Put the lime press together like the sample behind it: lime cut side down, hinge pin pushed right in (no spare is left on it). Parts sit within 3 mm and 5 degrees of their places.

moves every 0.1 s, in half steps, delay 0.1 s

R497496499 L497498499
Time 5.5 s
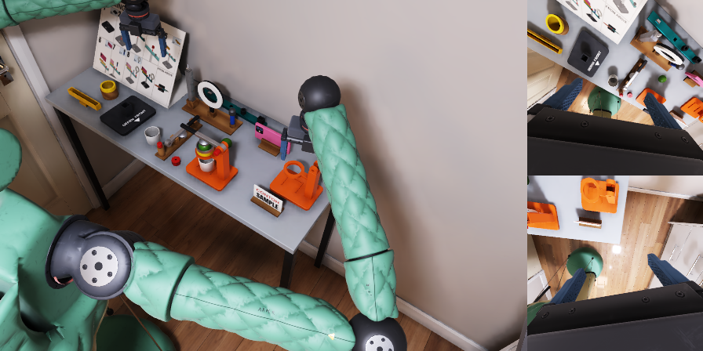C552 R534705419500600500597500474110e557705309 L413714540500600500597500474110e290674509

E492501
E470503
L497496497 E439507
E406511
E378514
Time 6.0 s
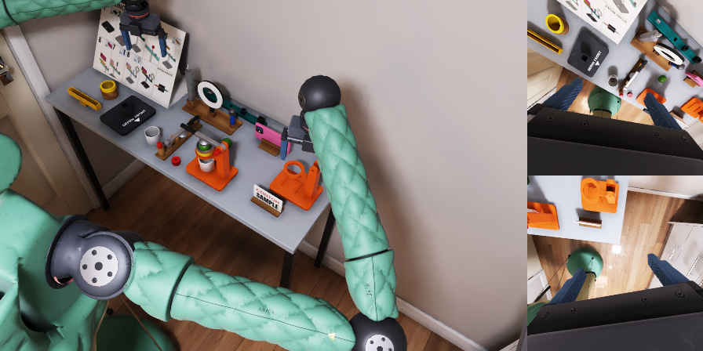C552 R534705419500600500597500474110e557705309 L413714540500600500597500474110e290674509

E360516
E354516
E358516
E375514
E403511
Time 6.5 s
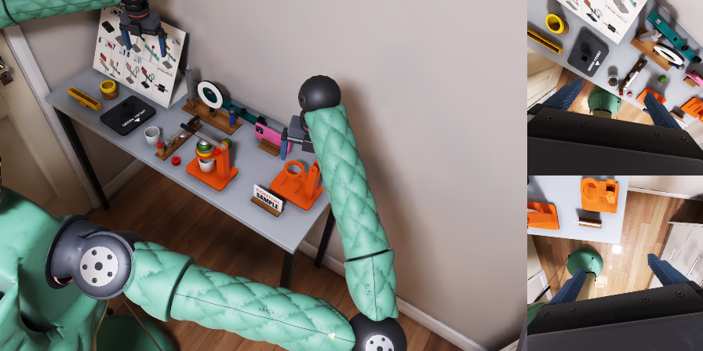C552 R534705419500600500597500474110e557705309 L413714540500600500597500474110e290674509

E437507
hold
hold
hold
hold
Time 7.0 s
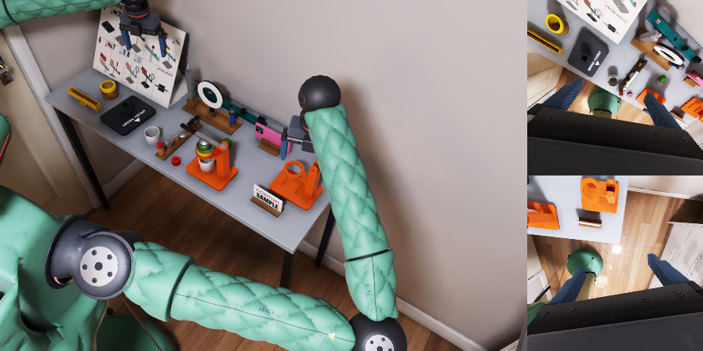C552 R534705419500600500597500474110e557705309 L413714540500600500597500474110e290674509

hold
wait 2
B499497499
B497491496
B493484492
B490476488
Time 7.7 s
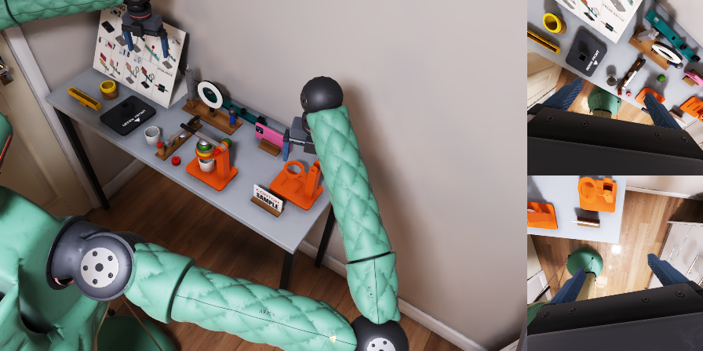C552 R536704417500600500596500474110e558705306 L416714538500600500596500474110e293674508

B487469485
B485463482
B483458479
B482456478
B480453477
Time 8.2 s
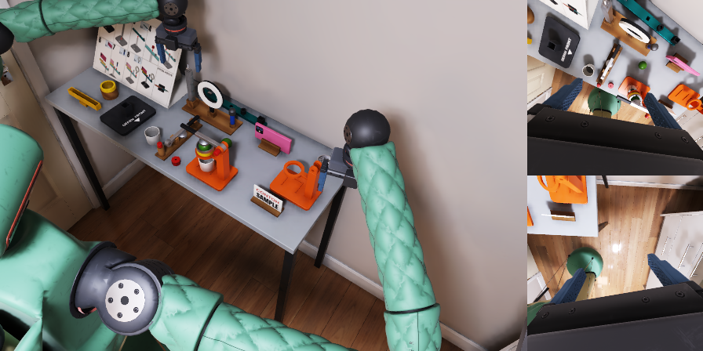C552 R558705392500600500594500467110e570705282 L446714521500600500594500467110e318673500

B479452476
R496496496 B480453476
B481453476
B483458479
B484461481
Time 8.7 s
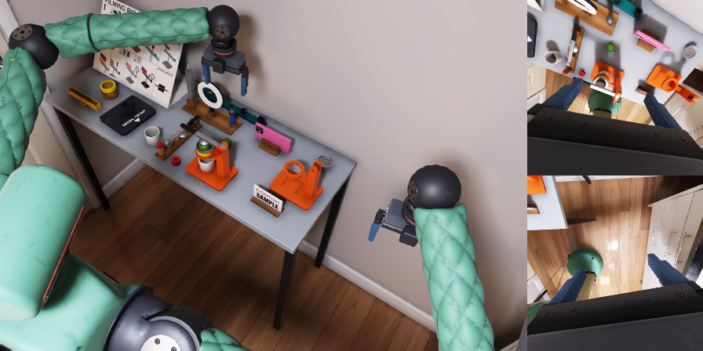C552 R582705357500600500591500459110e586705248 L482714495500600500591500459110e352674487

B486466483
B489474487
B492481490
B495488494
hold
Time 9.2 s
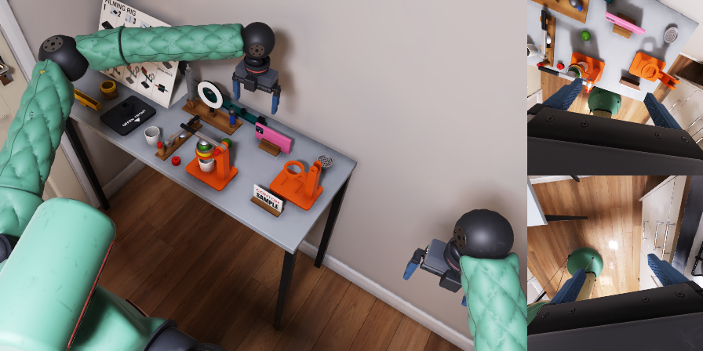C552 R595705336500600500589500454110e594704225 L502714480500600500589500454110e374674476

hold
hold
hold
hold
hold
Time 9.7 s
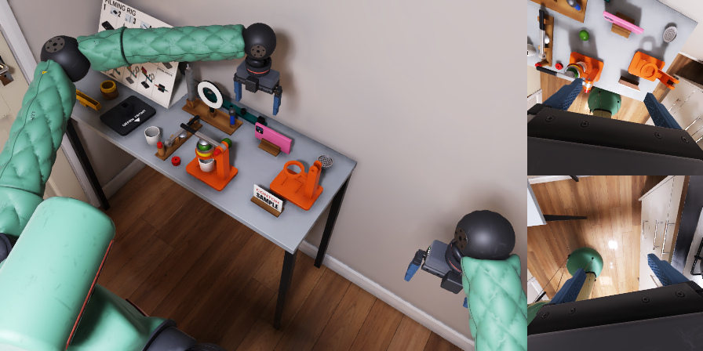C552 R595705336500600500589500454110e594705223 L502714480500600500589500454110e376674475

hold
hold
R496496501 L496498501
E510499
E530498
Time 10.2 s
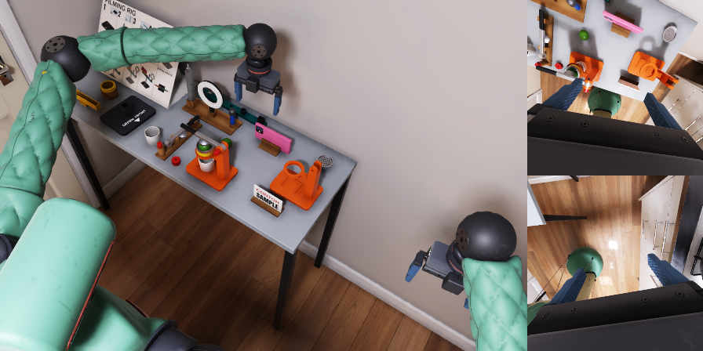C552 R595705336500600500589500454110e594705223 L502714479500600500589500454110e376674475

E560496
E591495
E619493
E639492
E652491
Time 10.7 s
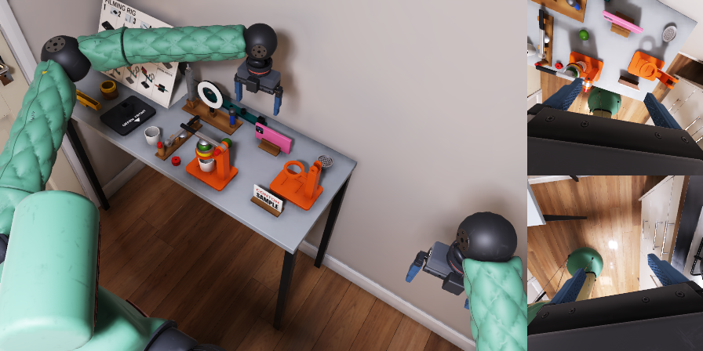C552 R595705336500600500589500454110e594705223 L503714479500600500589500454110e376674475

E656490
E652491
E636492
E612493
E582495
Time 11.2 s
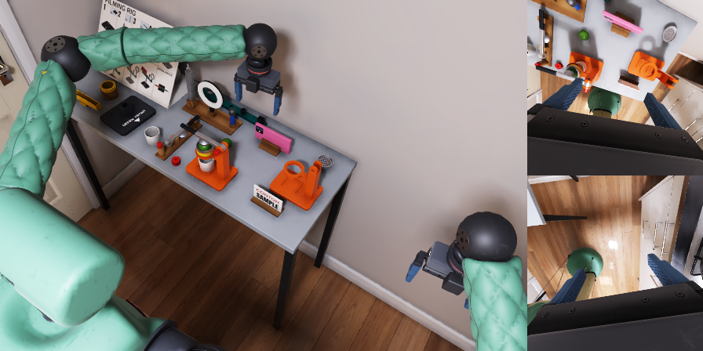C552 R595705336500600500589500454110e594705223 L502714479500600500589500454110e376674475

E549497
hold
hold
hold
hold
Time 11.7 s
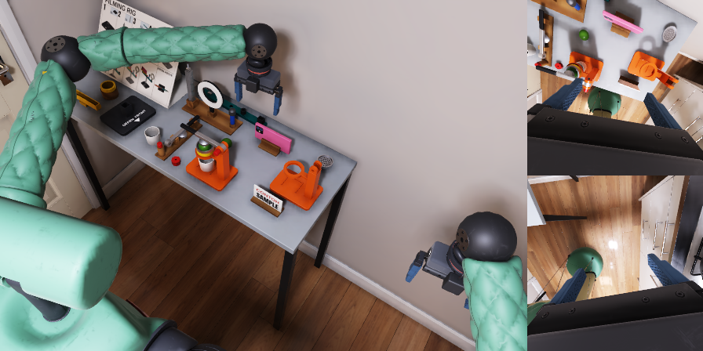C552 R595705336500600500589500454110e594705223 L503714479500600500589500454110e376674475

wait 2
L473502508503506497497
L447506518509512495500
L425512528512516492492
L412518534514518490489e413522502
L404524536514520490500e399524498
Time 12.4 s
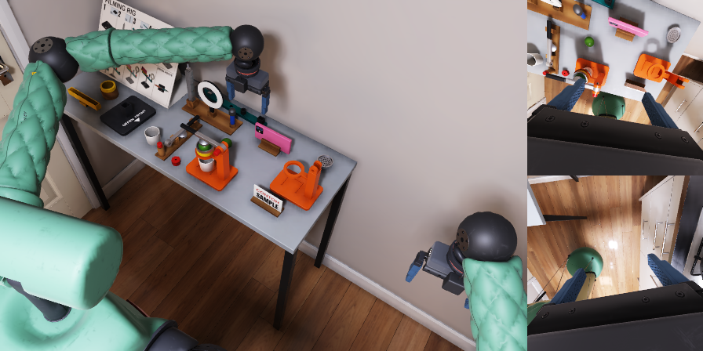C552 R595705336500600500589500454110e594705223 L493716483503600506585500448102e365676476

L406524536516522489494e400528494
L406528536515522487500e395536489
L406532536515522487495e393540483
L406534536513522488500e391542477
L406538536513522486494e392544471
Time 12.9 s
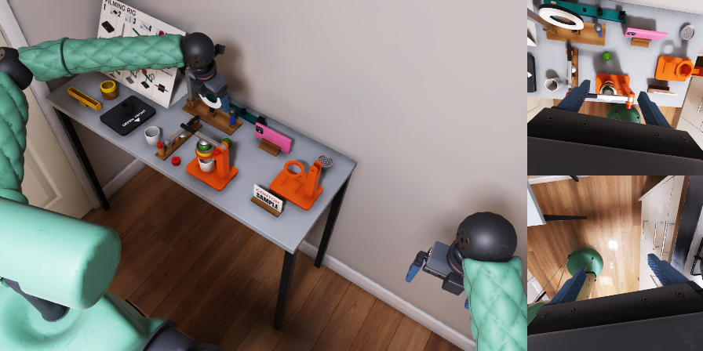C552 R595705336500600500589500454110e594705222 L468724493516597517573500432085e334683473

L409538533513522486500e394546466
L409542533513522486495e399544461
L413544531512522484500e404542455
L415546531510522485500e404544451
L417550530510522485500e410538447
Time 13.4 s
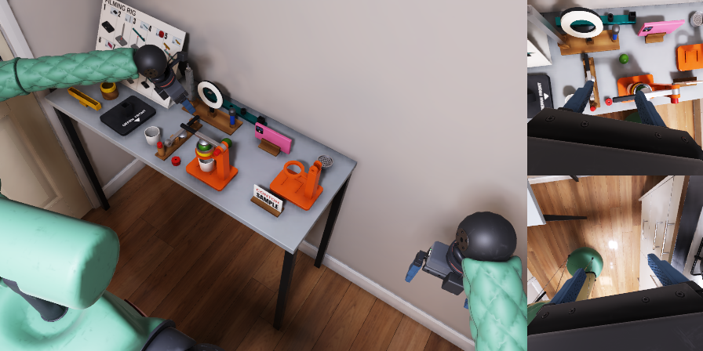C552 R595705336500600500589500454110e594705222 L444735502534591524557500418074e302695462

L419552530510522483500
L420556527508522483500
L424560526507522481497
L428568523507522481500
L435572521507522481500
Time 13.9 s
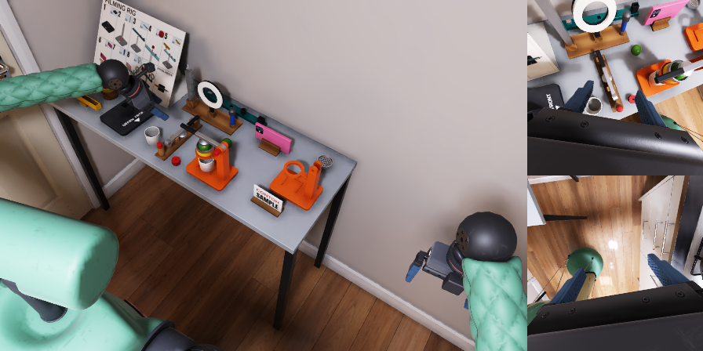C552 R595705336500600500589500454110e594705222 L423751510552583521538500408071e279704445

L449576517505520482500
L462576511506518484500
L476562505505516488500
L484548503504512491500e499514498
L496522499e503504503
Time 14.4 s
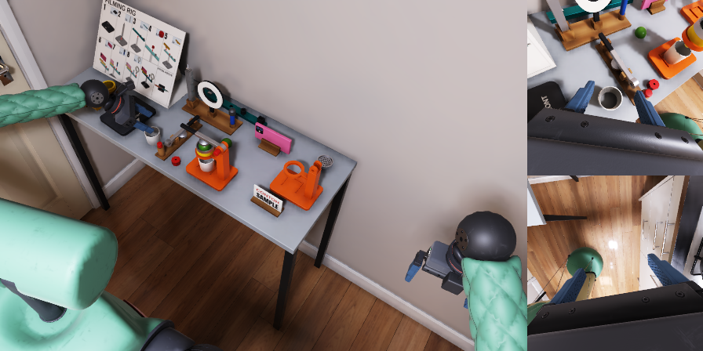C552 R595705336500600500589500454110e594705223 L410771515567572515521500402071e270711436

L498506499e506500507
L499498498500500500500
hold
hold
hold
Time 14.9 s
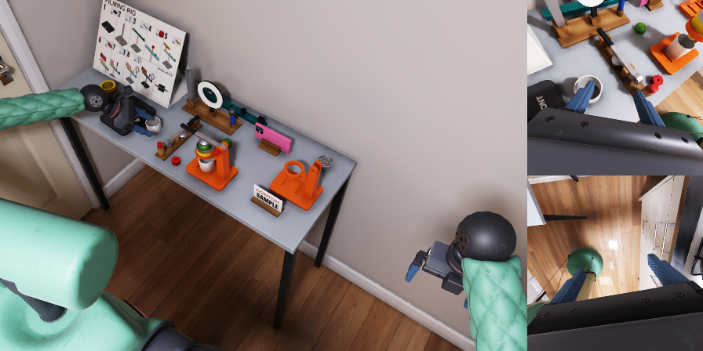C552 R595705336500600500589500454110e594705223 L410774515569571513519500402071e269711436

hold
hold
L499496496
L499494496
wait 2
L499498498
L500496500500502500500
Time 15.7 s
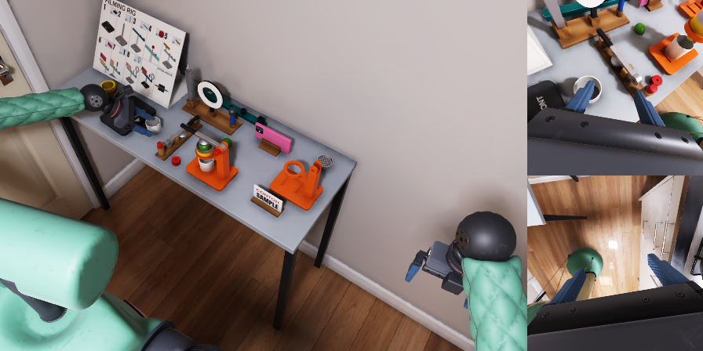C552 R595705336500600500589500454110e594705223 L410774514569571513519500402071e269711436

L501488502500510500500
L498480507500518500500
L497478518500524500500
L498482528500530500500
L497490534500534500500
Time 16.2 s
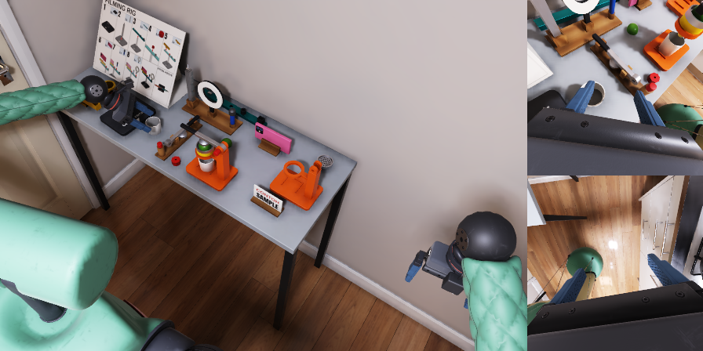C552 R595705336500600500589500454110e594705223 L410770518570571503504500400071e272711438

L496500537500536500500
L497508532499534498500
L497514526499532498500
L496516516500524500500e541510532
L498516507500518500500
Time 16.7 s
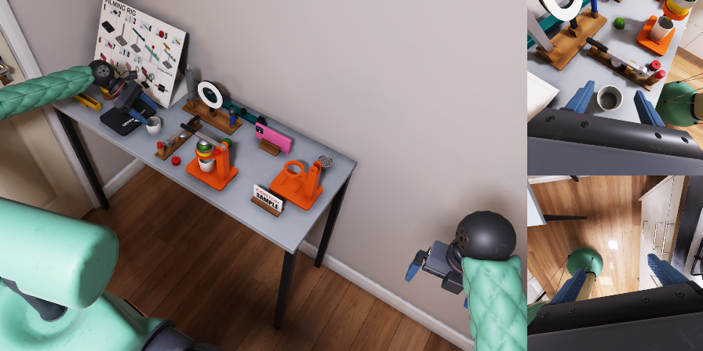C552 R595705336500600500589500454110e594705223 L409773526569570480472500404071e282716447

L496506501500510500500
hold
hold
L499498498
hold
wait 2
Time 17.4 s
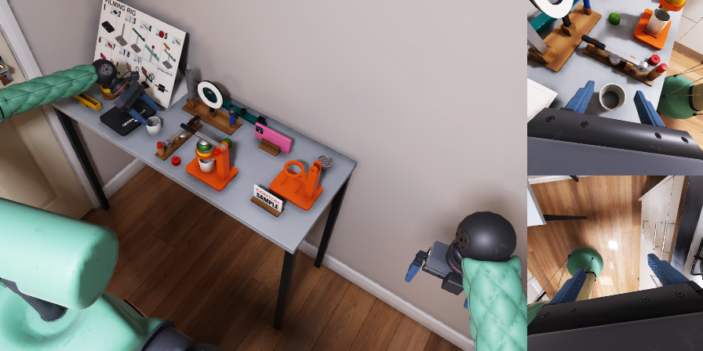C552 R595705336500600500589500454110e594705222 L409775527567570476466500406071e285716450

L498516499501500502500
L496536499502498501500
L498544499502498501500
L498542501
L498536501
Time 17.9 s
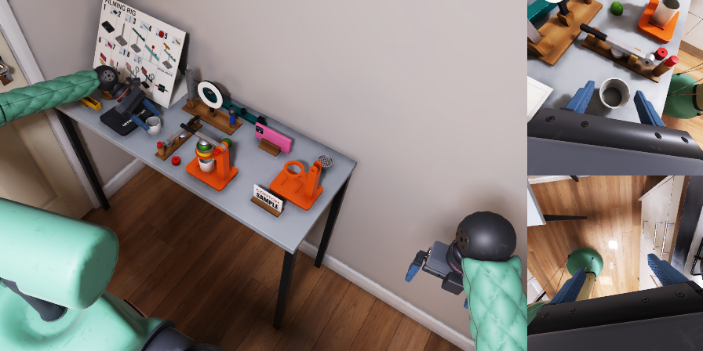C552 R595705336500600500589500454110e594705223 L409782527566571477467500406071e286718450

L498524499
L497512497
hold
L500496500
L500496500500500500476
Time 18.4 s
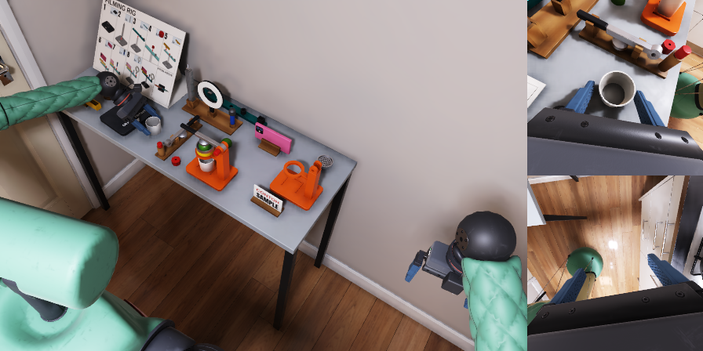C552 R595705336500600500589500454110e594705222 L408787527566571477467500406071e286721450

hold
hold
hold
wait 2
L499476498
L499454498e504484505
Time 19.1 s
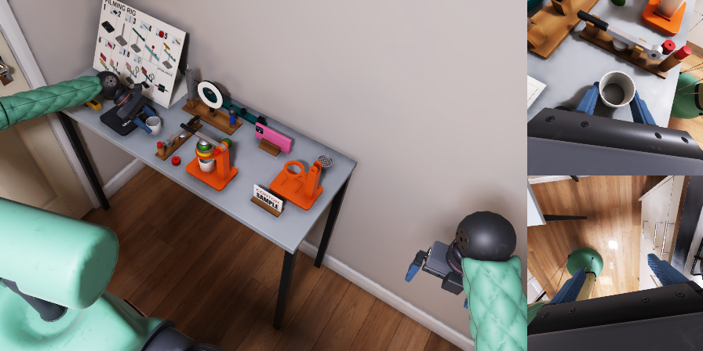C552 R595705336500600500589500454110e594705222 L409787527566571477467500406051e286721450

L501438498500496500500e499476502
L505430494500490500500
L514416490500484500500
L523404485500478500500
L535402475499476498500
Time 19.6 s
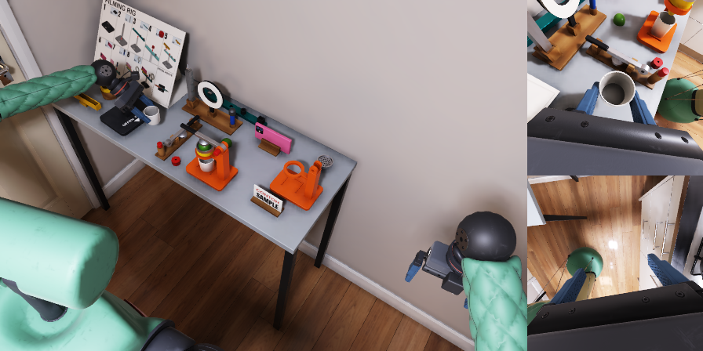C552 R595705336500600500589500454110e594705222 L410771526568571482474500403051e283715448

L545408468499476498500e496468499
L556418463500476500500
L561426459500476500500
L569436451499474498500
L572446448499476498500
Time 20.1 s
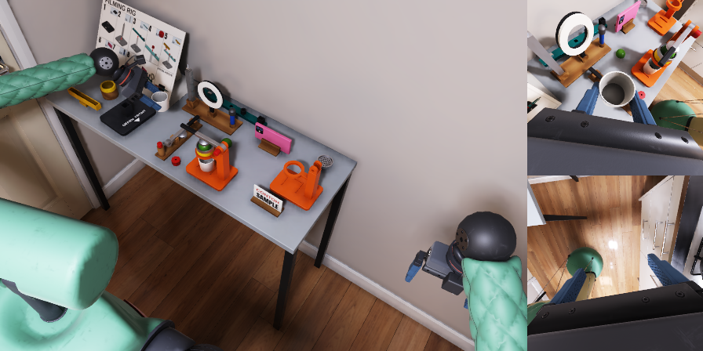C552 R595705336500600500589500454110e594705223 L424748518570572498497500400051e281707447

L576454445500476500500e531476527
L579460444500476500500
L579466444499476498500
L583474441499474498500
L581480441500474500500
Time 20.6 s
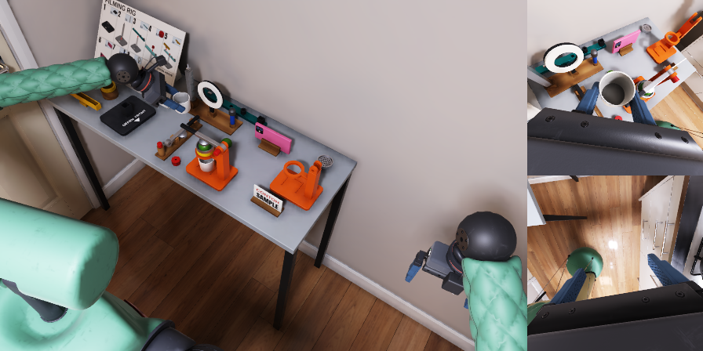C552 R595705336500600500589500454110e594705223 L445736503569571515520500402051e288701453

L581484443500476500500e574482545
L583490441498476499500
L583496441498474499500
L583502441500474500500
L583506442500474500500e614496548
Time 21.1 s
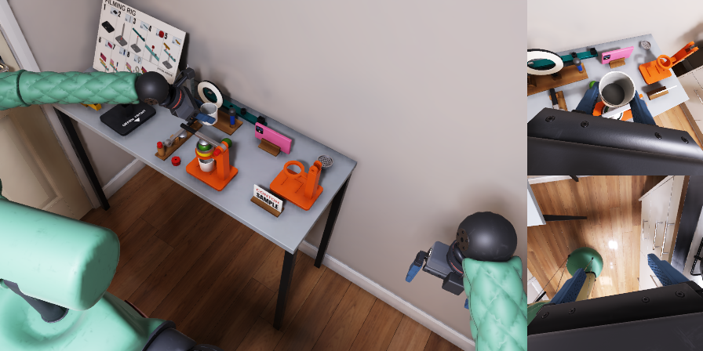C552 R595705336500600500589500454110e594705223 L468733488563571530543500410051e307698464

L583512442500476500500
L580518446500476500500
L577534449500474500500
Re505496509 L576544453499474498500e629524529
R496496499 L571552458501474498500e629526521
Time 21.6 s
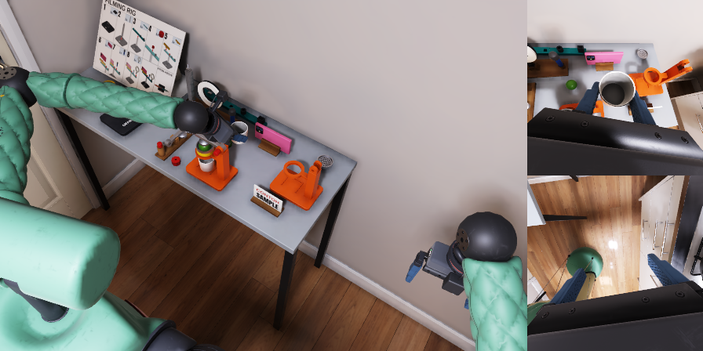C552 R595705336500600500589500454110e594705223 L492739473554572544563500422051e338699475

L567556458500476500500
L556564463500482500500
L541568476500486500500
L523574487e551548498
L511572495e528542496
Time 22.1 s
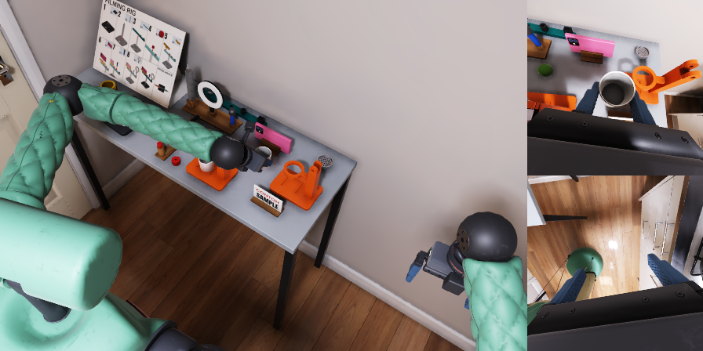C552 R595705336500600500589500454110e594705223 L509756463545571554577500436051e366709478

L509572495e524546495
L514570492e528544496
L525558486e540538495
L534542482e550530494
L541526476
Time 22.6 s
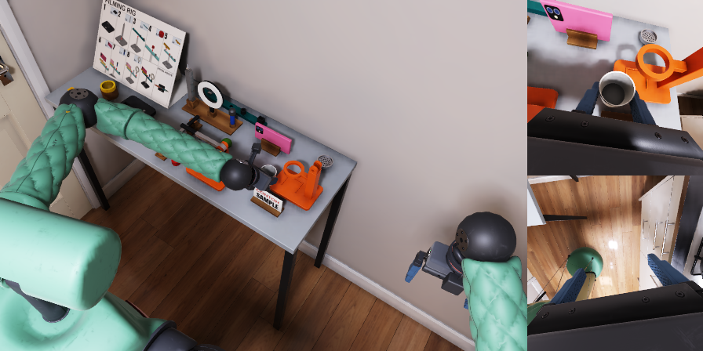C552 R595705336500600500589500454110e594705223 L514775461544571554577500437051e373720477

L541514476
L539506476
L534504480e548508492
L519500486
hold
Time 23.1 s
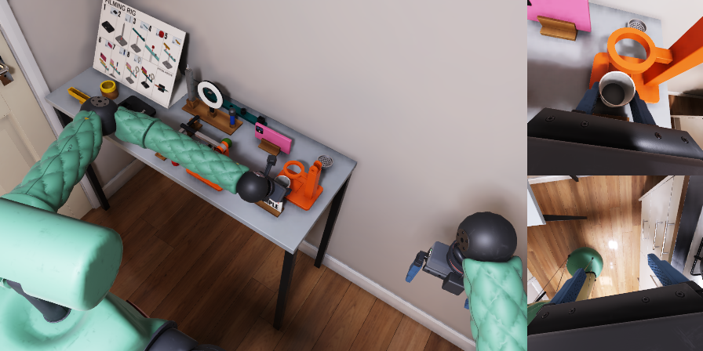C552 R595705336500600500589500454110e594705223 L525780455544571554578500437051e386724476

hold
L496496501
hold
hold
hold
hold
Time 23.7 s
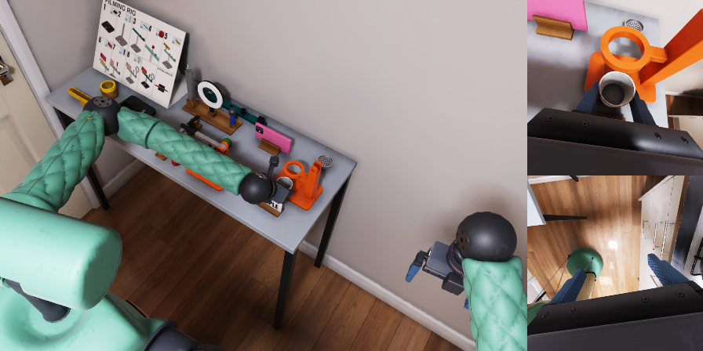C552 R595705336500600500589500454110e594705223 L526780455544571554577500437051e387724475

hold
L496496499
hold
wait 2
L505498511
L515500523
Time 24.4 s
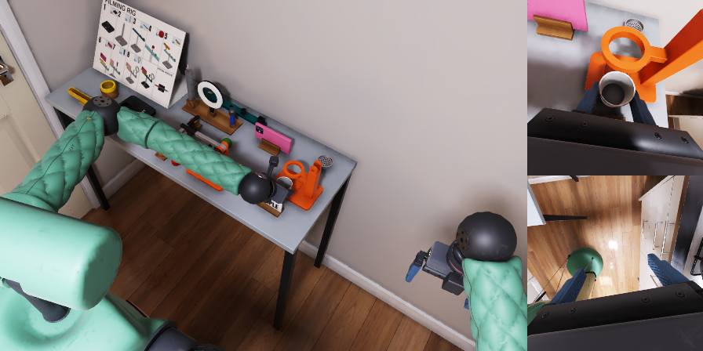C552 R595705336500600500589500454110e594705223 L526780455544571554577500437051e387724475

L519502528502500499500
L520500527
L520500527501500498500e518500497
L518500526
L511504516
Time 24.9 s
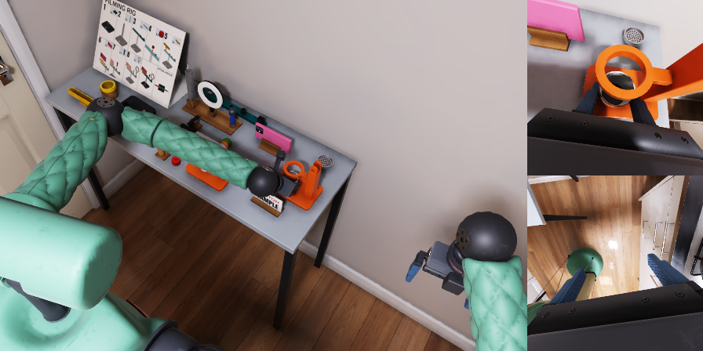C552 R595705336500600500589500454110e594705223 L532782463545571555578500437051e389724475

L502510506
L498506501
L498500501500500500513
hold
hold
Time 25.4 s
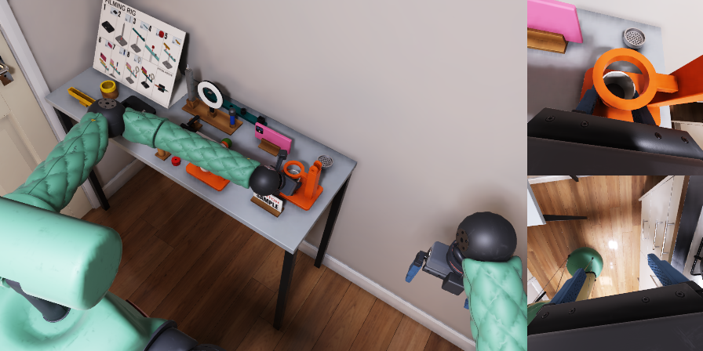C552 R595705336500600500589500454110e594705223 L533783465545571555577500437051e390725475

hold
hold
hold
L485478486
L473460470
L464450463e493478504
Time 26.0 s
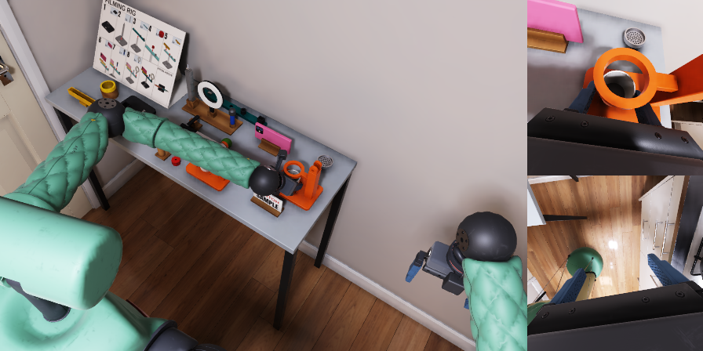C552 R595705336500600500589500454110e594705223 L532782464545571555577500437064e389725475

L459448458497498503500e490470507
L446440451495496504500e485470506
L434434446493496506500e477470507
L421434450492496507500e465466508
L413436459492494507503e455468509
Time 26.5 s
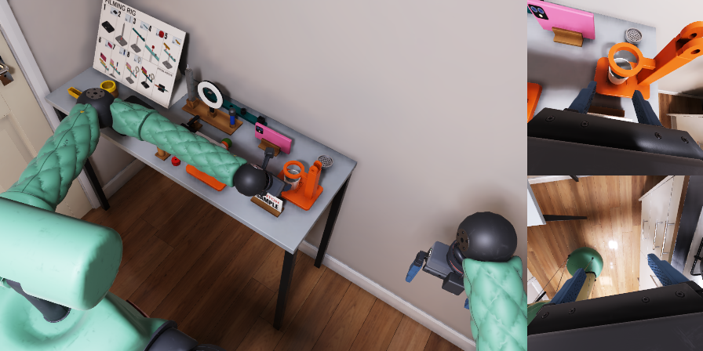C552 R595705336500600500589500454110e594705223 L520767452542573554579500438064e383717477

L406440471492494507500e447472505
L403442482492496507500e433466505
L398448492492496507500
L395456503492496507500
L393458519492494507500e400478494
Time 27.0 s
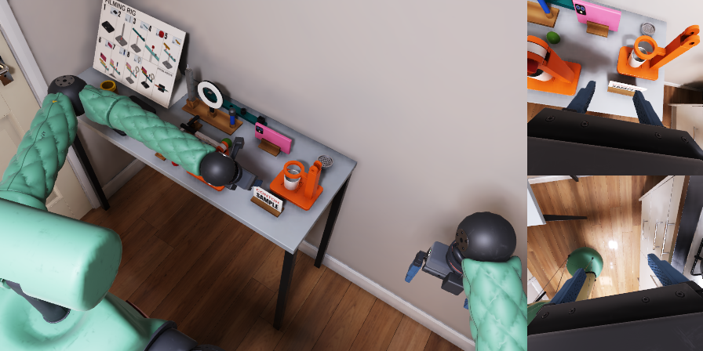C552 R595705336500600500589500454110e595706223 L495752445536579549581500442067e365707478

Re502490501 L392466529490494507500e390478488
L394474535490496507500e389482482
L397480540492496507503e388492479
Re504496505 L397480549492494507500e385492471
L399486554491494505500e389494463
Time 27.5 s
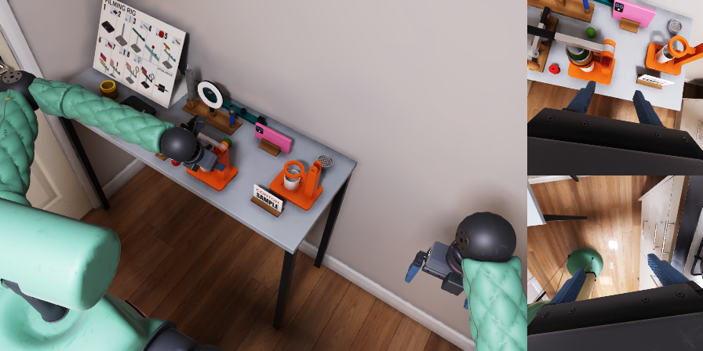C552 R595705336500600500589500454110e594705223 L467744452529585544583500445067e334702474

L406492556491496505500e395496460
L405492561492496507504
L406496565492496507500
L407500569493494504500
L412502569493494504500
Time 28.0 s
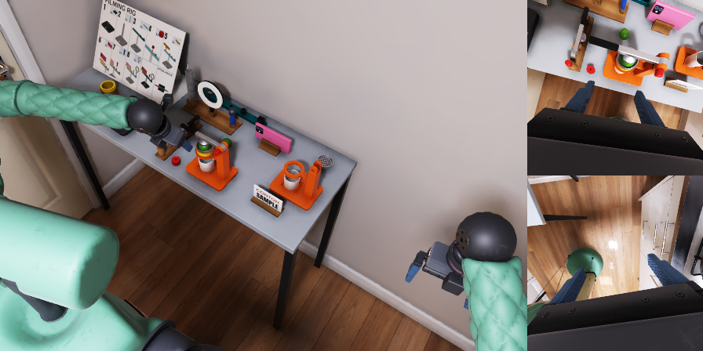C552 R595705336500600500589500454110e594704222 L441742469523590537586500448071e304701463

Re506496507 L412502571492496507500e434498459
L416504570492496507500e443496462
L417506572493496504500e452504464
L418510576491494505503e457504467
L418512576491494505500e467504474
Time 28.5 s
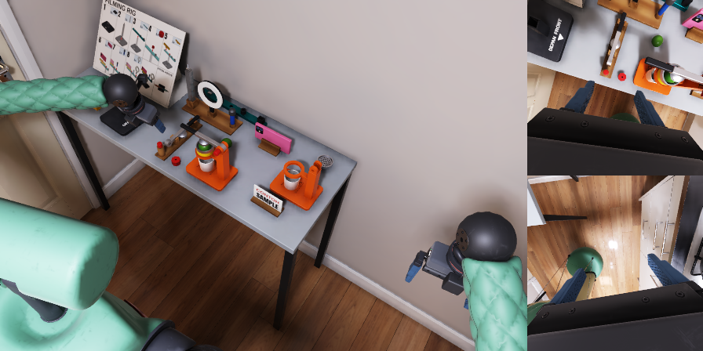C552 R595705336500600500589500454110e594704222 L418744488517593531588500452071e284701450

L420512577491496505500e475506478
L422514577493496504500e481506485
L427516578493496504500e490504493
L425516580491494505500e494504495
L428518581491494505500e501504502
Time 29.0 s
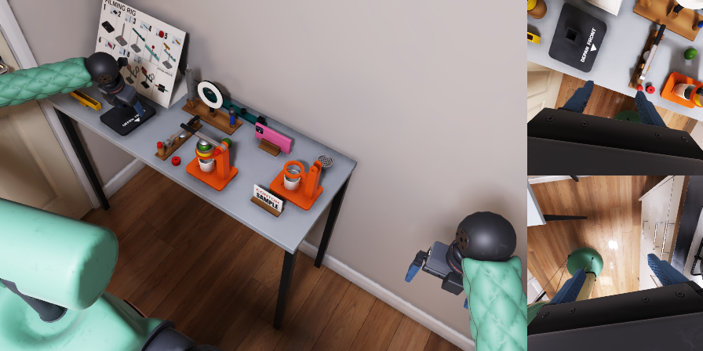C552 R595705336500600500589500454110e594705222 L397748510512597523590499456074e276702443

L430520581493496504500e506502507
L432520582493496504500
L434522582493496504500
L436524581493496504500
L437526585493496504500
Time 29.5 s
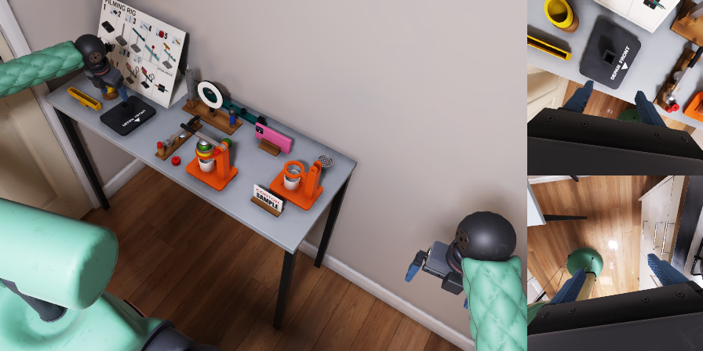C552 R595705336500600500589500454110e594705222 L378754533508599515591499460074e277703443

L440528588491494505500
L444532587491494505500e547506539
L448536586493496504500e551508539
L454536584493496506500e561512545
L465542579493496504500e568514547
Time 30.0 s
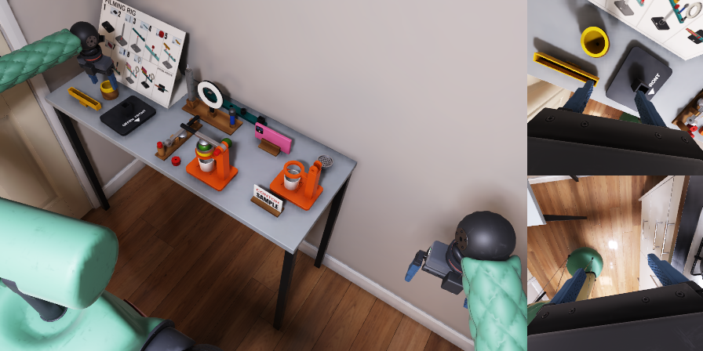C552 R595705336500600500589500454110e594704222 L363763556504600506593499464074e285705451

L478544573493496504500
L484536561495496504500
L491524540
L495512518501500502500
hold
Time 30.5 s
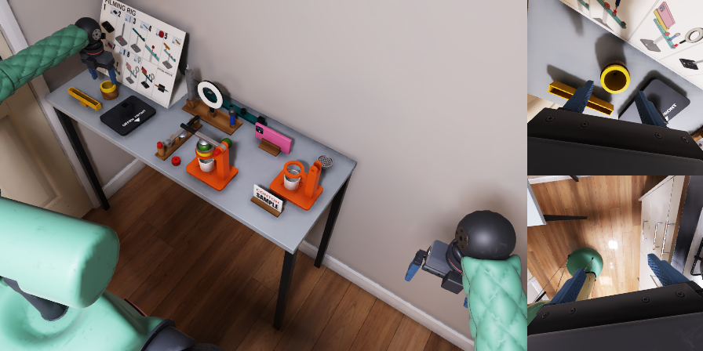C552 R595705336500600500589500454110e594705222 L356774574501600500594499467074e300709460

hold
hold
hold
hold
hold
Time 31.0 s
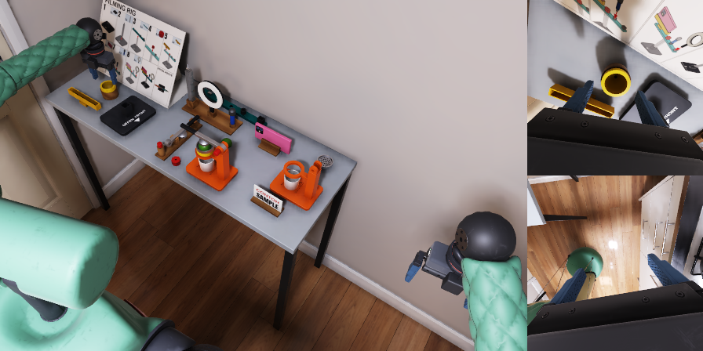C552 R595705336500600500589500454110e594705222 L356775575500600500594500466074e301709461

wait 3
L499496498
hold
hold
L502510499500498500500
L502524499
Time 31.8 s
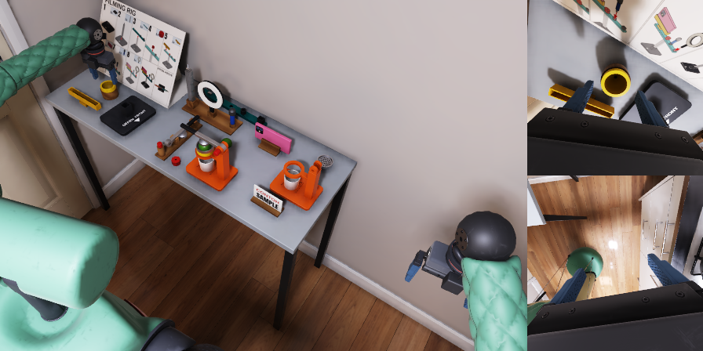C552 R595705336500600500589500454110e594705222 L356775575500600500594500467074e301709461

L502528499
L499524498
L499520498
L497516497
L499508498
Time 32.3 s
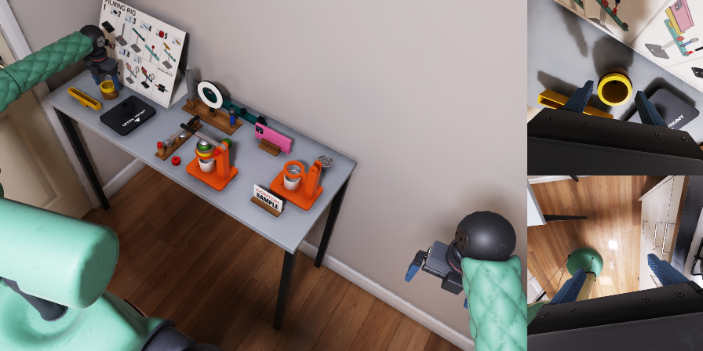C552 R595705336500600500589500454110e594705222 L357782575500600500594500467074e302712461

hold
hold
L499496498500500500478
hold
hold
hold
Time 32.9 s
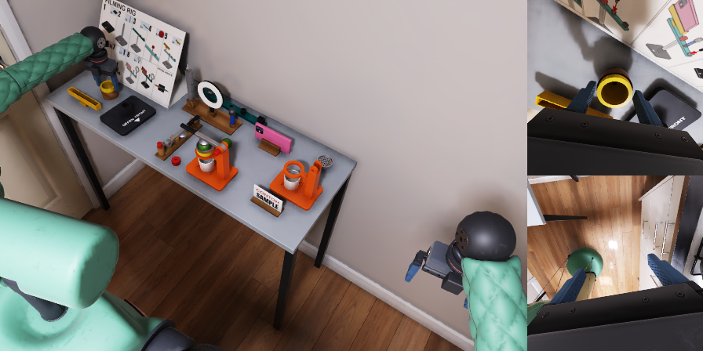C552 R595705336500600500589500454110e594705222 L357783575500600500594500467057e302713461

hold
hold
L499476498
L501454498
L510444491e507478504
L522442481
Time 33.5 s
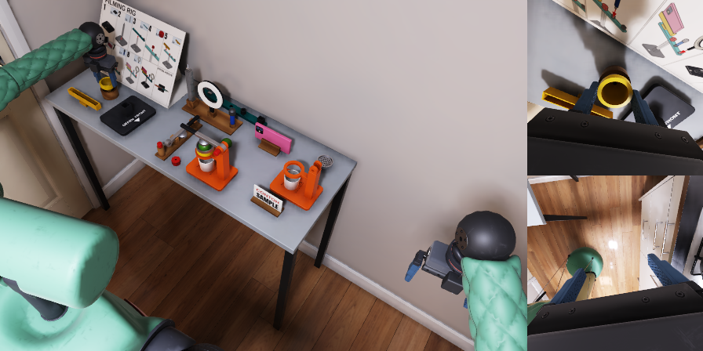C552 R595705336500600500589500454110e594705222 L357777575500600500594500467057e302711461

L545440468
L564442456
L581450447
L586460444e518488511
L593468440e520488511
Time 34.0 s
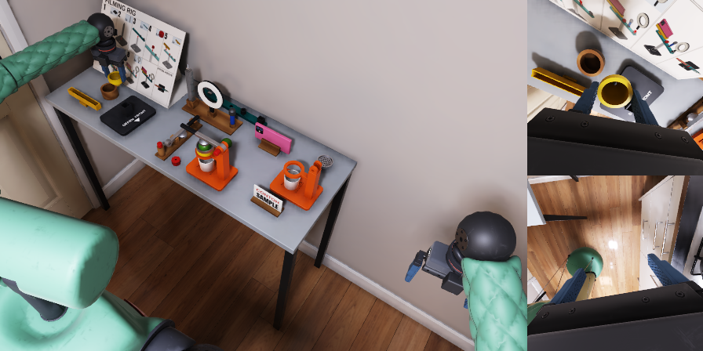C552 R595705336500600500589500454110e594705222 L373763565500600500594500467057e300706460

L591470440e525492514
L590474438e527496515
L593476440e537498520
L589480441e537500519
L593478440e542496521
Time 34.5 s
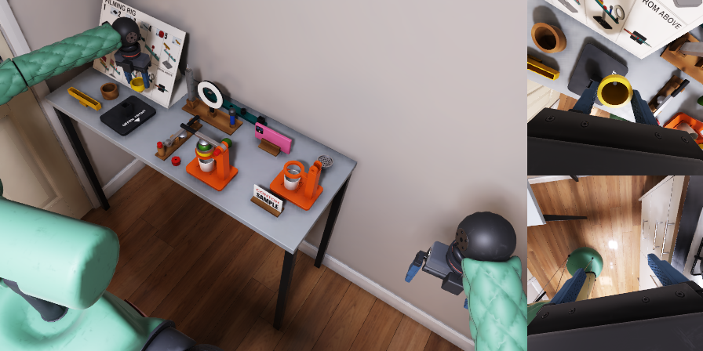C552 R595705336500600500589500454110e594705222 L399757549500600500594500467057e304703463

L591482440e546500522
L589484441e548500523
L593482440e555498524
L593482440e557498525
L589486441e561498524
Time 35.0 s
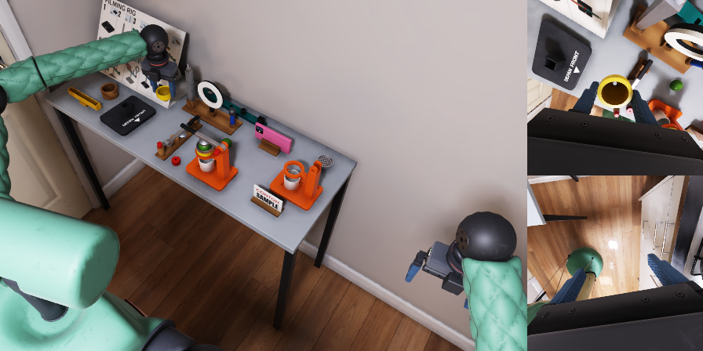C552 R595705336500600500589500454110e594705222 L424752533500600500594500467057e314702467

L592486438e563498523
L588488439e567502524
Re505498511 L589488441e571500523
L590490438e575500522
L590492438e583500522
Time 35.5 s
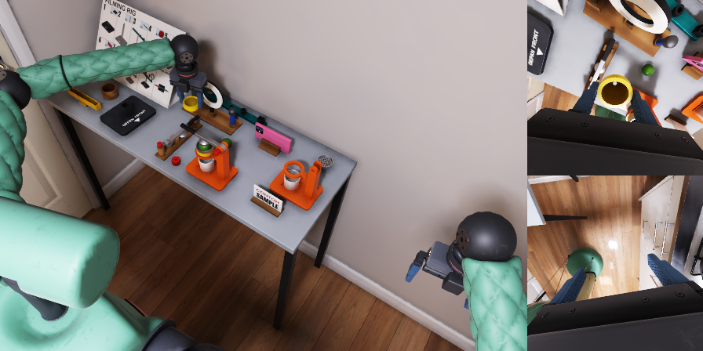C552 R595705336500600500589500454110e594704222 L450750516500600500594500467057e329700473

L595488439e585496519
L589492441e586500517
L590492438e587500514
L589492441
L591492440
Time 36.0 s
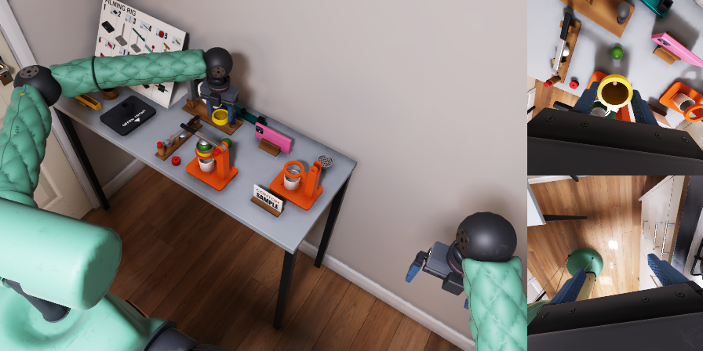C552 R595705336500600500589500454110e594705223 L476748500500600500594500467057e349699477

L589496441
L592498438e599500503
L591500440e602500500
L592500438e607504496
Re504496507 L590502438e606506492
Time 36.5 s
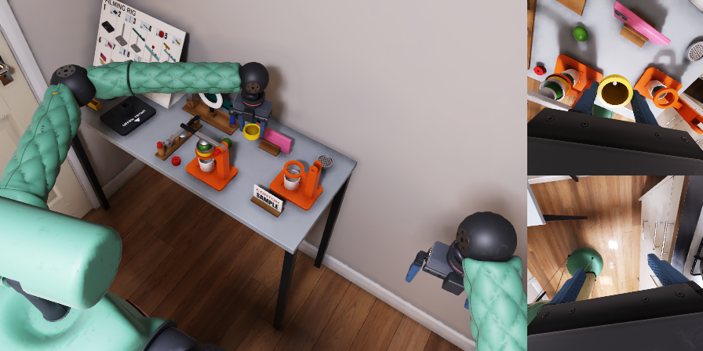C552 R595704336500600500589500454110e594705222 L501748484499600500594500467057e372699478

L590510438e607512488
Re505500511 L588512443e601512483
L584520444e601516481
L573534450e588524481
L554526463
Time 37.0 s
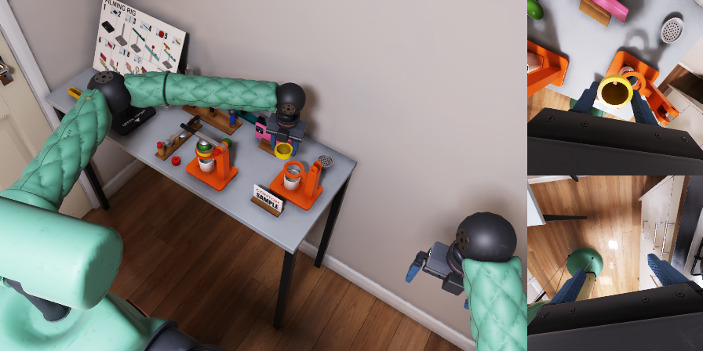C552 R595705336500600500589500454110e594705223 L526753468499600500594501467057e397700475

L534522473
L515510487
L503502495
hold
L498496499
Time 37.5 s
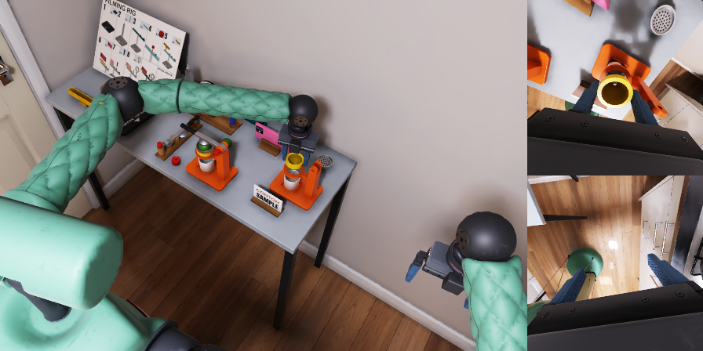C552 R595705336500600500589500454110e594705223 L533757464500600500594500467057e406703473

hold
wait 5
L496496499
hold
L496498499
hold
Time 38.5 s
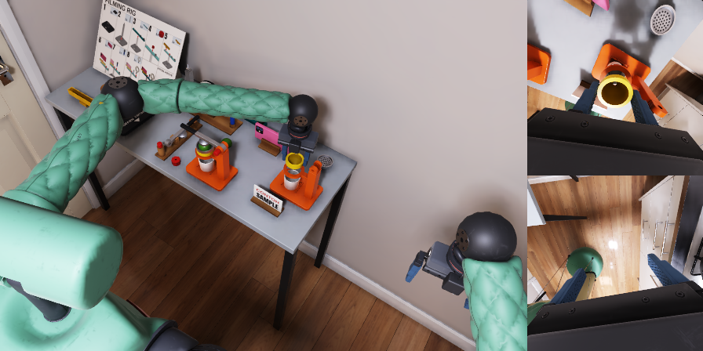C552 R595705336500600500589500454110e594705223 L533757464500600500594500467057e406703473

hold
L498512501
L498528501
L498530501
L498522501
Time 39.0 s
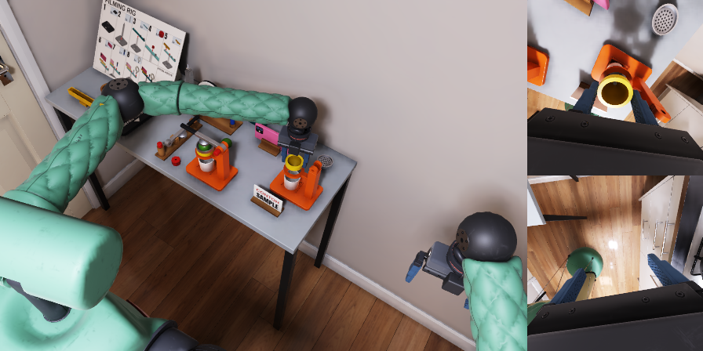C552 R595705336500600500589500454110e594705223 L533761464500600500594500467057e406705473

L498516499
L498514499
hold
L496508499500502500513
hold
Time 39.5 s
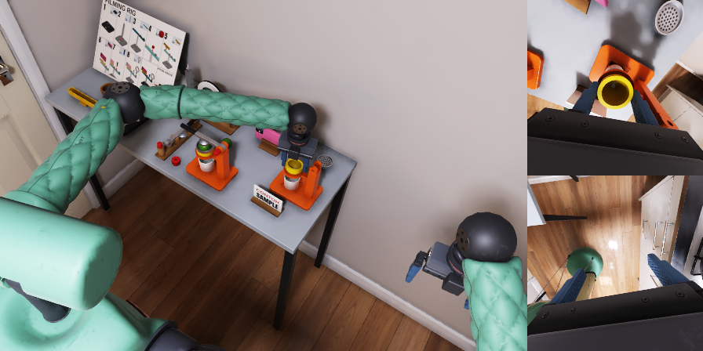C552 R595705336500600500589500454110e594705223 L533765464500600500594500467057e406708473

hold
L498498499
hold
hold
hold
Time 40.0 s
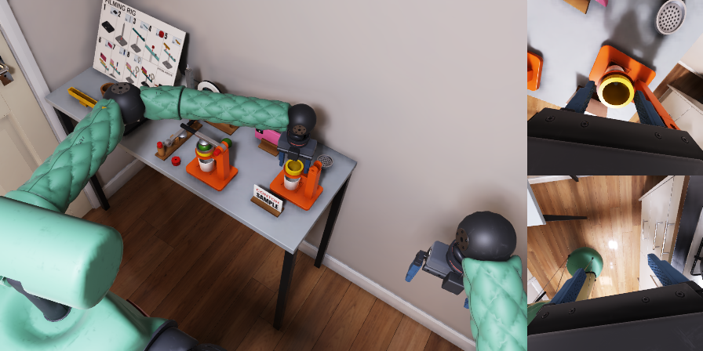C552 R595705336500600500589500454110e594705223 L533766464500600500594500466070e406708473

hold
hold
L498472501e512486497
L503450503e517476495
Re504498505 L526452524e538480487
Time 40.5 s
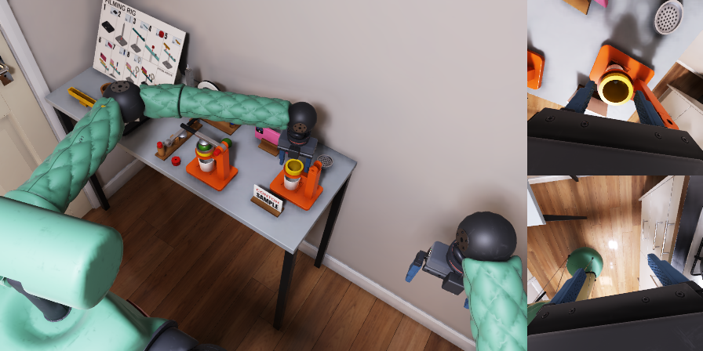C552 R595705336500600500589500454110e594705223 L533762464500600500594500466070e406707473

L550474544500498500503e567490479
L567508560
L575528566500500500500
L573548564
L567554560e596532451
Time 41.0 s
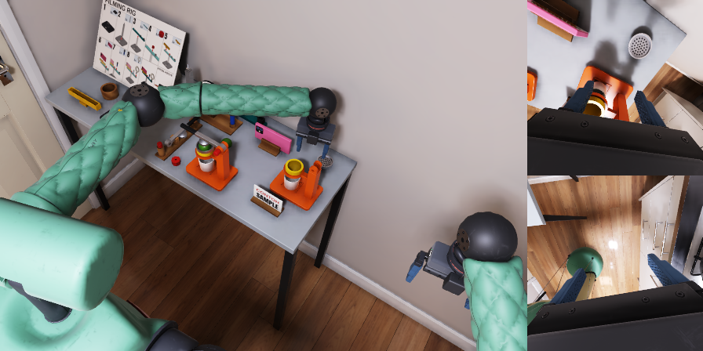C552 R595705336500600500589500454110e595705223 L549763478499600499594501467073e421705468

L559562554501500498500e593534448
L549562546
L534560532
L518550518
L507528508
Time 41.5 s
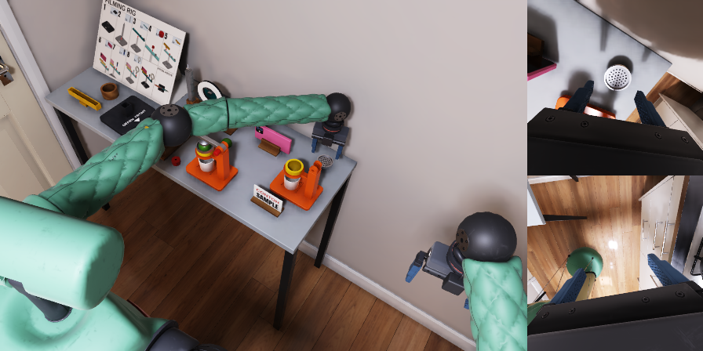C552 R595705336500600500589500454110e594705223 L563779490499600499594500467073e440713457

L499508502
hold
hold
hold
hold
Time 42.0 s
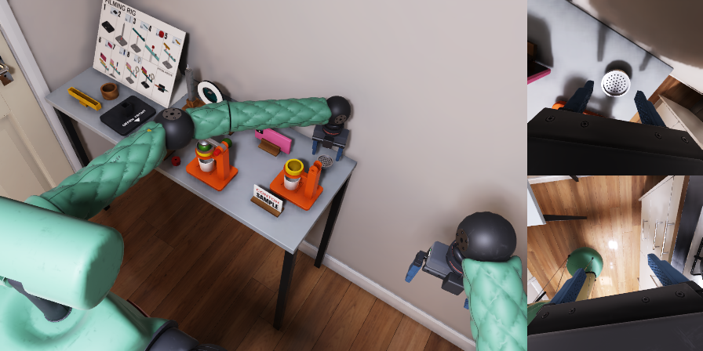C552 R595705336500600500589500454110e594705223 L564782491500600500594500467073e441715456

hold
L499510496
L499524496
L499528496
L498522499
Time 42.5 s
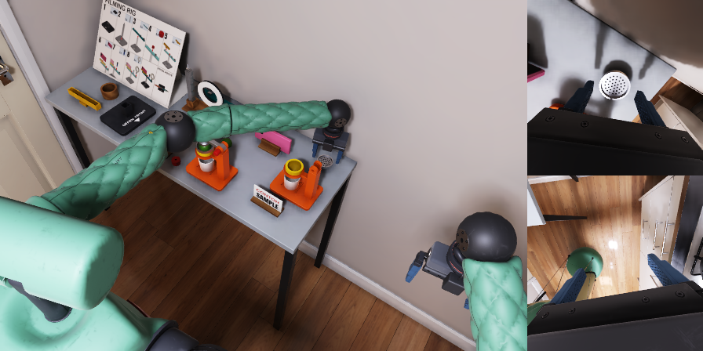C552 R595705336500600500589500454110e594705223 L564786490500600500594500467073e442717455

L496520499
L496516499
hold
L498498499
L498496499500500500479
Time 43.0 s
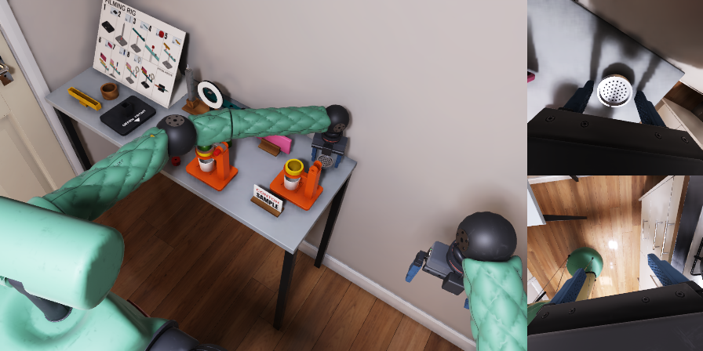C552 R595705336500600500589500454110e594705223 L564791490500600500594500467073e442720454

hold
hold
hold
hold
hold
hold
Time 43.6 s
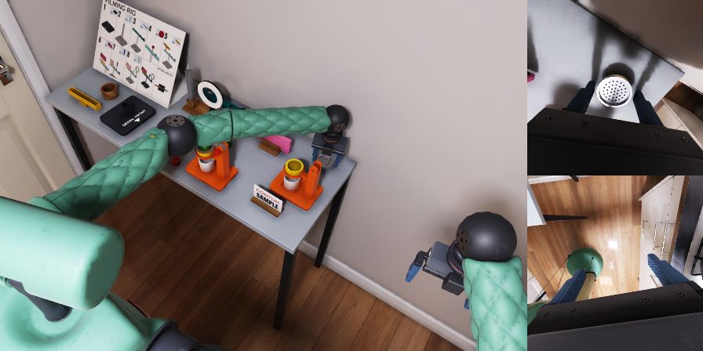C552 R595705336500600500589500454110e594705223 L564791490500600500594500467057e443720454

hold
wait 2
L496474499e521488488
L495450497
L490430493
L481426485
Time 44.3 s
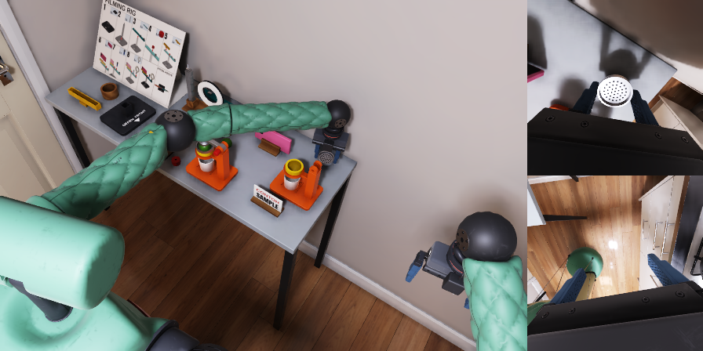C552 R595705336500600500589500454110e594705223 L564784490500600500594500467057e442717455

L471412477e479466514
L459408468e471460521
L451404462e463456523
L448410457e462464521
Re504496505 L445412454e458466521
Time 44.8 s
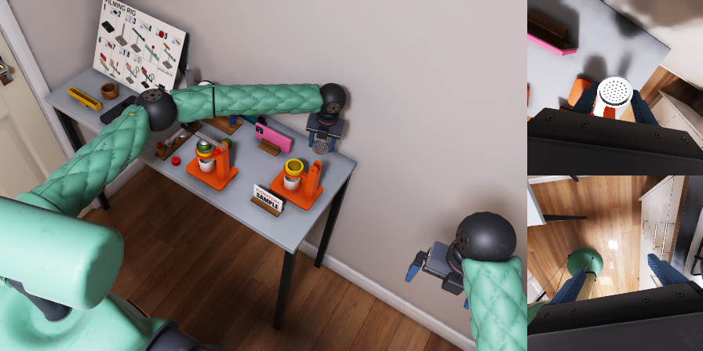C552 R595705336500600500589500454110e594705223 L555761483500600501594500467057e430705463

L442420450e458470519
L432432445e454478520
L428452440e449486519
L434500446e453508516
L450546458498500501500
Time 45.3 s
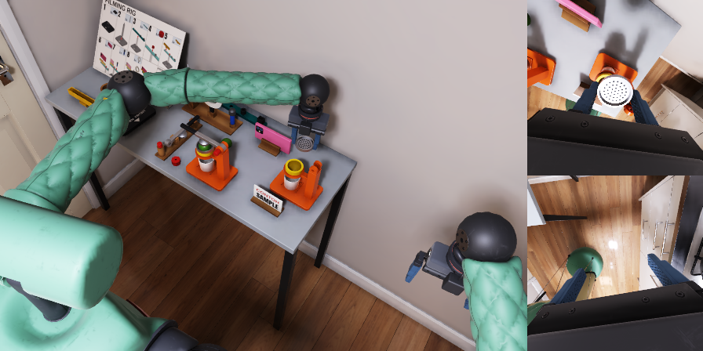C552 R595705336500600500589500454110e594704223 L538744468500600501594500467057e412696471

L472564475
L486554489
L494530495
hold
hold
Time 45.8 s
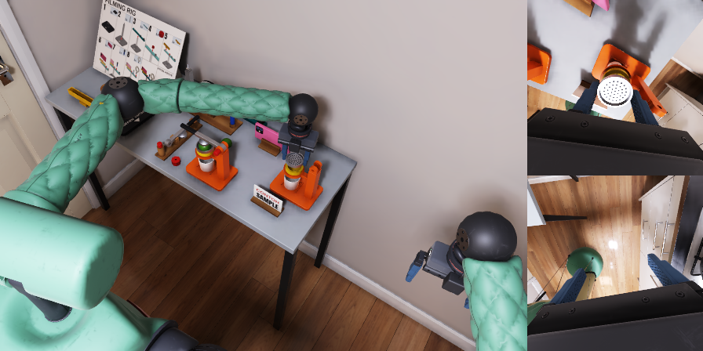C552 R595705336500600500589500454110e594705223 L533757464500600500594500467057e406703473

hold
hold
hold
hold
hold
L500508500
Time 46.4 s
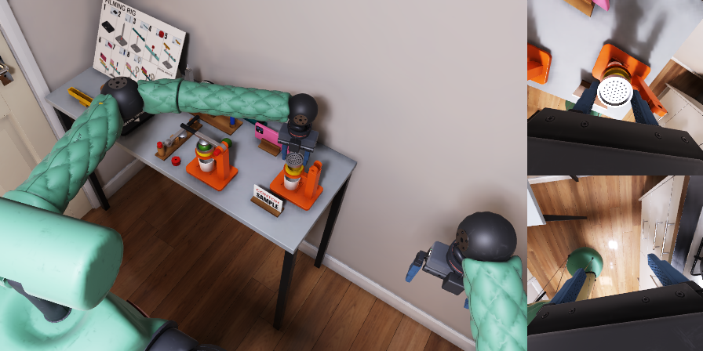C552 R595705336500600500589500454110e594705223 L533757464500600500594500467057e406703473

L500518500
L500520500
L498516501
L498514499
L498510499
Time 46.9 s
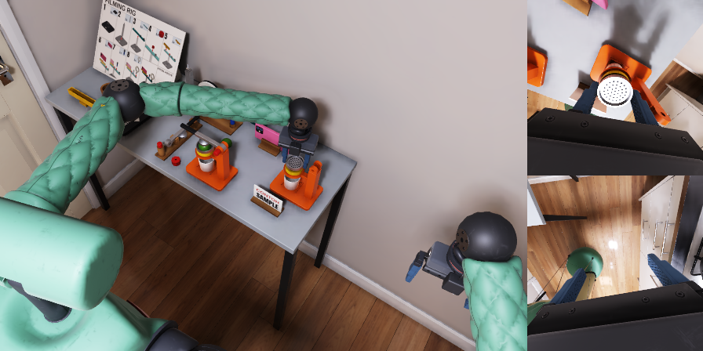C552 R595705336500600500589500454110e594705223 L533761464500600500594500467057e406706473

L498504499e515502496
L498498499500500500513
hold
hold
L496498499
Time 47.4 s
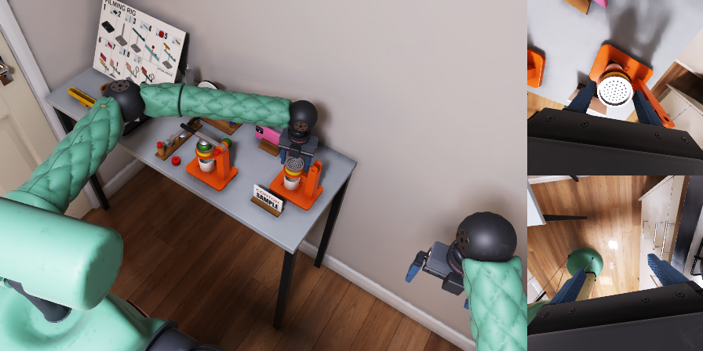C552 R595705336500600500589500454110e594705223 L533763464500600500594500467070e407706473

hold
hold
hold
L498474499
L494452502499500498497
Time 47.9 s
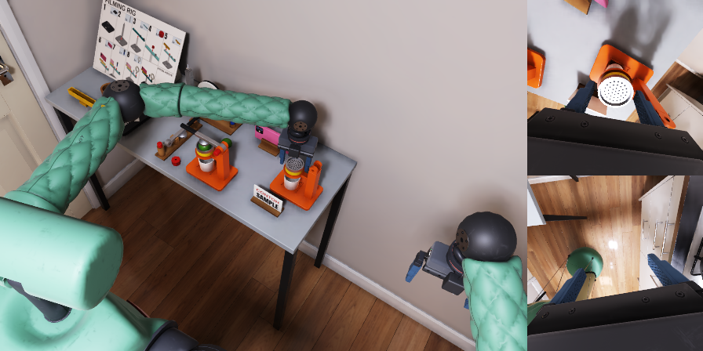C552 R595705336500600500589500454110e594705223 L533763464500600500594500467070e406706473

L481438514
L460442528500500500500
L441458546e460484512
Re503494503 L427482559500500500496e446492514
L420502563e441506513
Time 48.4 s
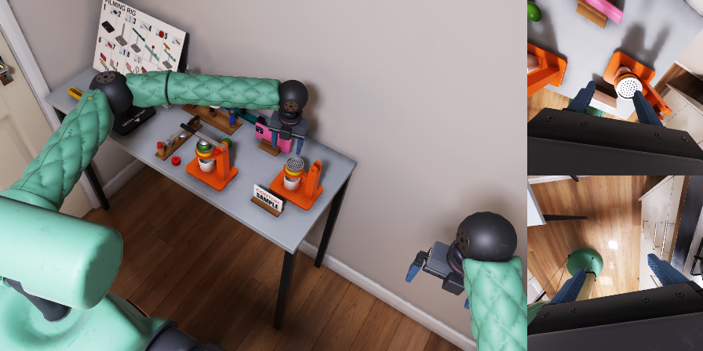C552 R595704336500600500589500454110e594704223 L524750472500600500594500467063e398700475

L422514562500500500497e438516510
L424516562e440514509
L422526562e442518507
L424528560
L425534557500500500497
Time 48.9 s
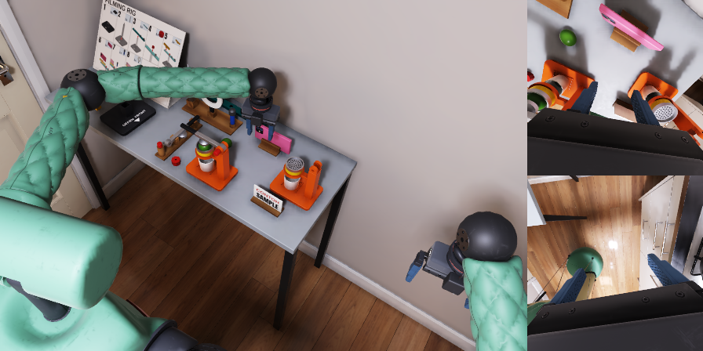C552 R595705336500600500589500454110e594705223 L503755489501600500594499467060e378702478

L429538556
L429542558e458524500
L433548555e462524499
L436552552e464522498
L442560544
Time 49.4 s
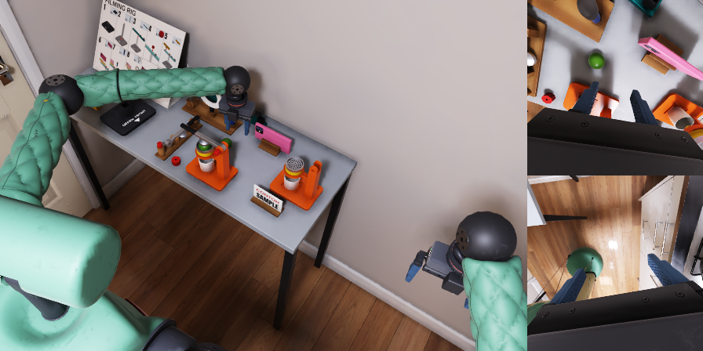C552 R595705336500600500589500454110e594704222 L485768505501600499594499467057e361708478

L454560536
L469552523
L481544512
L491522505
hold
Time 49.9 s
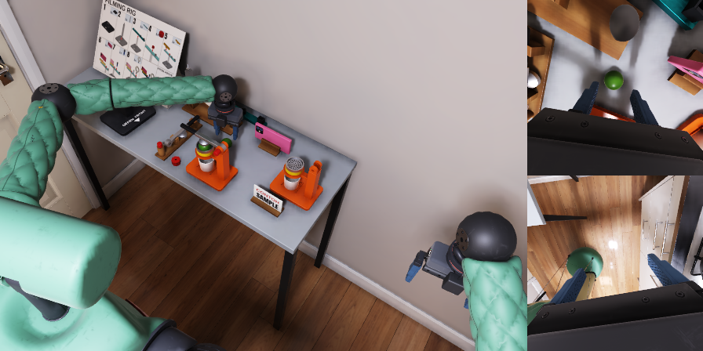C552 R595705336500600500589500454110e594705222 L476782512500600499594499467057e354715477

L498496499
hold
hold
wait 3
L499498498
hold
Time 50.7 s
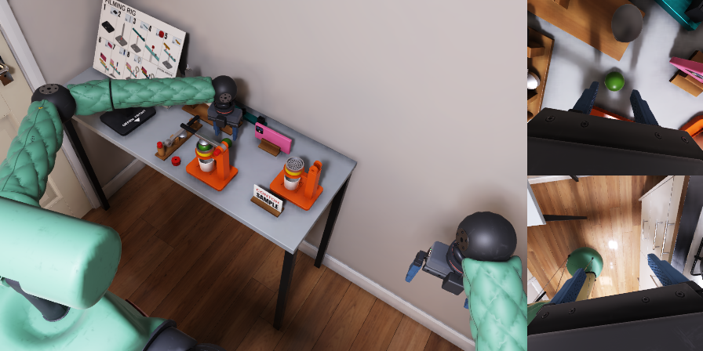C552 R595705336500600500589500454110e594705223 L476782512500600500594499467057e354715477

hold
hold
L496510501
L496524501501500502500
L496528499
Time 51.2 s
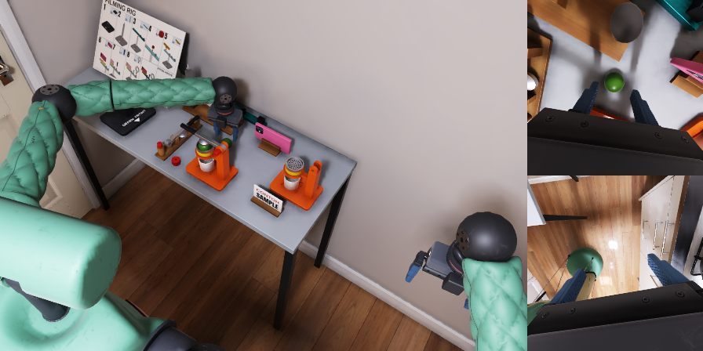C552 R595705336500600500589500454110e594705223 L476784512500600500594500467057e354716477

L498524499
L498518499
L498514499e510506499
L498506499
hold
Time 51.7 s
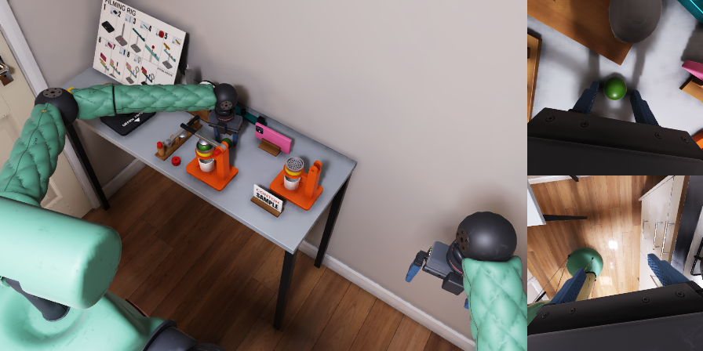C552 R595705336500600500589500454110e594705222 L476791512500600500594500467057e355718477

hold
L498498501500500500497
L498498501500500500496
L498498499
hold
L498496499501500498497
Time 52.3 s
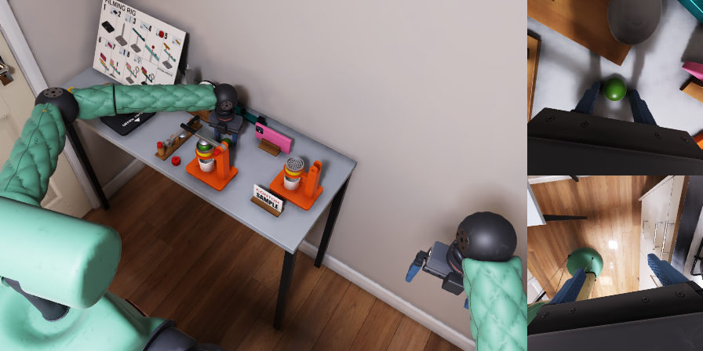C552 R595705336500600500589500454110e594705222 L476791512499600500594501467053e355718477

hold
L498498499500500500497
hold
L498498499500500500497
hold
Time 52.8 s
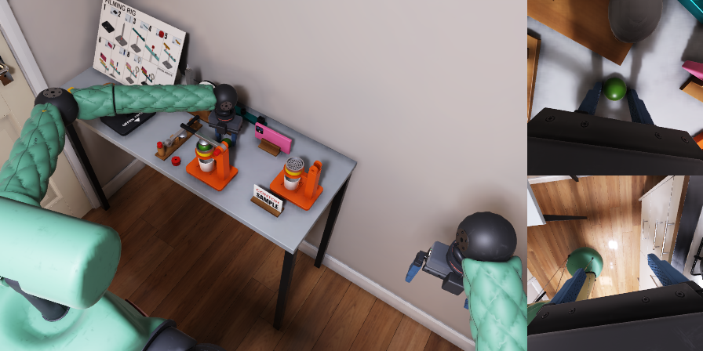C552 R595705336500600500589500454110e594705222 L476791512500600500594500467047e355718477

L498496499500500500497
hold
L498498501500500500497
hold
L498498499500500500497
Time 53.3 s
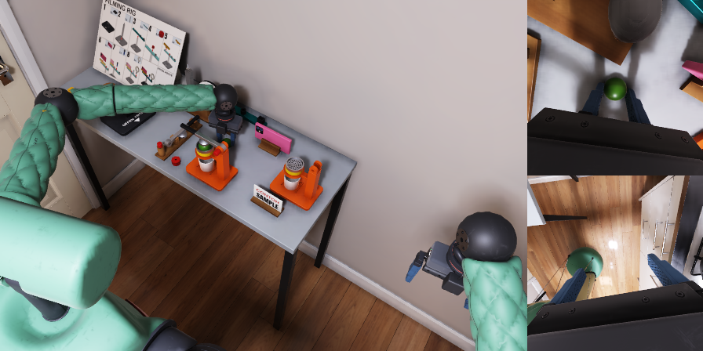C552 R595705336500600500589500454110e594705222 L476791512500600500594500467039e355718477

hold
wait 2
L498478499
L499456498
L504436493500502500500
L514428485500506500500
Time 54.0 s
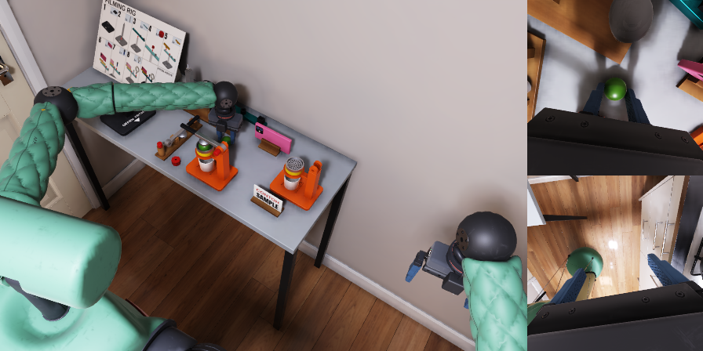C552 R595705336500600500589500454110e594705222 L476787512500600500594500467038e355717477

L531426470500508500500e533468505
L546424457500508500500e545464506
L556428450500508500500
L560436447500508500500
L564442442499508498500
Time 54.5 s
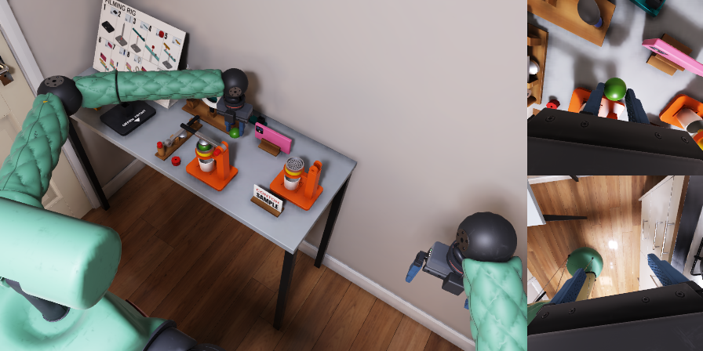C552 R595705336500600500589500454110e594705223 L486767504500600500592500461038e362708478

L566446439499508498500e571478500
L568452439500508500500
L570456438500508500500
L573458435500510500500
L572466433500510500500e586488489
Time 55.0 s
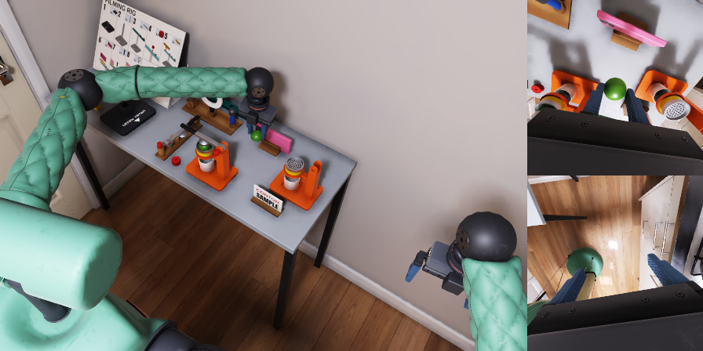C552 R595705336500600500589500454110e594706223 L505754488500600500589500454038e378702478

L576472432499508498500e588488487
L573480435499508498500e591492484
L570494438500508500500
L562510442500508500500
L546526457499506498500
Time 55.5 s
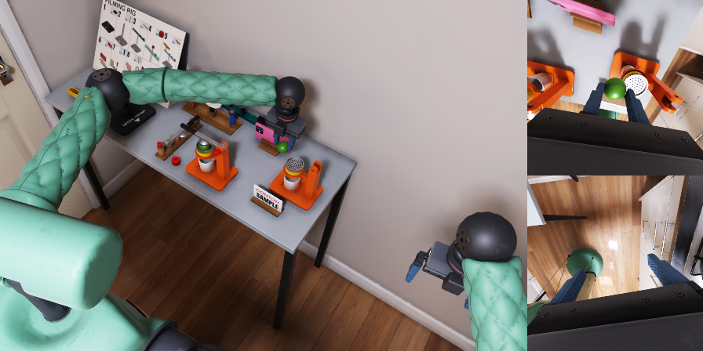C552 R595705336500600500589500454110e594705223 L526749470500600500584500446038e399698475

L524530476499504498500
L507518490
L501504496
hold
hold
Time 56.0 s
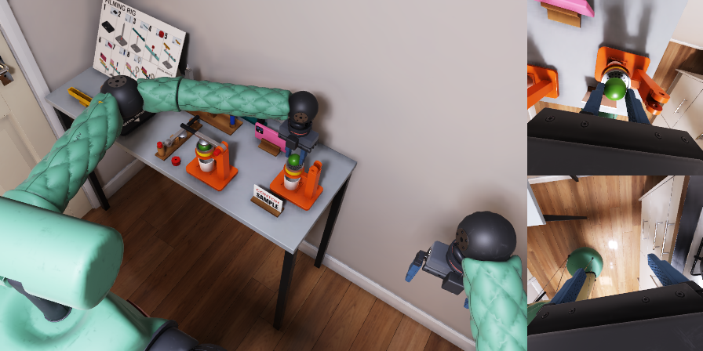C552 R595705336500600500589500454110e594705223 L533754464500600500583500444038e406702473

hold
hold
hold
hold
hold
L496496499
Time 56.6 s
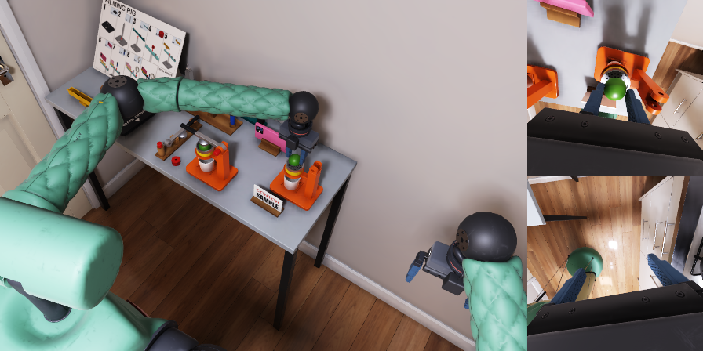C552 R595705336500600500589500454110e594705223 L533754464500600500583500444038e406702473

hold
L496496499
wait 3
L498506499
L499516498501500502500
L499518498
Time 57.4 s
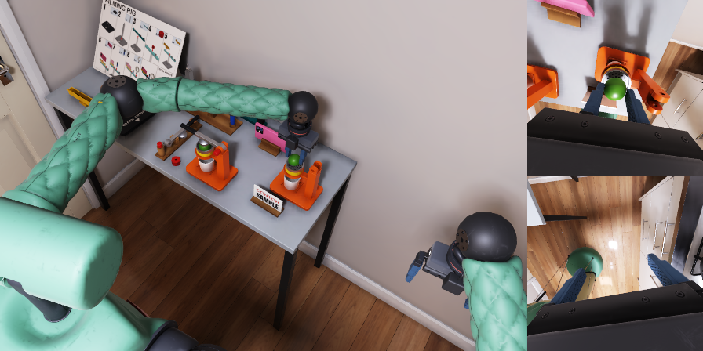C552 R595705336500600500589500454110e594705223 L533755464500600500583500444038e406703473

L498512499
L496510501
L498510499e515504496
hold
L498498499500500500509
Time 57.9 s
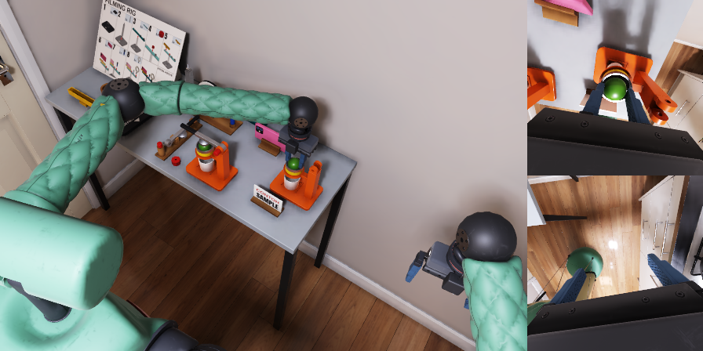C552 R595705336500600500589500454110e594705223 L533760464499600500583501444038e406704473

hold
hold
hold
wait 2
L496472499
L488448503499500498497
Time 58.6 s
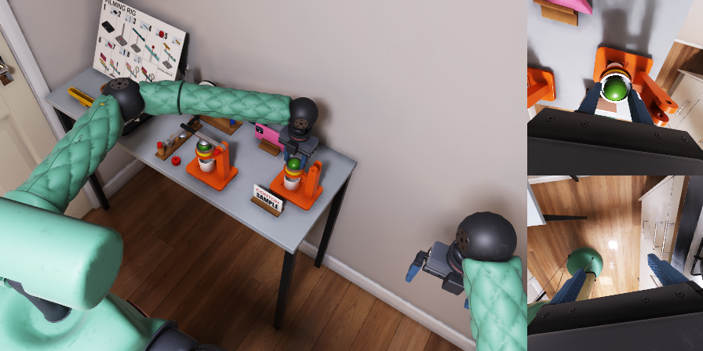C552 R595705336500600500589500454110e594705223 L533760464499600500583501444047e407704473

L461444517
L430458533
L409470545e428490517
L402482549500502500497e419492515
L400492550e420500513
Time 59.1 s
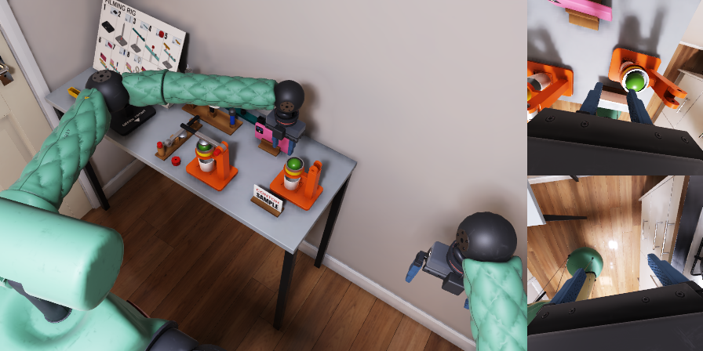C552 R595705336500600500589500454110e595705223 L521749470500600500583500444044e393699476

L404498549498500501497e424510510
Re501492504 L402500549e420508504
L398506550500500500497
L398508550
L402504549
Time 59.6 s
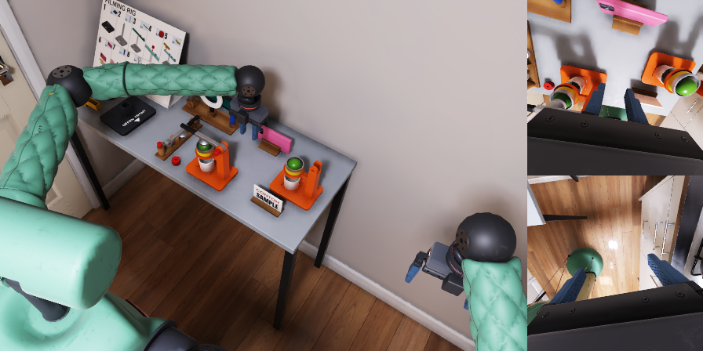C552 R595705336500600500589500454110e594705222 L494750484500600499582499443035e367700478

L401514547e427508494
L399516548501500502497e427508492
L400518550e424510489
L406522548e427514486
L406526548e431514485
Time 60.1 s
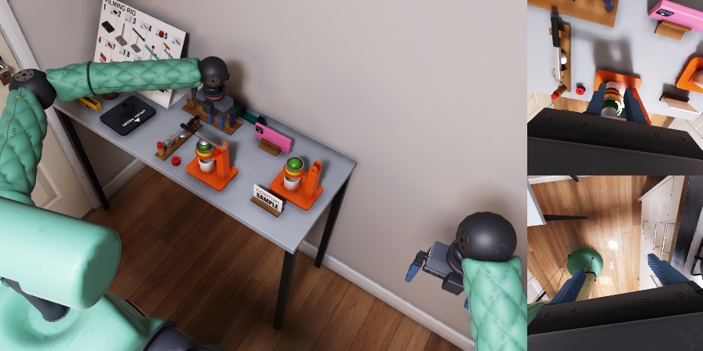C552 R595705336500600500589500454110e594705222 L467753498500600500582500443032e342702476

L405530546500500500500
L407538546
L411546545
L425556536e456520484
L436562531
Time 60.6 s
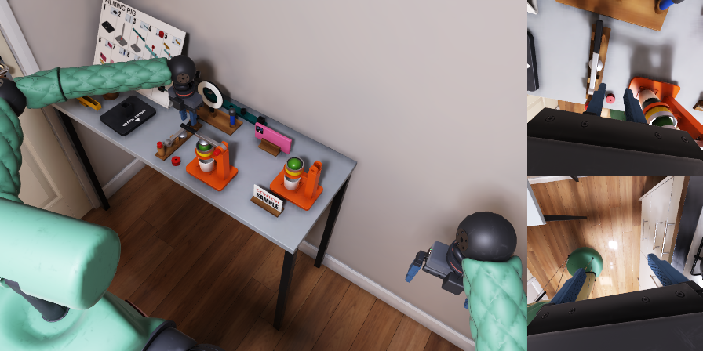C552 R595705336500600500589500454110e594705223 L443763511500600500582500443032e322707471

L458558521
L476546511
L488524503
L494506500
hold
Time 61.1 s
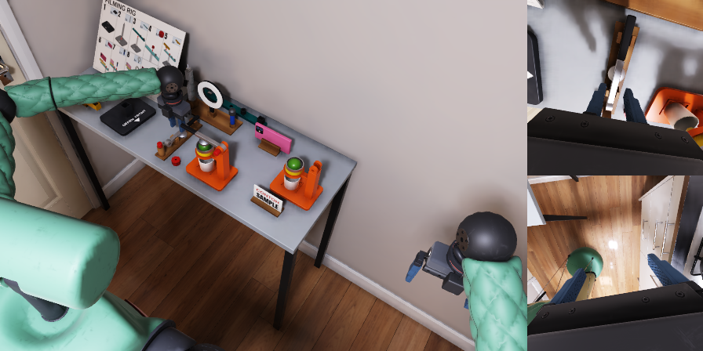C552 R595705336500600500589500454110e594705222 L433777516500600499582500443032e316711468

hold
hold
L498498501499500498500
hold
hold
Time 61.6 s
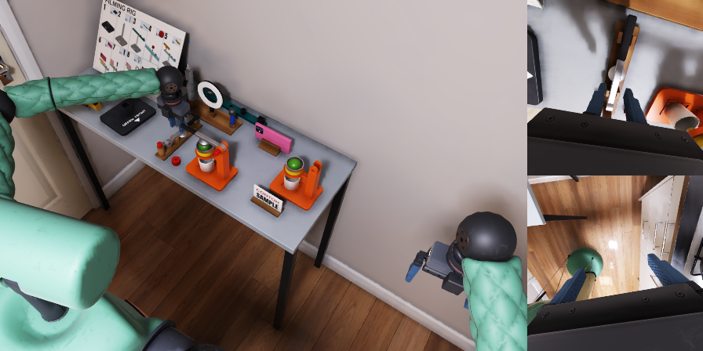C552 R595705336500600500589500454110e594705223 L432777516500600499582499443032e315712468

hold
hold
hold
L499498498
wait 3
L499512502
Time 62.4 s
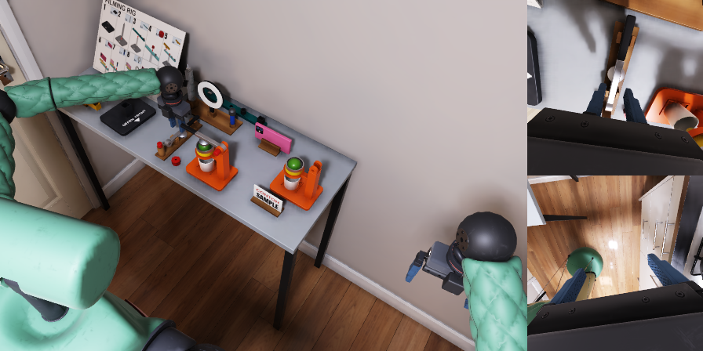C552 R595705336500600500589500454110e594705222 L433777516501600499582499443032e315712468

L501524504502500501500
L501528502
L498524499
L498520499
L498514499
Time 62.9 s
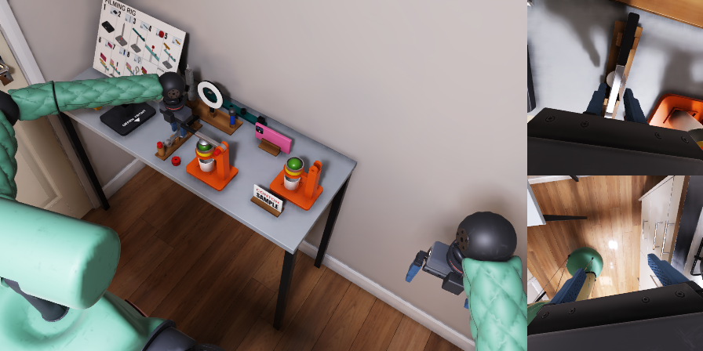C552 R595705336500600500589500454110e594705223 L433784517500600500582500443032e317714468

L498508499
hold
hold
L498498499500500500468
hold
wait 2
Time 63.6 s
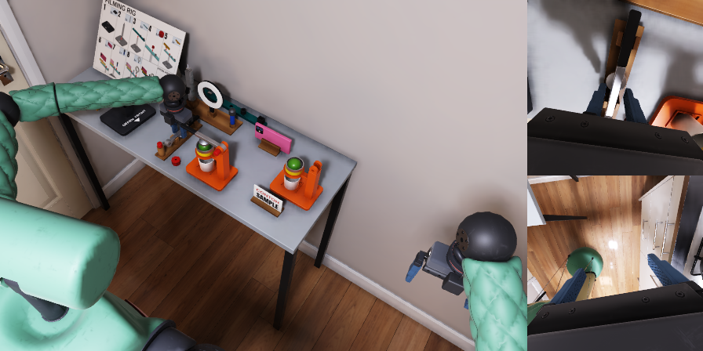C552 R595705336500600500589500454110e594705222 L433786517500600500582500443029e317715468

hold
hold
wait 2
L498476499e507486504
L498454499500498500500
L498436499500494500500
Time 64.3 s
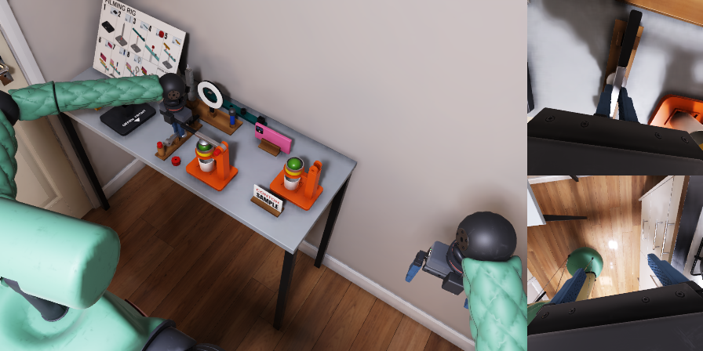C552 R595705336500600500589500454110e594705222 L433783517500600500582501443013e317714468

L499432498500488500500
L503412497500480500500
L507400496500474500500e512466507
L514396492499472498500e519462509
L521392486500470500500e528462511
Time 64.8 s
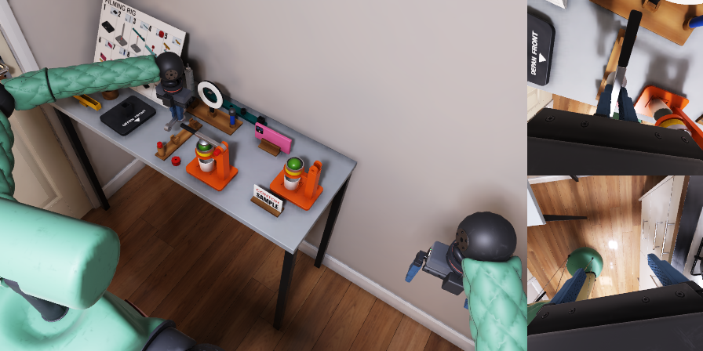C552 R595705336500600500589500454110e594705222 L435761516500600501591501458013e317706469

L530398481500470500500e537466514
L538404479500470500500e542468515
L549410473500470500500e551466517
L558418469500470500500e557466517
L568428462500470500500e570472519
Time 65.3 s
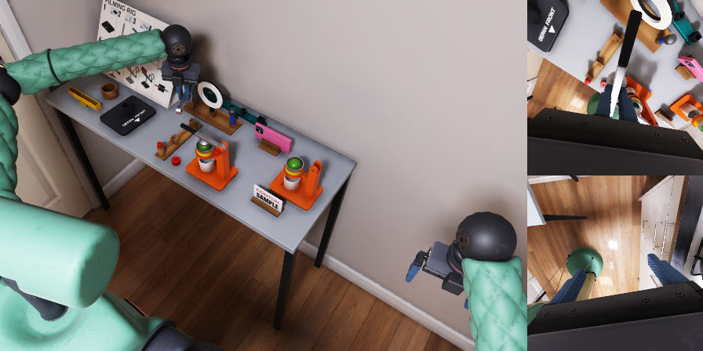C552 R595705336500600500589500454110e594704222 L446735510500600500599500486013e324696471

L573436458499470498500e574472518
L578450454499470498500e578478517
L584462453500470500500e588478516
L588474452500472500500e594482514
L592482450499470498500e595486512
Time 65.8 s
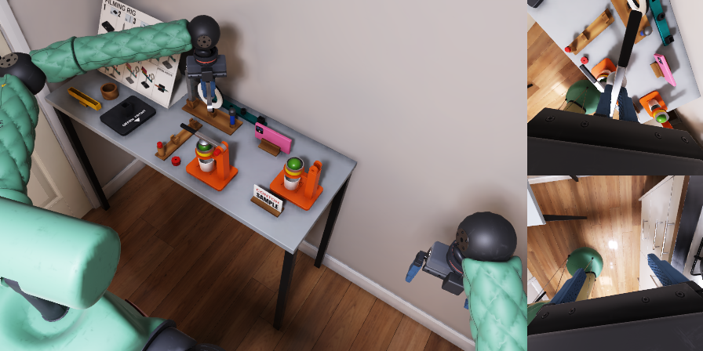C552 R595705336500600500589500454110e594705222 L468721498499600500599501514013e343688475

L589494449499470498500
L589500449500470500500
L591508449500470500500
L588512452501470498500e598500501
L587518450501470498500e595502497
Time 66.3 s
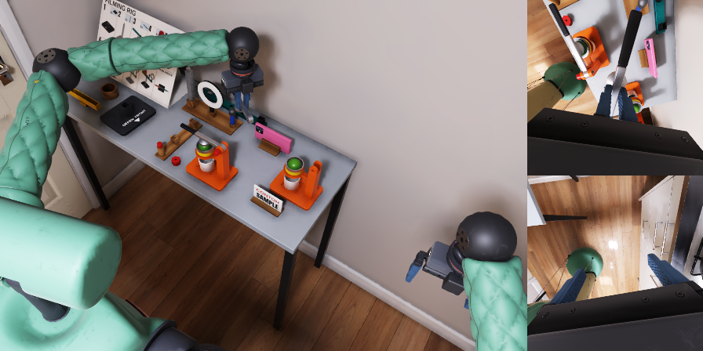C552 R595705336500600500589500454110e594705223 L493722485499600500591501542013e366685477

L587522448499470498500e598506494
L584528453499472498500e600512492
L586532452500470500500e599516488
L584538453502470499500e600520486
L581542456501472498500e593524483
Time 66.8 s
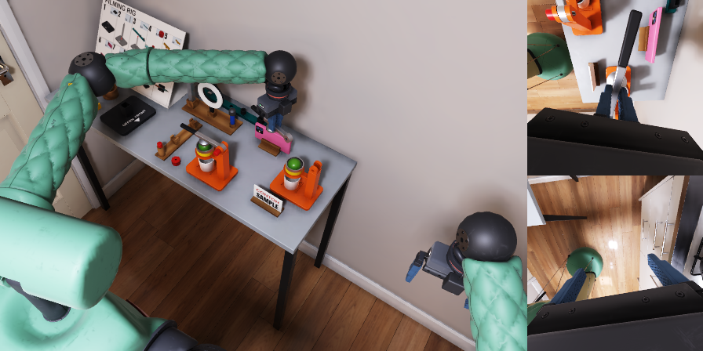C552 R595705336500600500589500454110e594705223 L518730472499600500575501566013e389686476

L572546460499472498500e582526482
L558550464500474500500e576530482
L544544473500478500500e562526484
L528530481501486498500
L514514490501492498500
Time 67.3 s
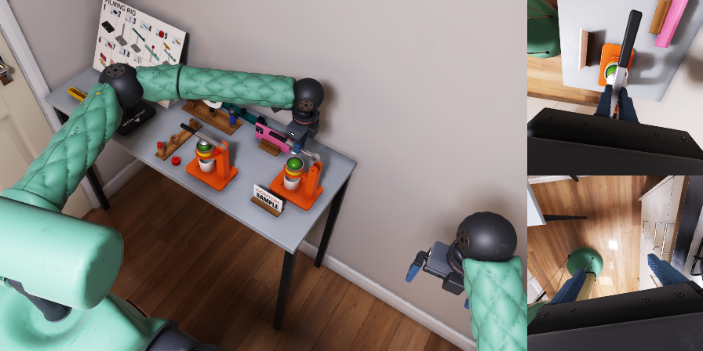C552 R595705336500600500589500454110e594705223 L535743463499600500558501582013e408691472

hold
hold
hold
hold
L496500499
L492504500
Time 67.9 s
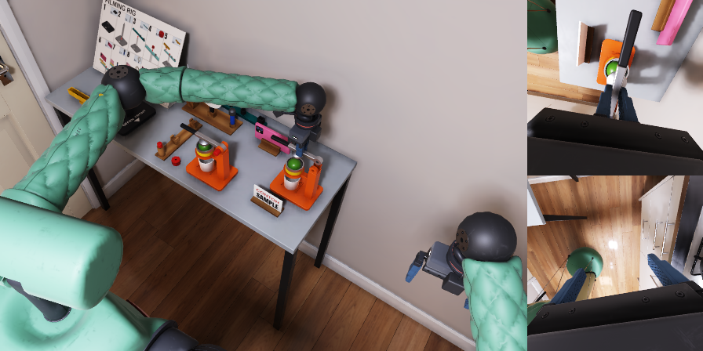C552 R595705336500600500589500454110e594705223 L537745462500600500556500583013e410692471

L492510500498500501500
L494516500
L496520499
L496520499
L496518499
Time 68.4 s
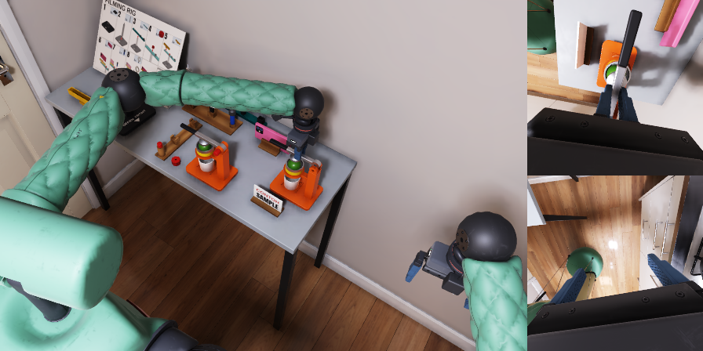C552 R595705336500600500589500454110e594705223 L536750462500600499556501583013e409695472

L498514499
L498508499
L498502499500502500517
hold
hold
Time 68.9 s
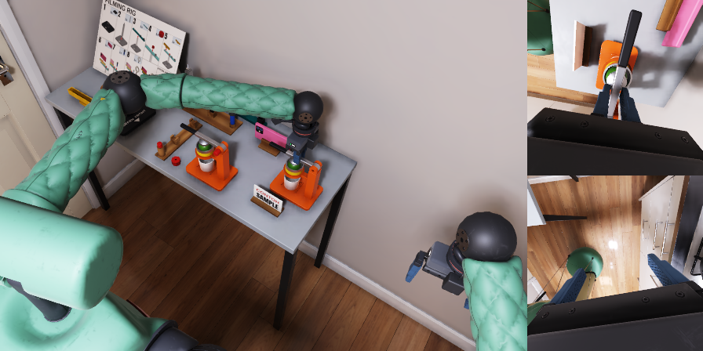C552 R595705336500600500589500454110e594705223 L536753462500600499557501582029e409697472

hold
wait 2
L496472499
L491446496502502499500e507472496
L472434489503514503500
L447432484506526507500
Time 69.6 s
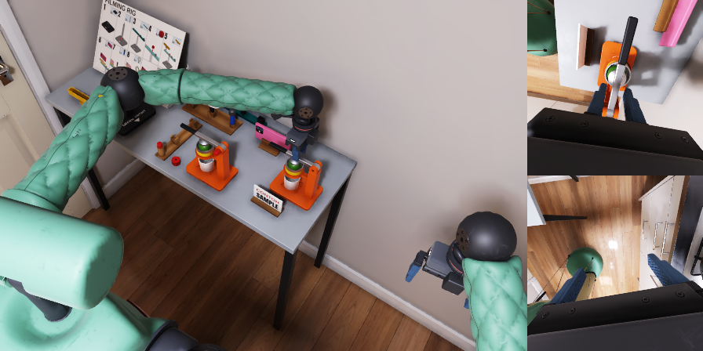C552 R595705336500600500589500454110e594705223 L535746462500600500559500581030e408694472

L425440484509534508500
L410450491509536510500
L404464501509536510500e441474511
L398472509509536508500e431478512
L396484514509536508500e420484511
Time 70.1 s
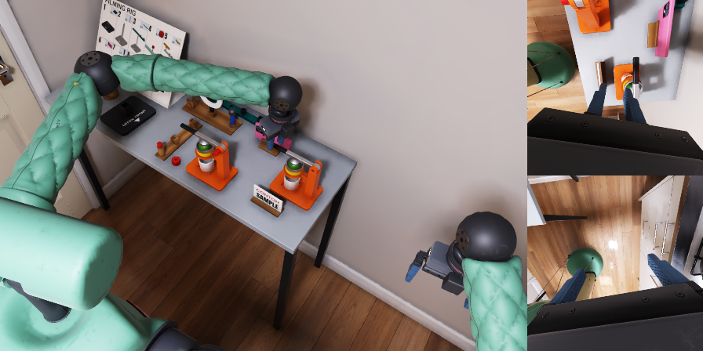C552 R595705336500600500589500454110e594705223 L513733460493599510581500559030e394684475

L394492516510536507503
L397496517512536505500
L398500521512538505500
L397504524512538505500e406504500
L401508525511536503500e407506496
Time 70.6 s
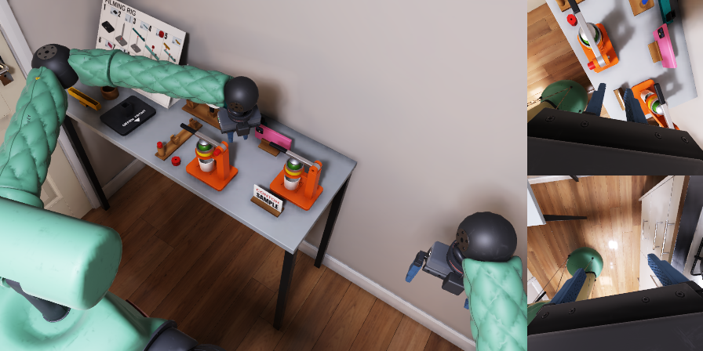C552 R595705336500600500589500454110e594705223 L486733465494597522596500527033e367681477

L401510527511536503500e400508492
L402514528511536503500e399516488
L406516527511534501500e395518483
L406520529512534499500e389520476
L409524531512536499500
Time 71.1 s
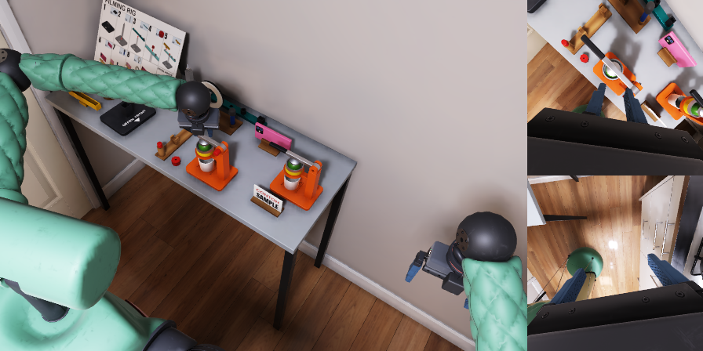C552 R595705336500600500589500454110e594705223 L460737472502594534600500493033e336684474

L409526533512536499500
L414530533512536497500
L414536535512536497500e387534449
L417540537512536497500e388530443
L423542537511536495500e397536440
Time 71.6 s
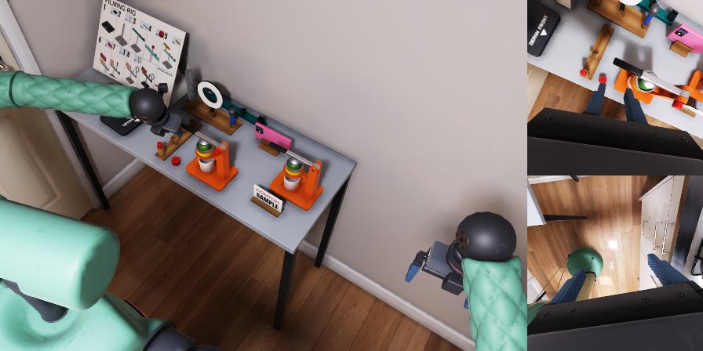C552 R595705336500600500589500454110e594705223 L436746482518590541592500460033e303692462

L429550542510536493500e405538438
L437560541510536493500e421536442
L455564540510534493500e445528455
L472566539508532493500
L488552531507526494500
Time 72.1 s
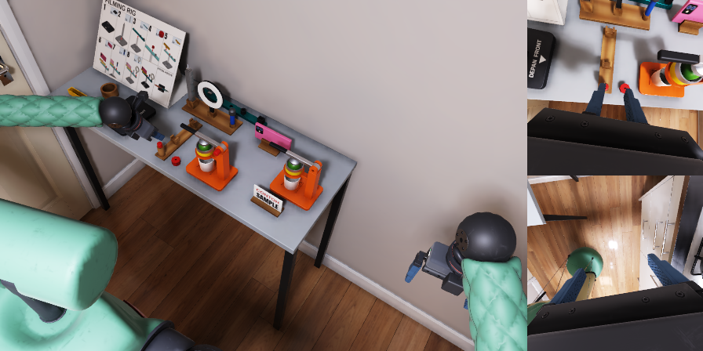C552 R595705336500600500589500454110e594705222 L421762493537584540573500432033e279701445

L494540523505518494500
L496520509
hold
L499496496500500500500
hold
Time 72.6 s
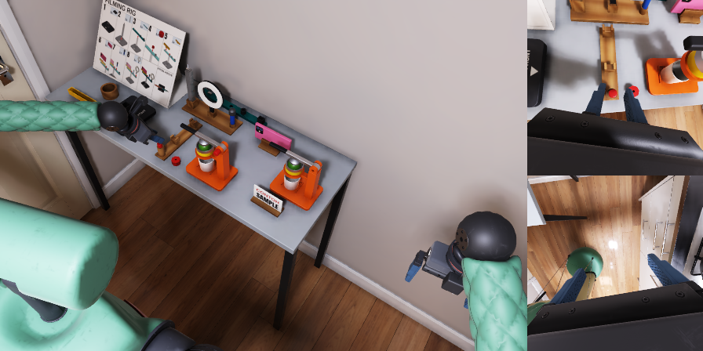C552 R595705336500600500589500454110e594705223 L420769497543582538566500424033e276704443

hold
L498498501
hold
hold
L498508501500494500500
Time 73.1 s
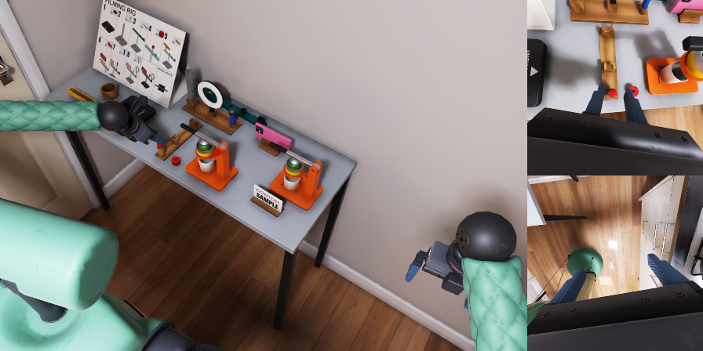C552 R595705336500600500589500454110e594705223 L420769497543582538565500424033e276704443

L499520502499490498500
L498528501499490498500
L498530501
L498526499500498500500
L498522499
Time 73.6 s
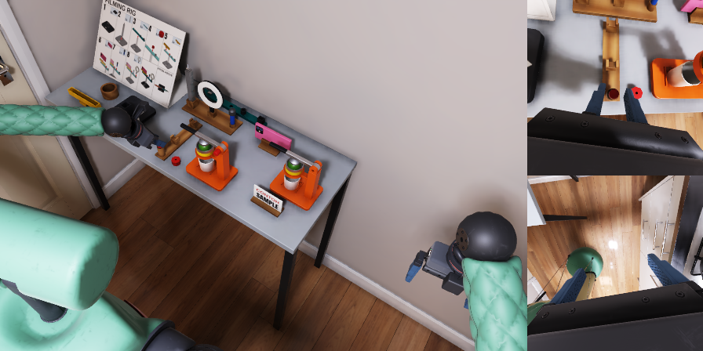C552 R595705336500600500589500454110e594705223 L420776498541582540570500429033e277706444

L498510499
L498502499
hold
L498498499500500500467
hold
hold
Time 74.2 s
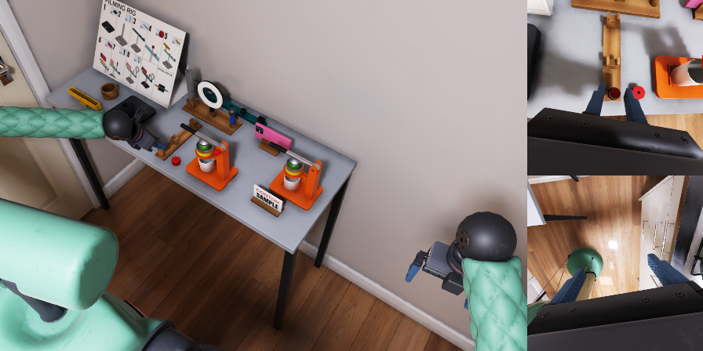C552 R595705336500600500589500454110e594705223 L420778498541582540570500429033e278707444

hold
hold
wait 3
L498478499
L498456499
L498444499e501480502
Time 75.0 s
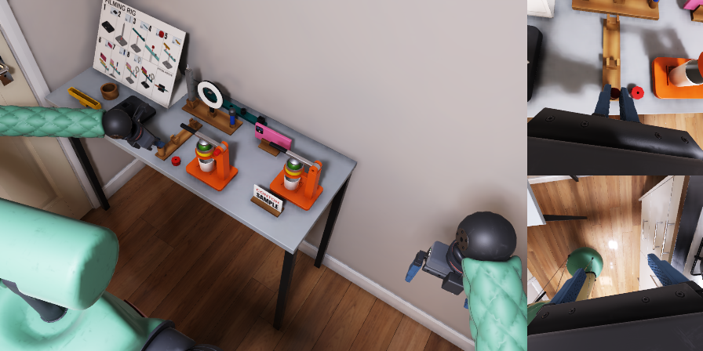C552 R595705336500600500589500454110e594705223 L420775498541582540570500429016e277707444

L500440500501500498500
L502432499510502493500
L506422498519504486500
L513410496524506481500
L521402492527508478500
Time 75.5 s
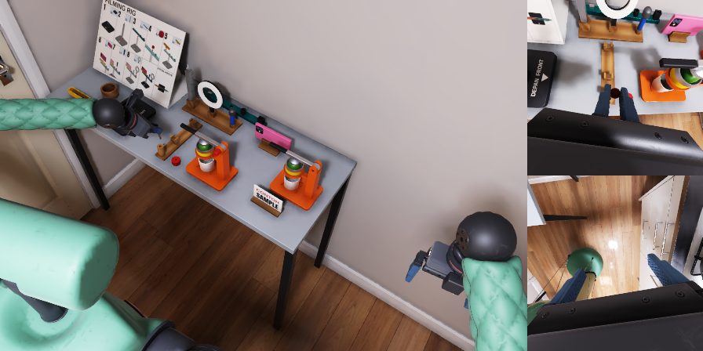C552 R595705336500600500589500454110e594705223 L421757497547575547569502427016e274703441

L529400485531508478500e491490492
L536406481532508480500e501492502
L547412476532508482500e515496514
L554422470533508484500e524500524
L564426463535508486500e535500536
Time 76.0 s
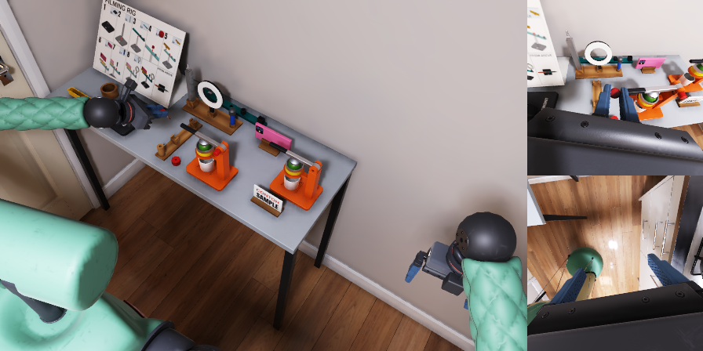C552 R595705336500600500589500454110e594705223 L432732493563549560564511424016e272701439

L567438460534508488500
L575448455534510488500
L576456455535508490500
L579466450538508493500e577520559
L581474449538508495500e586520560
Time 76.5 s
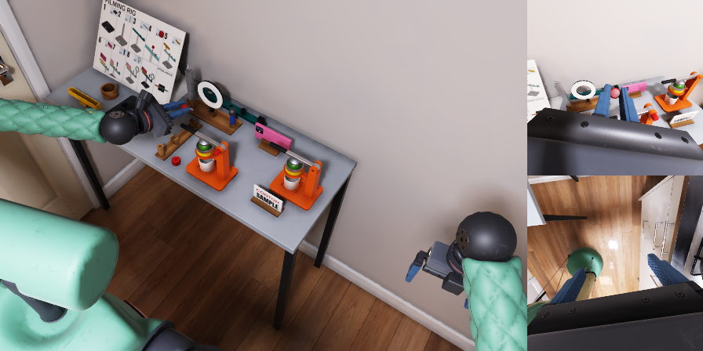C552 R595705336500600500589500454110e594705223 L452718481571522567560530426016e285703450

L581484449537508498500e592520559
L583490449537508500500e600528556
L581492449535508500500e598526551
L579500448534508503500e603524545
L581506447537508506500e603526541
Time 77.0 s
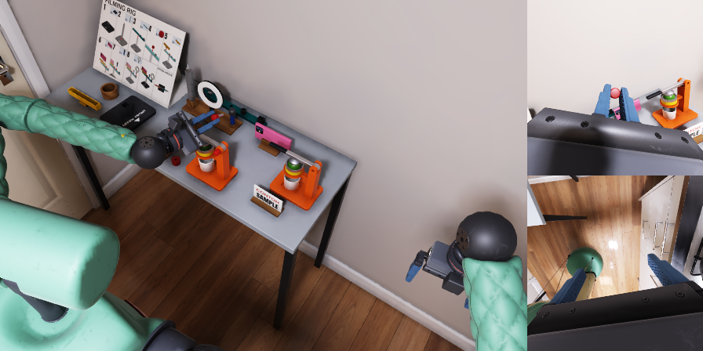C552 R595705336500600500589500454110e594705223 L475715468577499564555554436016e309708465

L580510452535508506500e602524535
L582516451536508508500e605516532
L580520452534508511500e601512527
L582524451533508513500e603504524
L580530452532508516500e601502519
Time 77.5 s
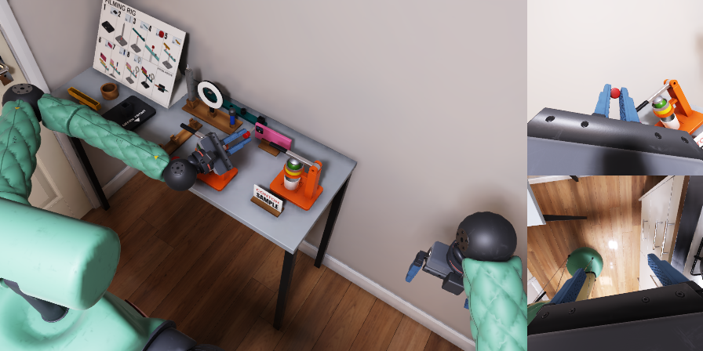C552 R595705336500600500589500454110e594705223 L498720455582485556545577454016e336713474

L576532455532508518500e598496513
L575536457530508518500e593496511
L576544459529508521500e594490508
L574548462529508521500e595488504
L573554466528508523500e594486500
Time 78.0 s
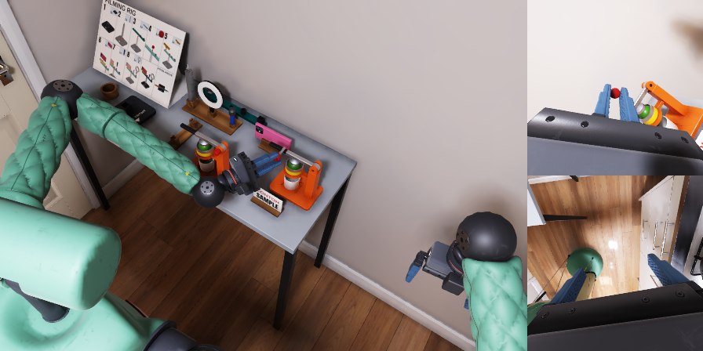C552 R595705336500600500589500454110e594705223 L520730443588485545528593476016e362712478

L567562472526508526500e583484499
L553564482522508527500e570480496
L543566490519506524500e563486494
Re504498507 L532552495516506518500e548490494
L520538498510504514500e536494496
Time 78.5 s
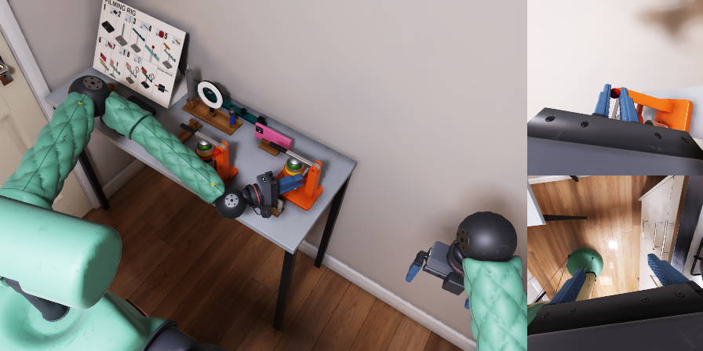C552 R595705336500600500589500454110e594704222 L537748438593496537505600497016e382707478

L509520502505502509500
hold
hold
hold
hold
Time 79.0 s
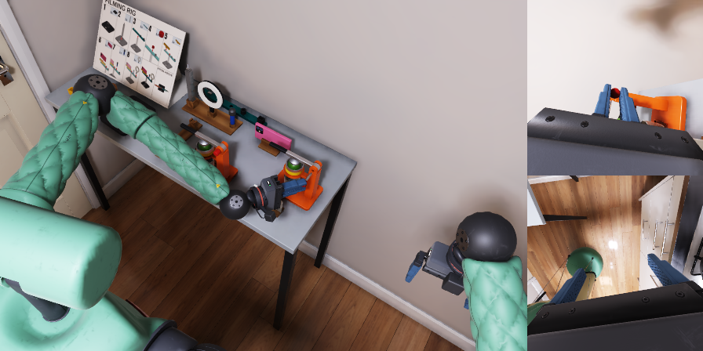C552 R595705336500600500589500454110e594705223 L539752438594500535500600500016e386706477

hold
L498496501
L499494504
L502494508
L504494507
L504496507
L503496510
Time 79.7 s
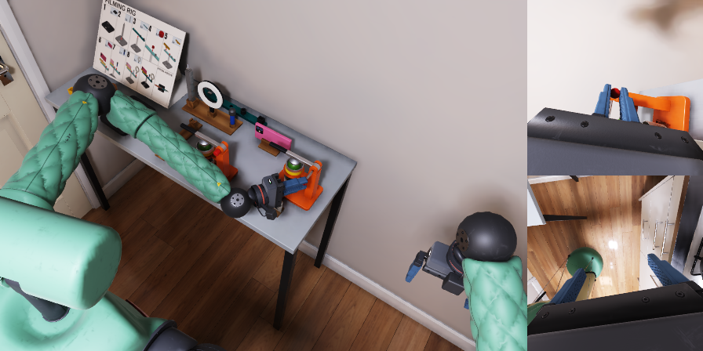C552 R595705336500600500589500454110e594705223 L540752439594500535500600500016e386705477

L503496510
L505496509
L505498511
L505498511e508500500
L506496513e510496499
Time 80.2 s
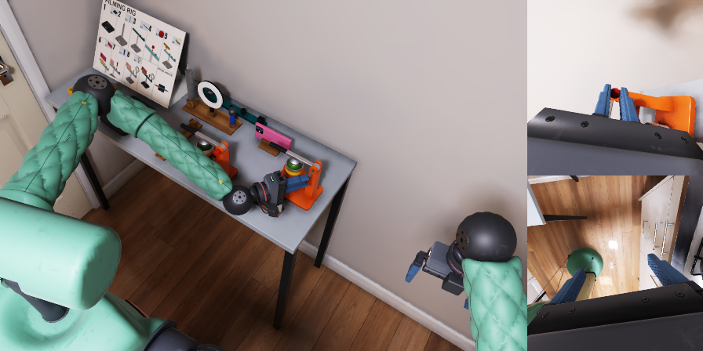C552 R595705336500600500589500454110e594705223 L541752442594500535500600500016e385706477

L508496512e512500499
L508496512e508502500
L505496511e508500500
L505496509
L505496511
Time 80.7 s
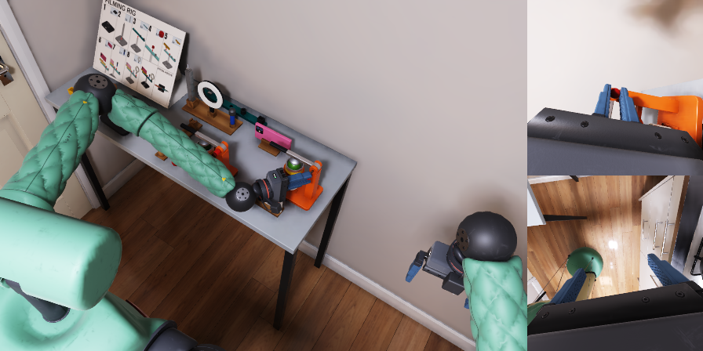C552 R595705336500600500589500454110e594705223 L543752444594500535500600500016e386705477

L505496511
L506496513
L506496513
L506496513
L505496511
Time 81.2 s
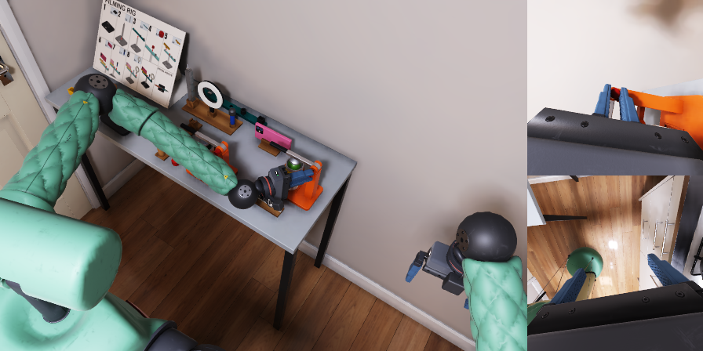C552 R595705336500600500589500454110e595705223 L545752447594500535500600500016e386705477

hold
L501496504
hold
hold
L498496499500500500500
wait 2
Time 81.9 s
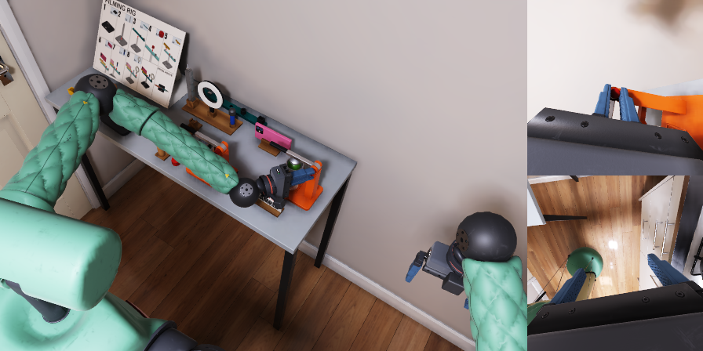C552 R595705336500600500589500454110e595705223 L546752448594501535499600500016e387705477

hold
hold
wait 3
L498496499500500500514
hold
hold
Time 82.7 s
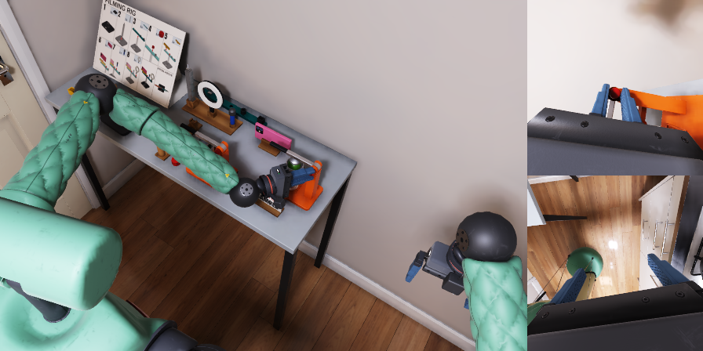C552 R595705336500600500589500454110e594705223 L546752448594501535499600500030e387705477

hold
L493498498
L477498492
L459494487501500498508
L443484481e466498504
L435472475500500500522e462482505
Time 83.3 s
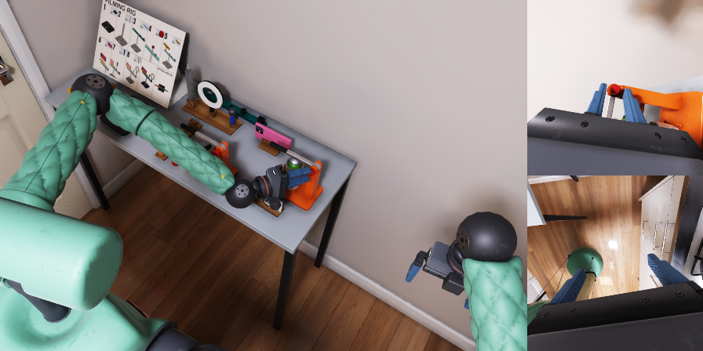C552 R595705336500600500589500454110e595705223 L542752447594500535500600500030e383706478

Re503494503 L439458476e459470502
L446454480500500500508e461470503
Re503492503 L458458483e473478500
L469472488e483488499
Re505502509 L486484494e496496499
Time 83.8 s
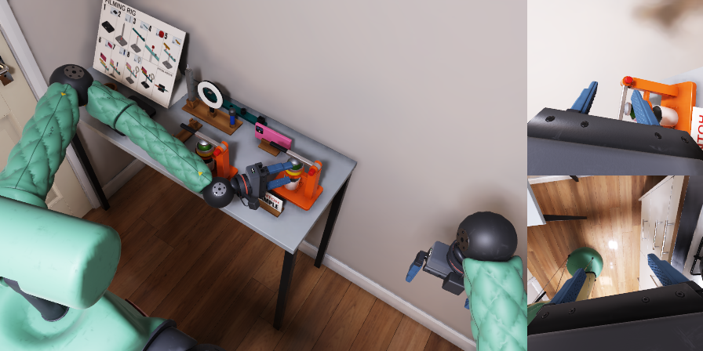C552 R595704336500600500589500454110e594704222 L527742441594500535500600500060e371698478

Le504498499
Re501490502
hold
L496492499
hold
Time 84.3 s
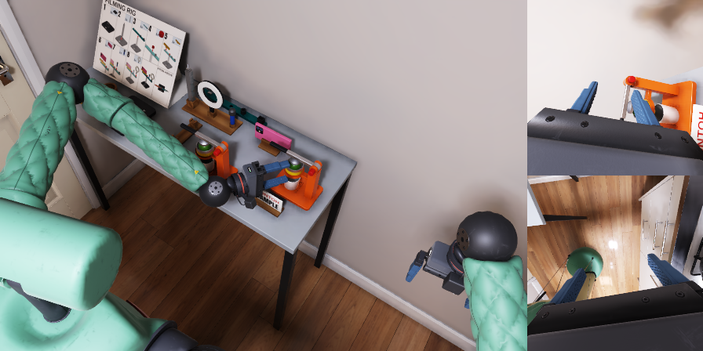C552 R595704336500600500589500454110e594704223 L525740441594500535500600500060e370696478

hold
hold
L496498501
hold
L496496499
hold
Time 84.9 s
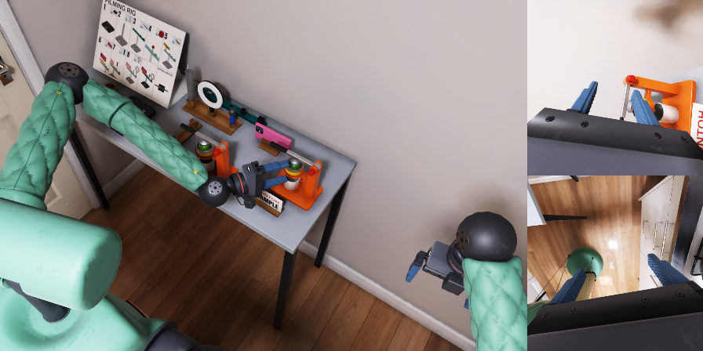C552 R595705336500600500589500454110e594705223 L525741441594500535500600500060e369697478

hold
hold
hold
hold
hold
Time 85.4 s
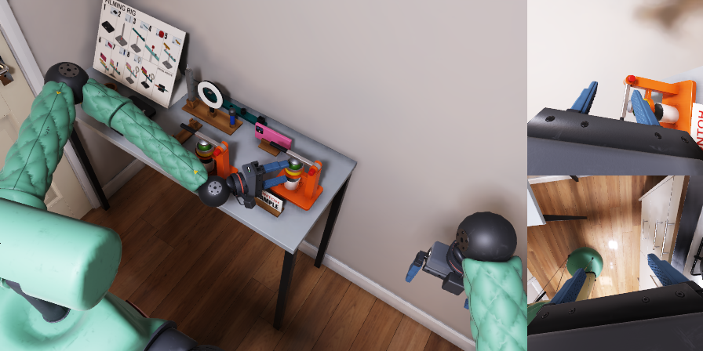C552 R595705336500600500589500454110e594705223 L525740441594500535500600500060e369697478

hold
hold
hold
hold
hold
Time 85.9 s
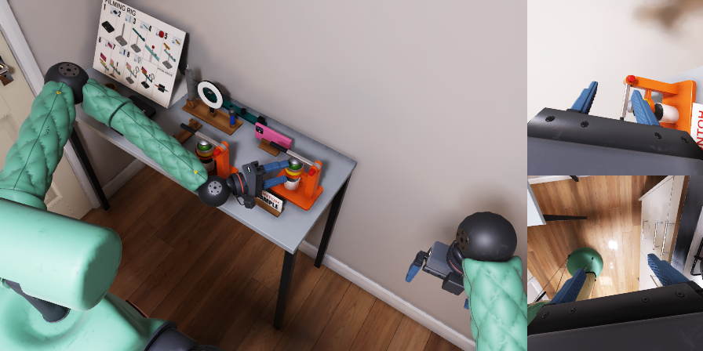C552 R595705336500600500589500454110e594705223 L525740441594500535500600500060e369697478

done
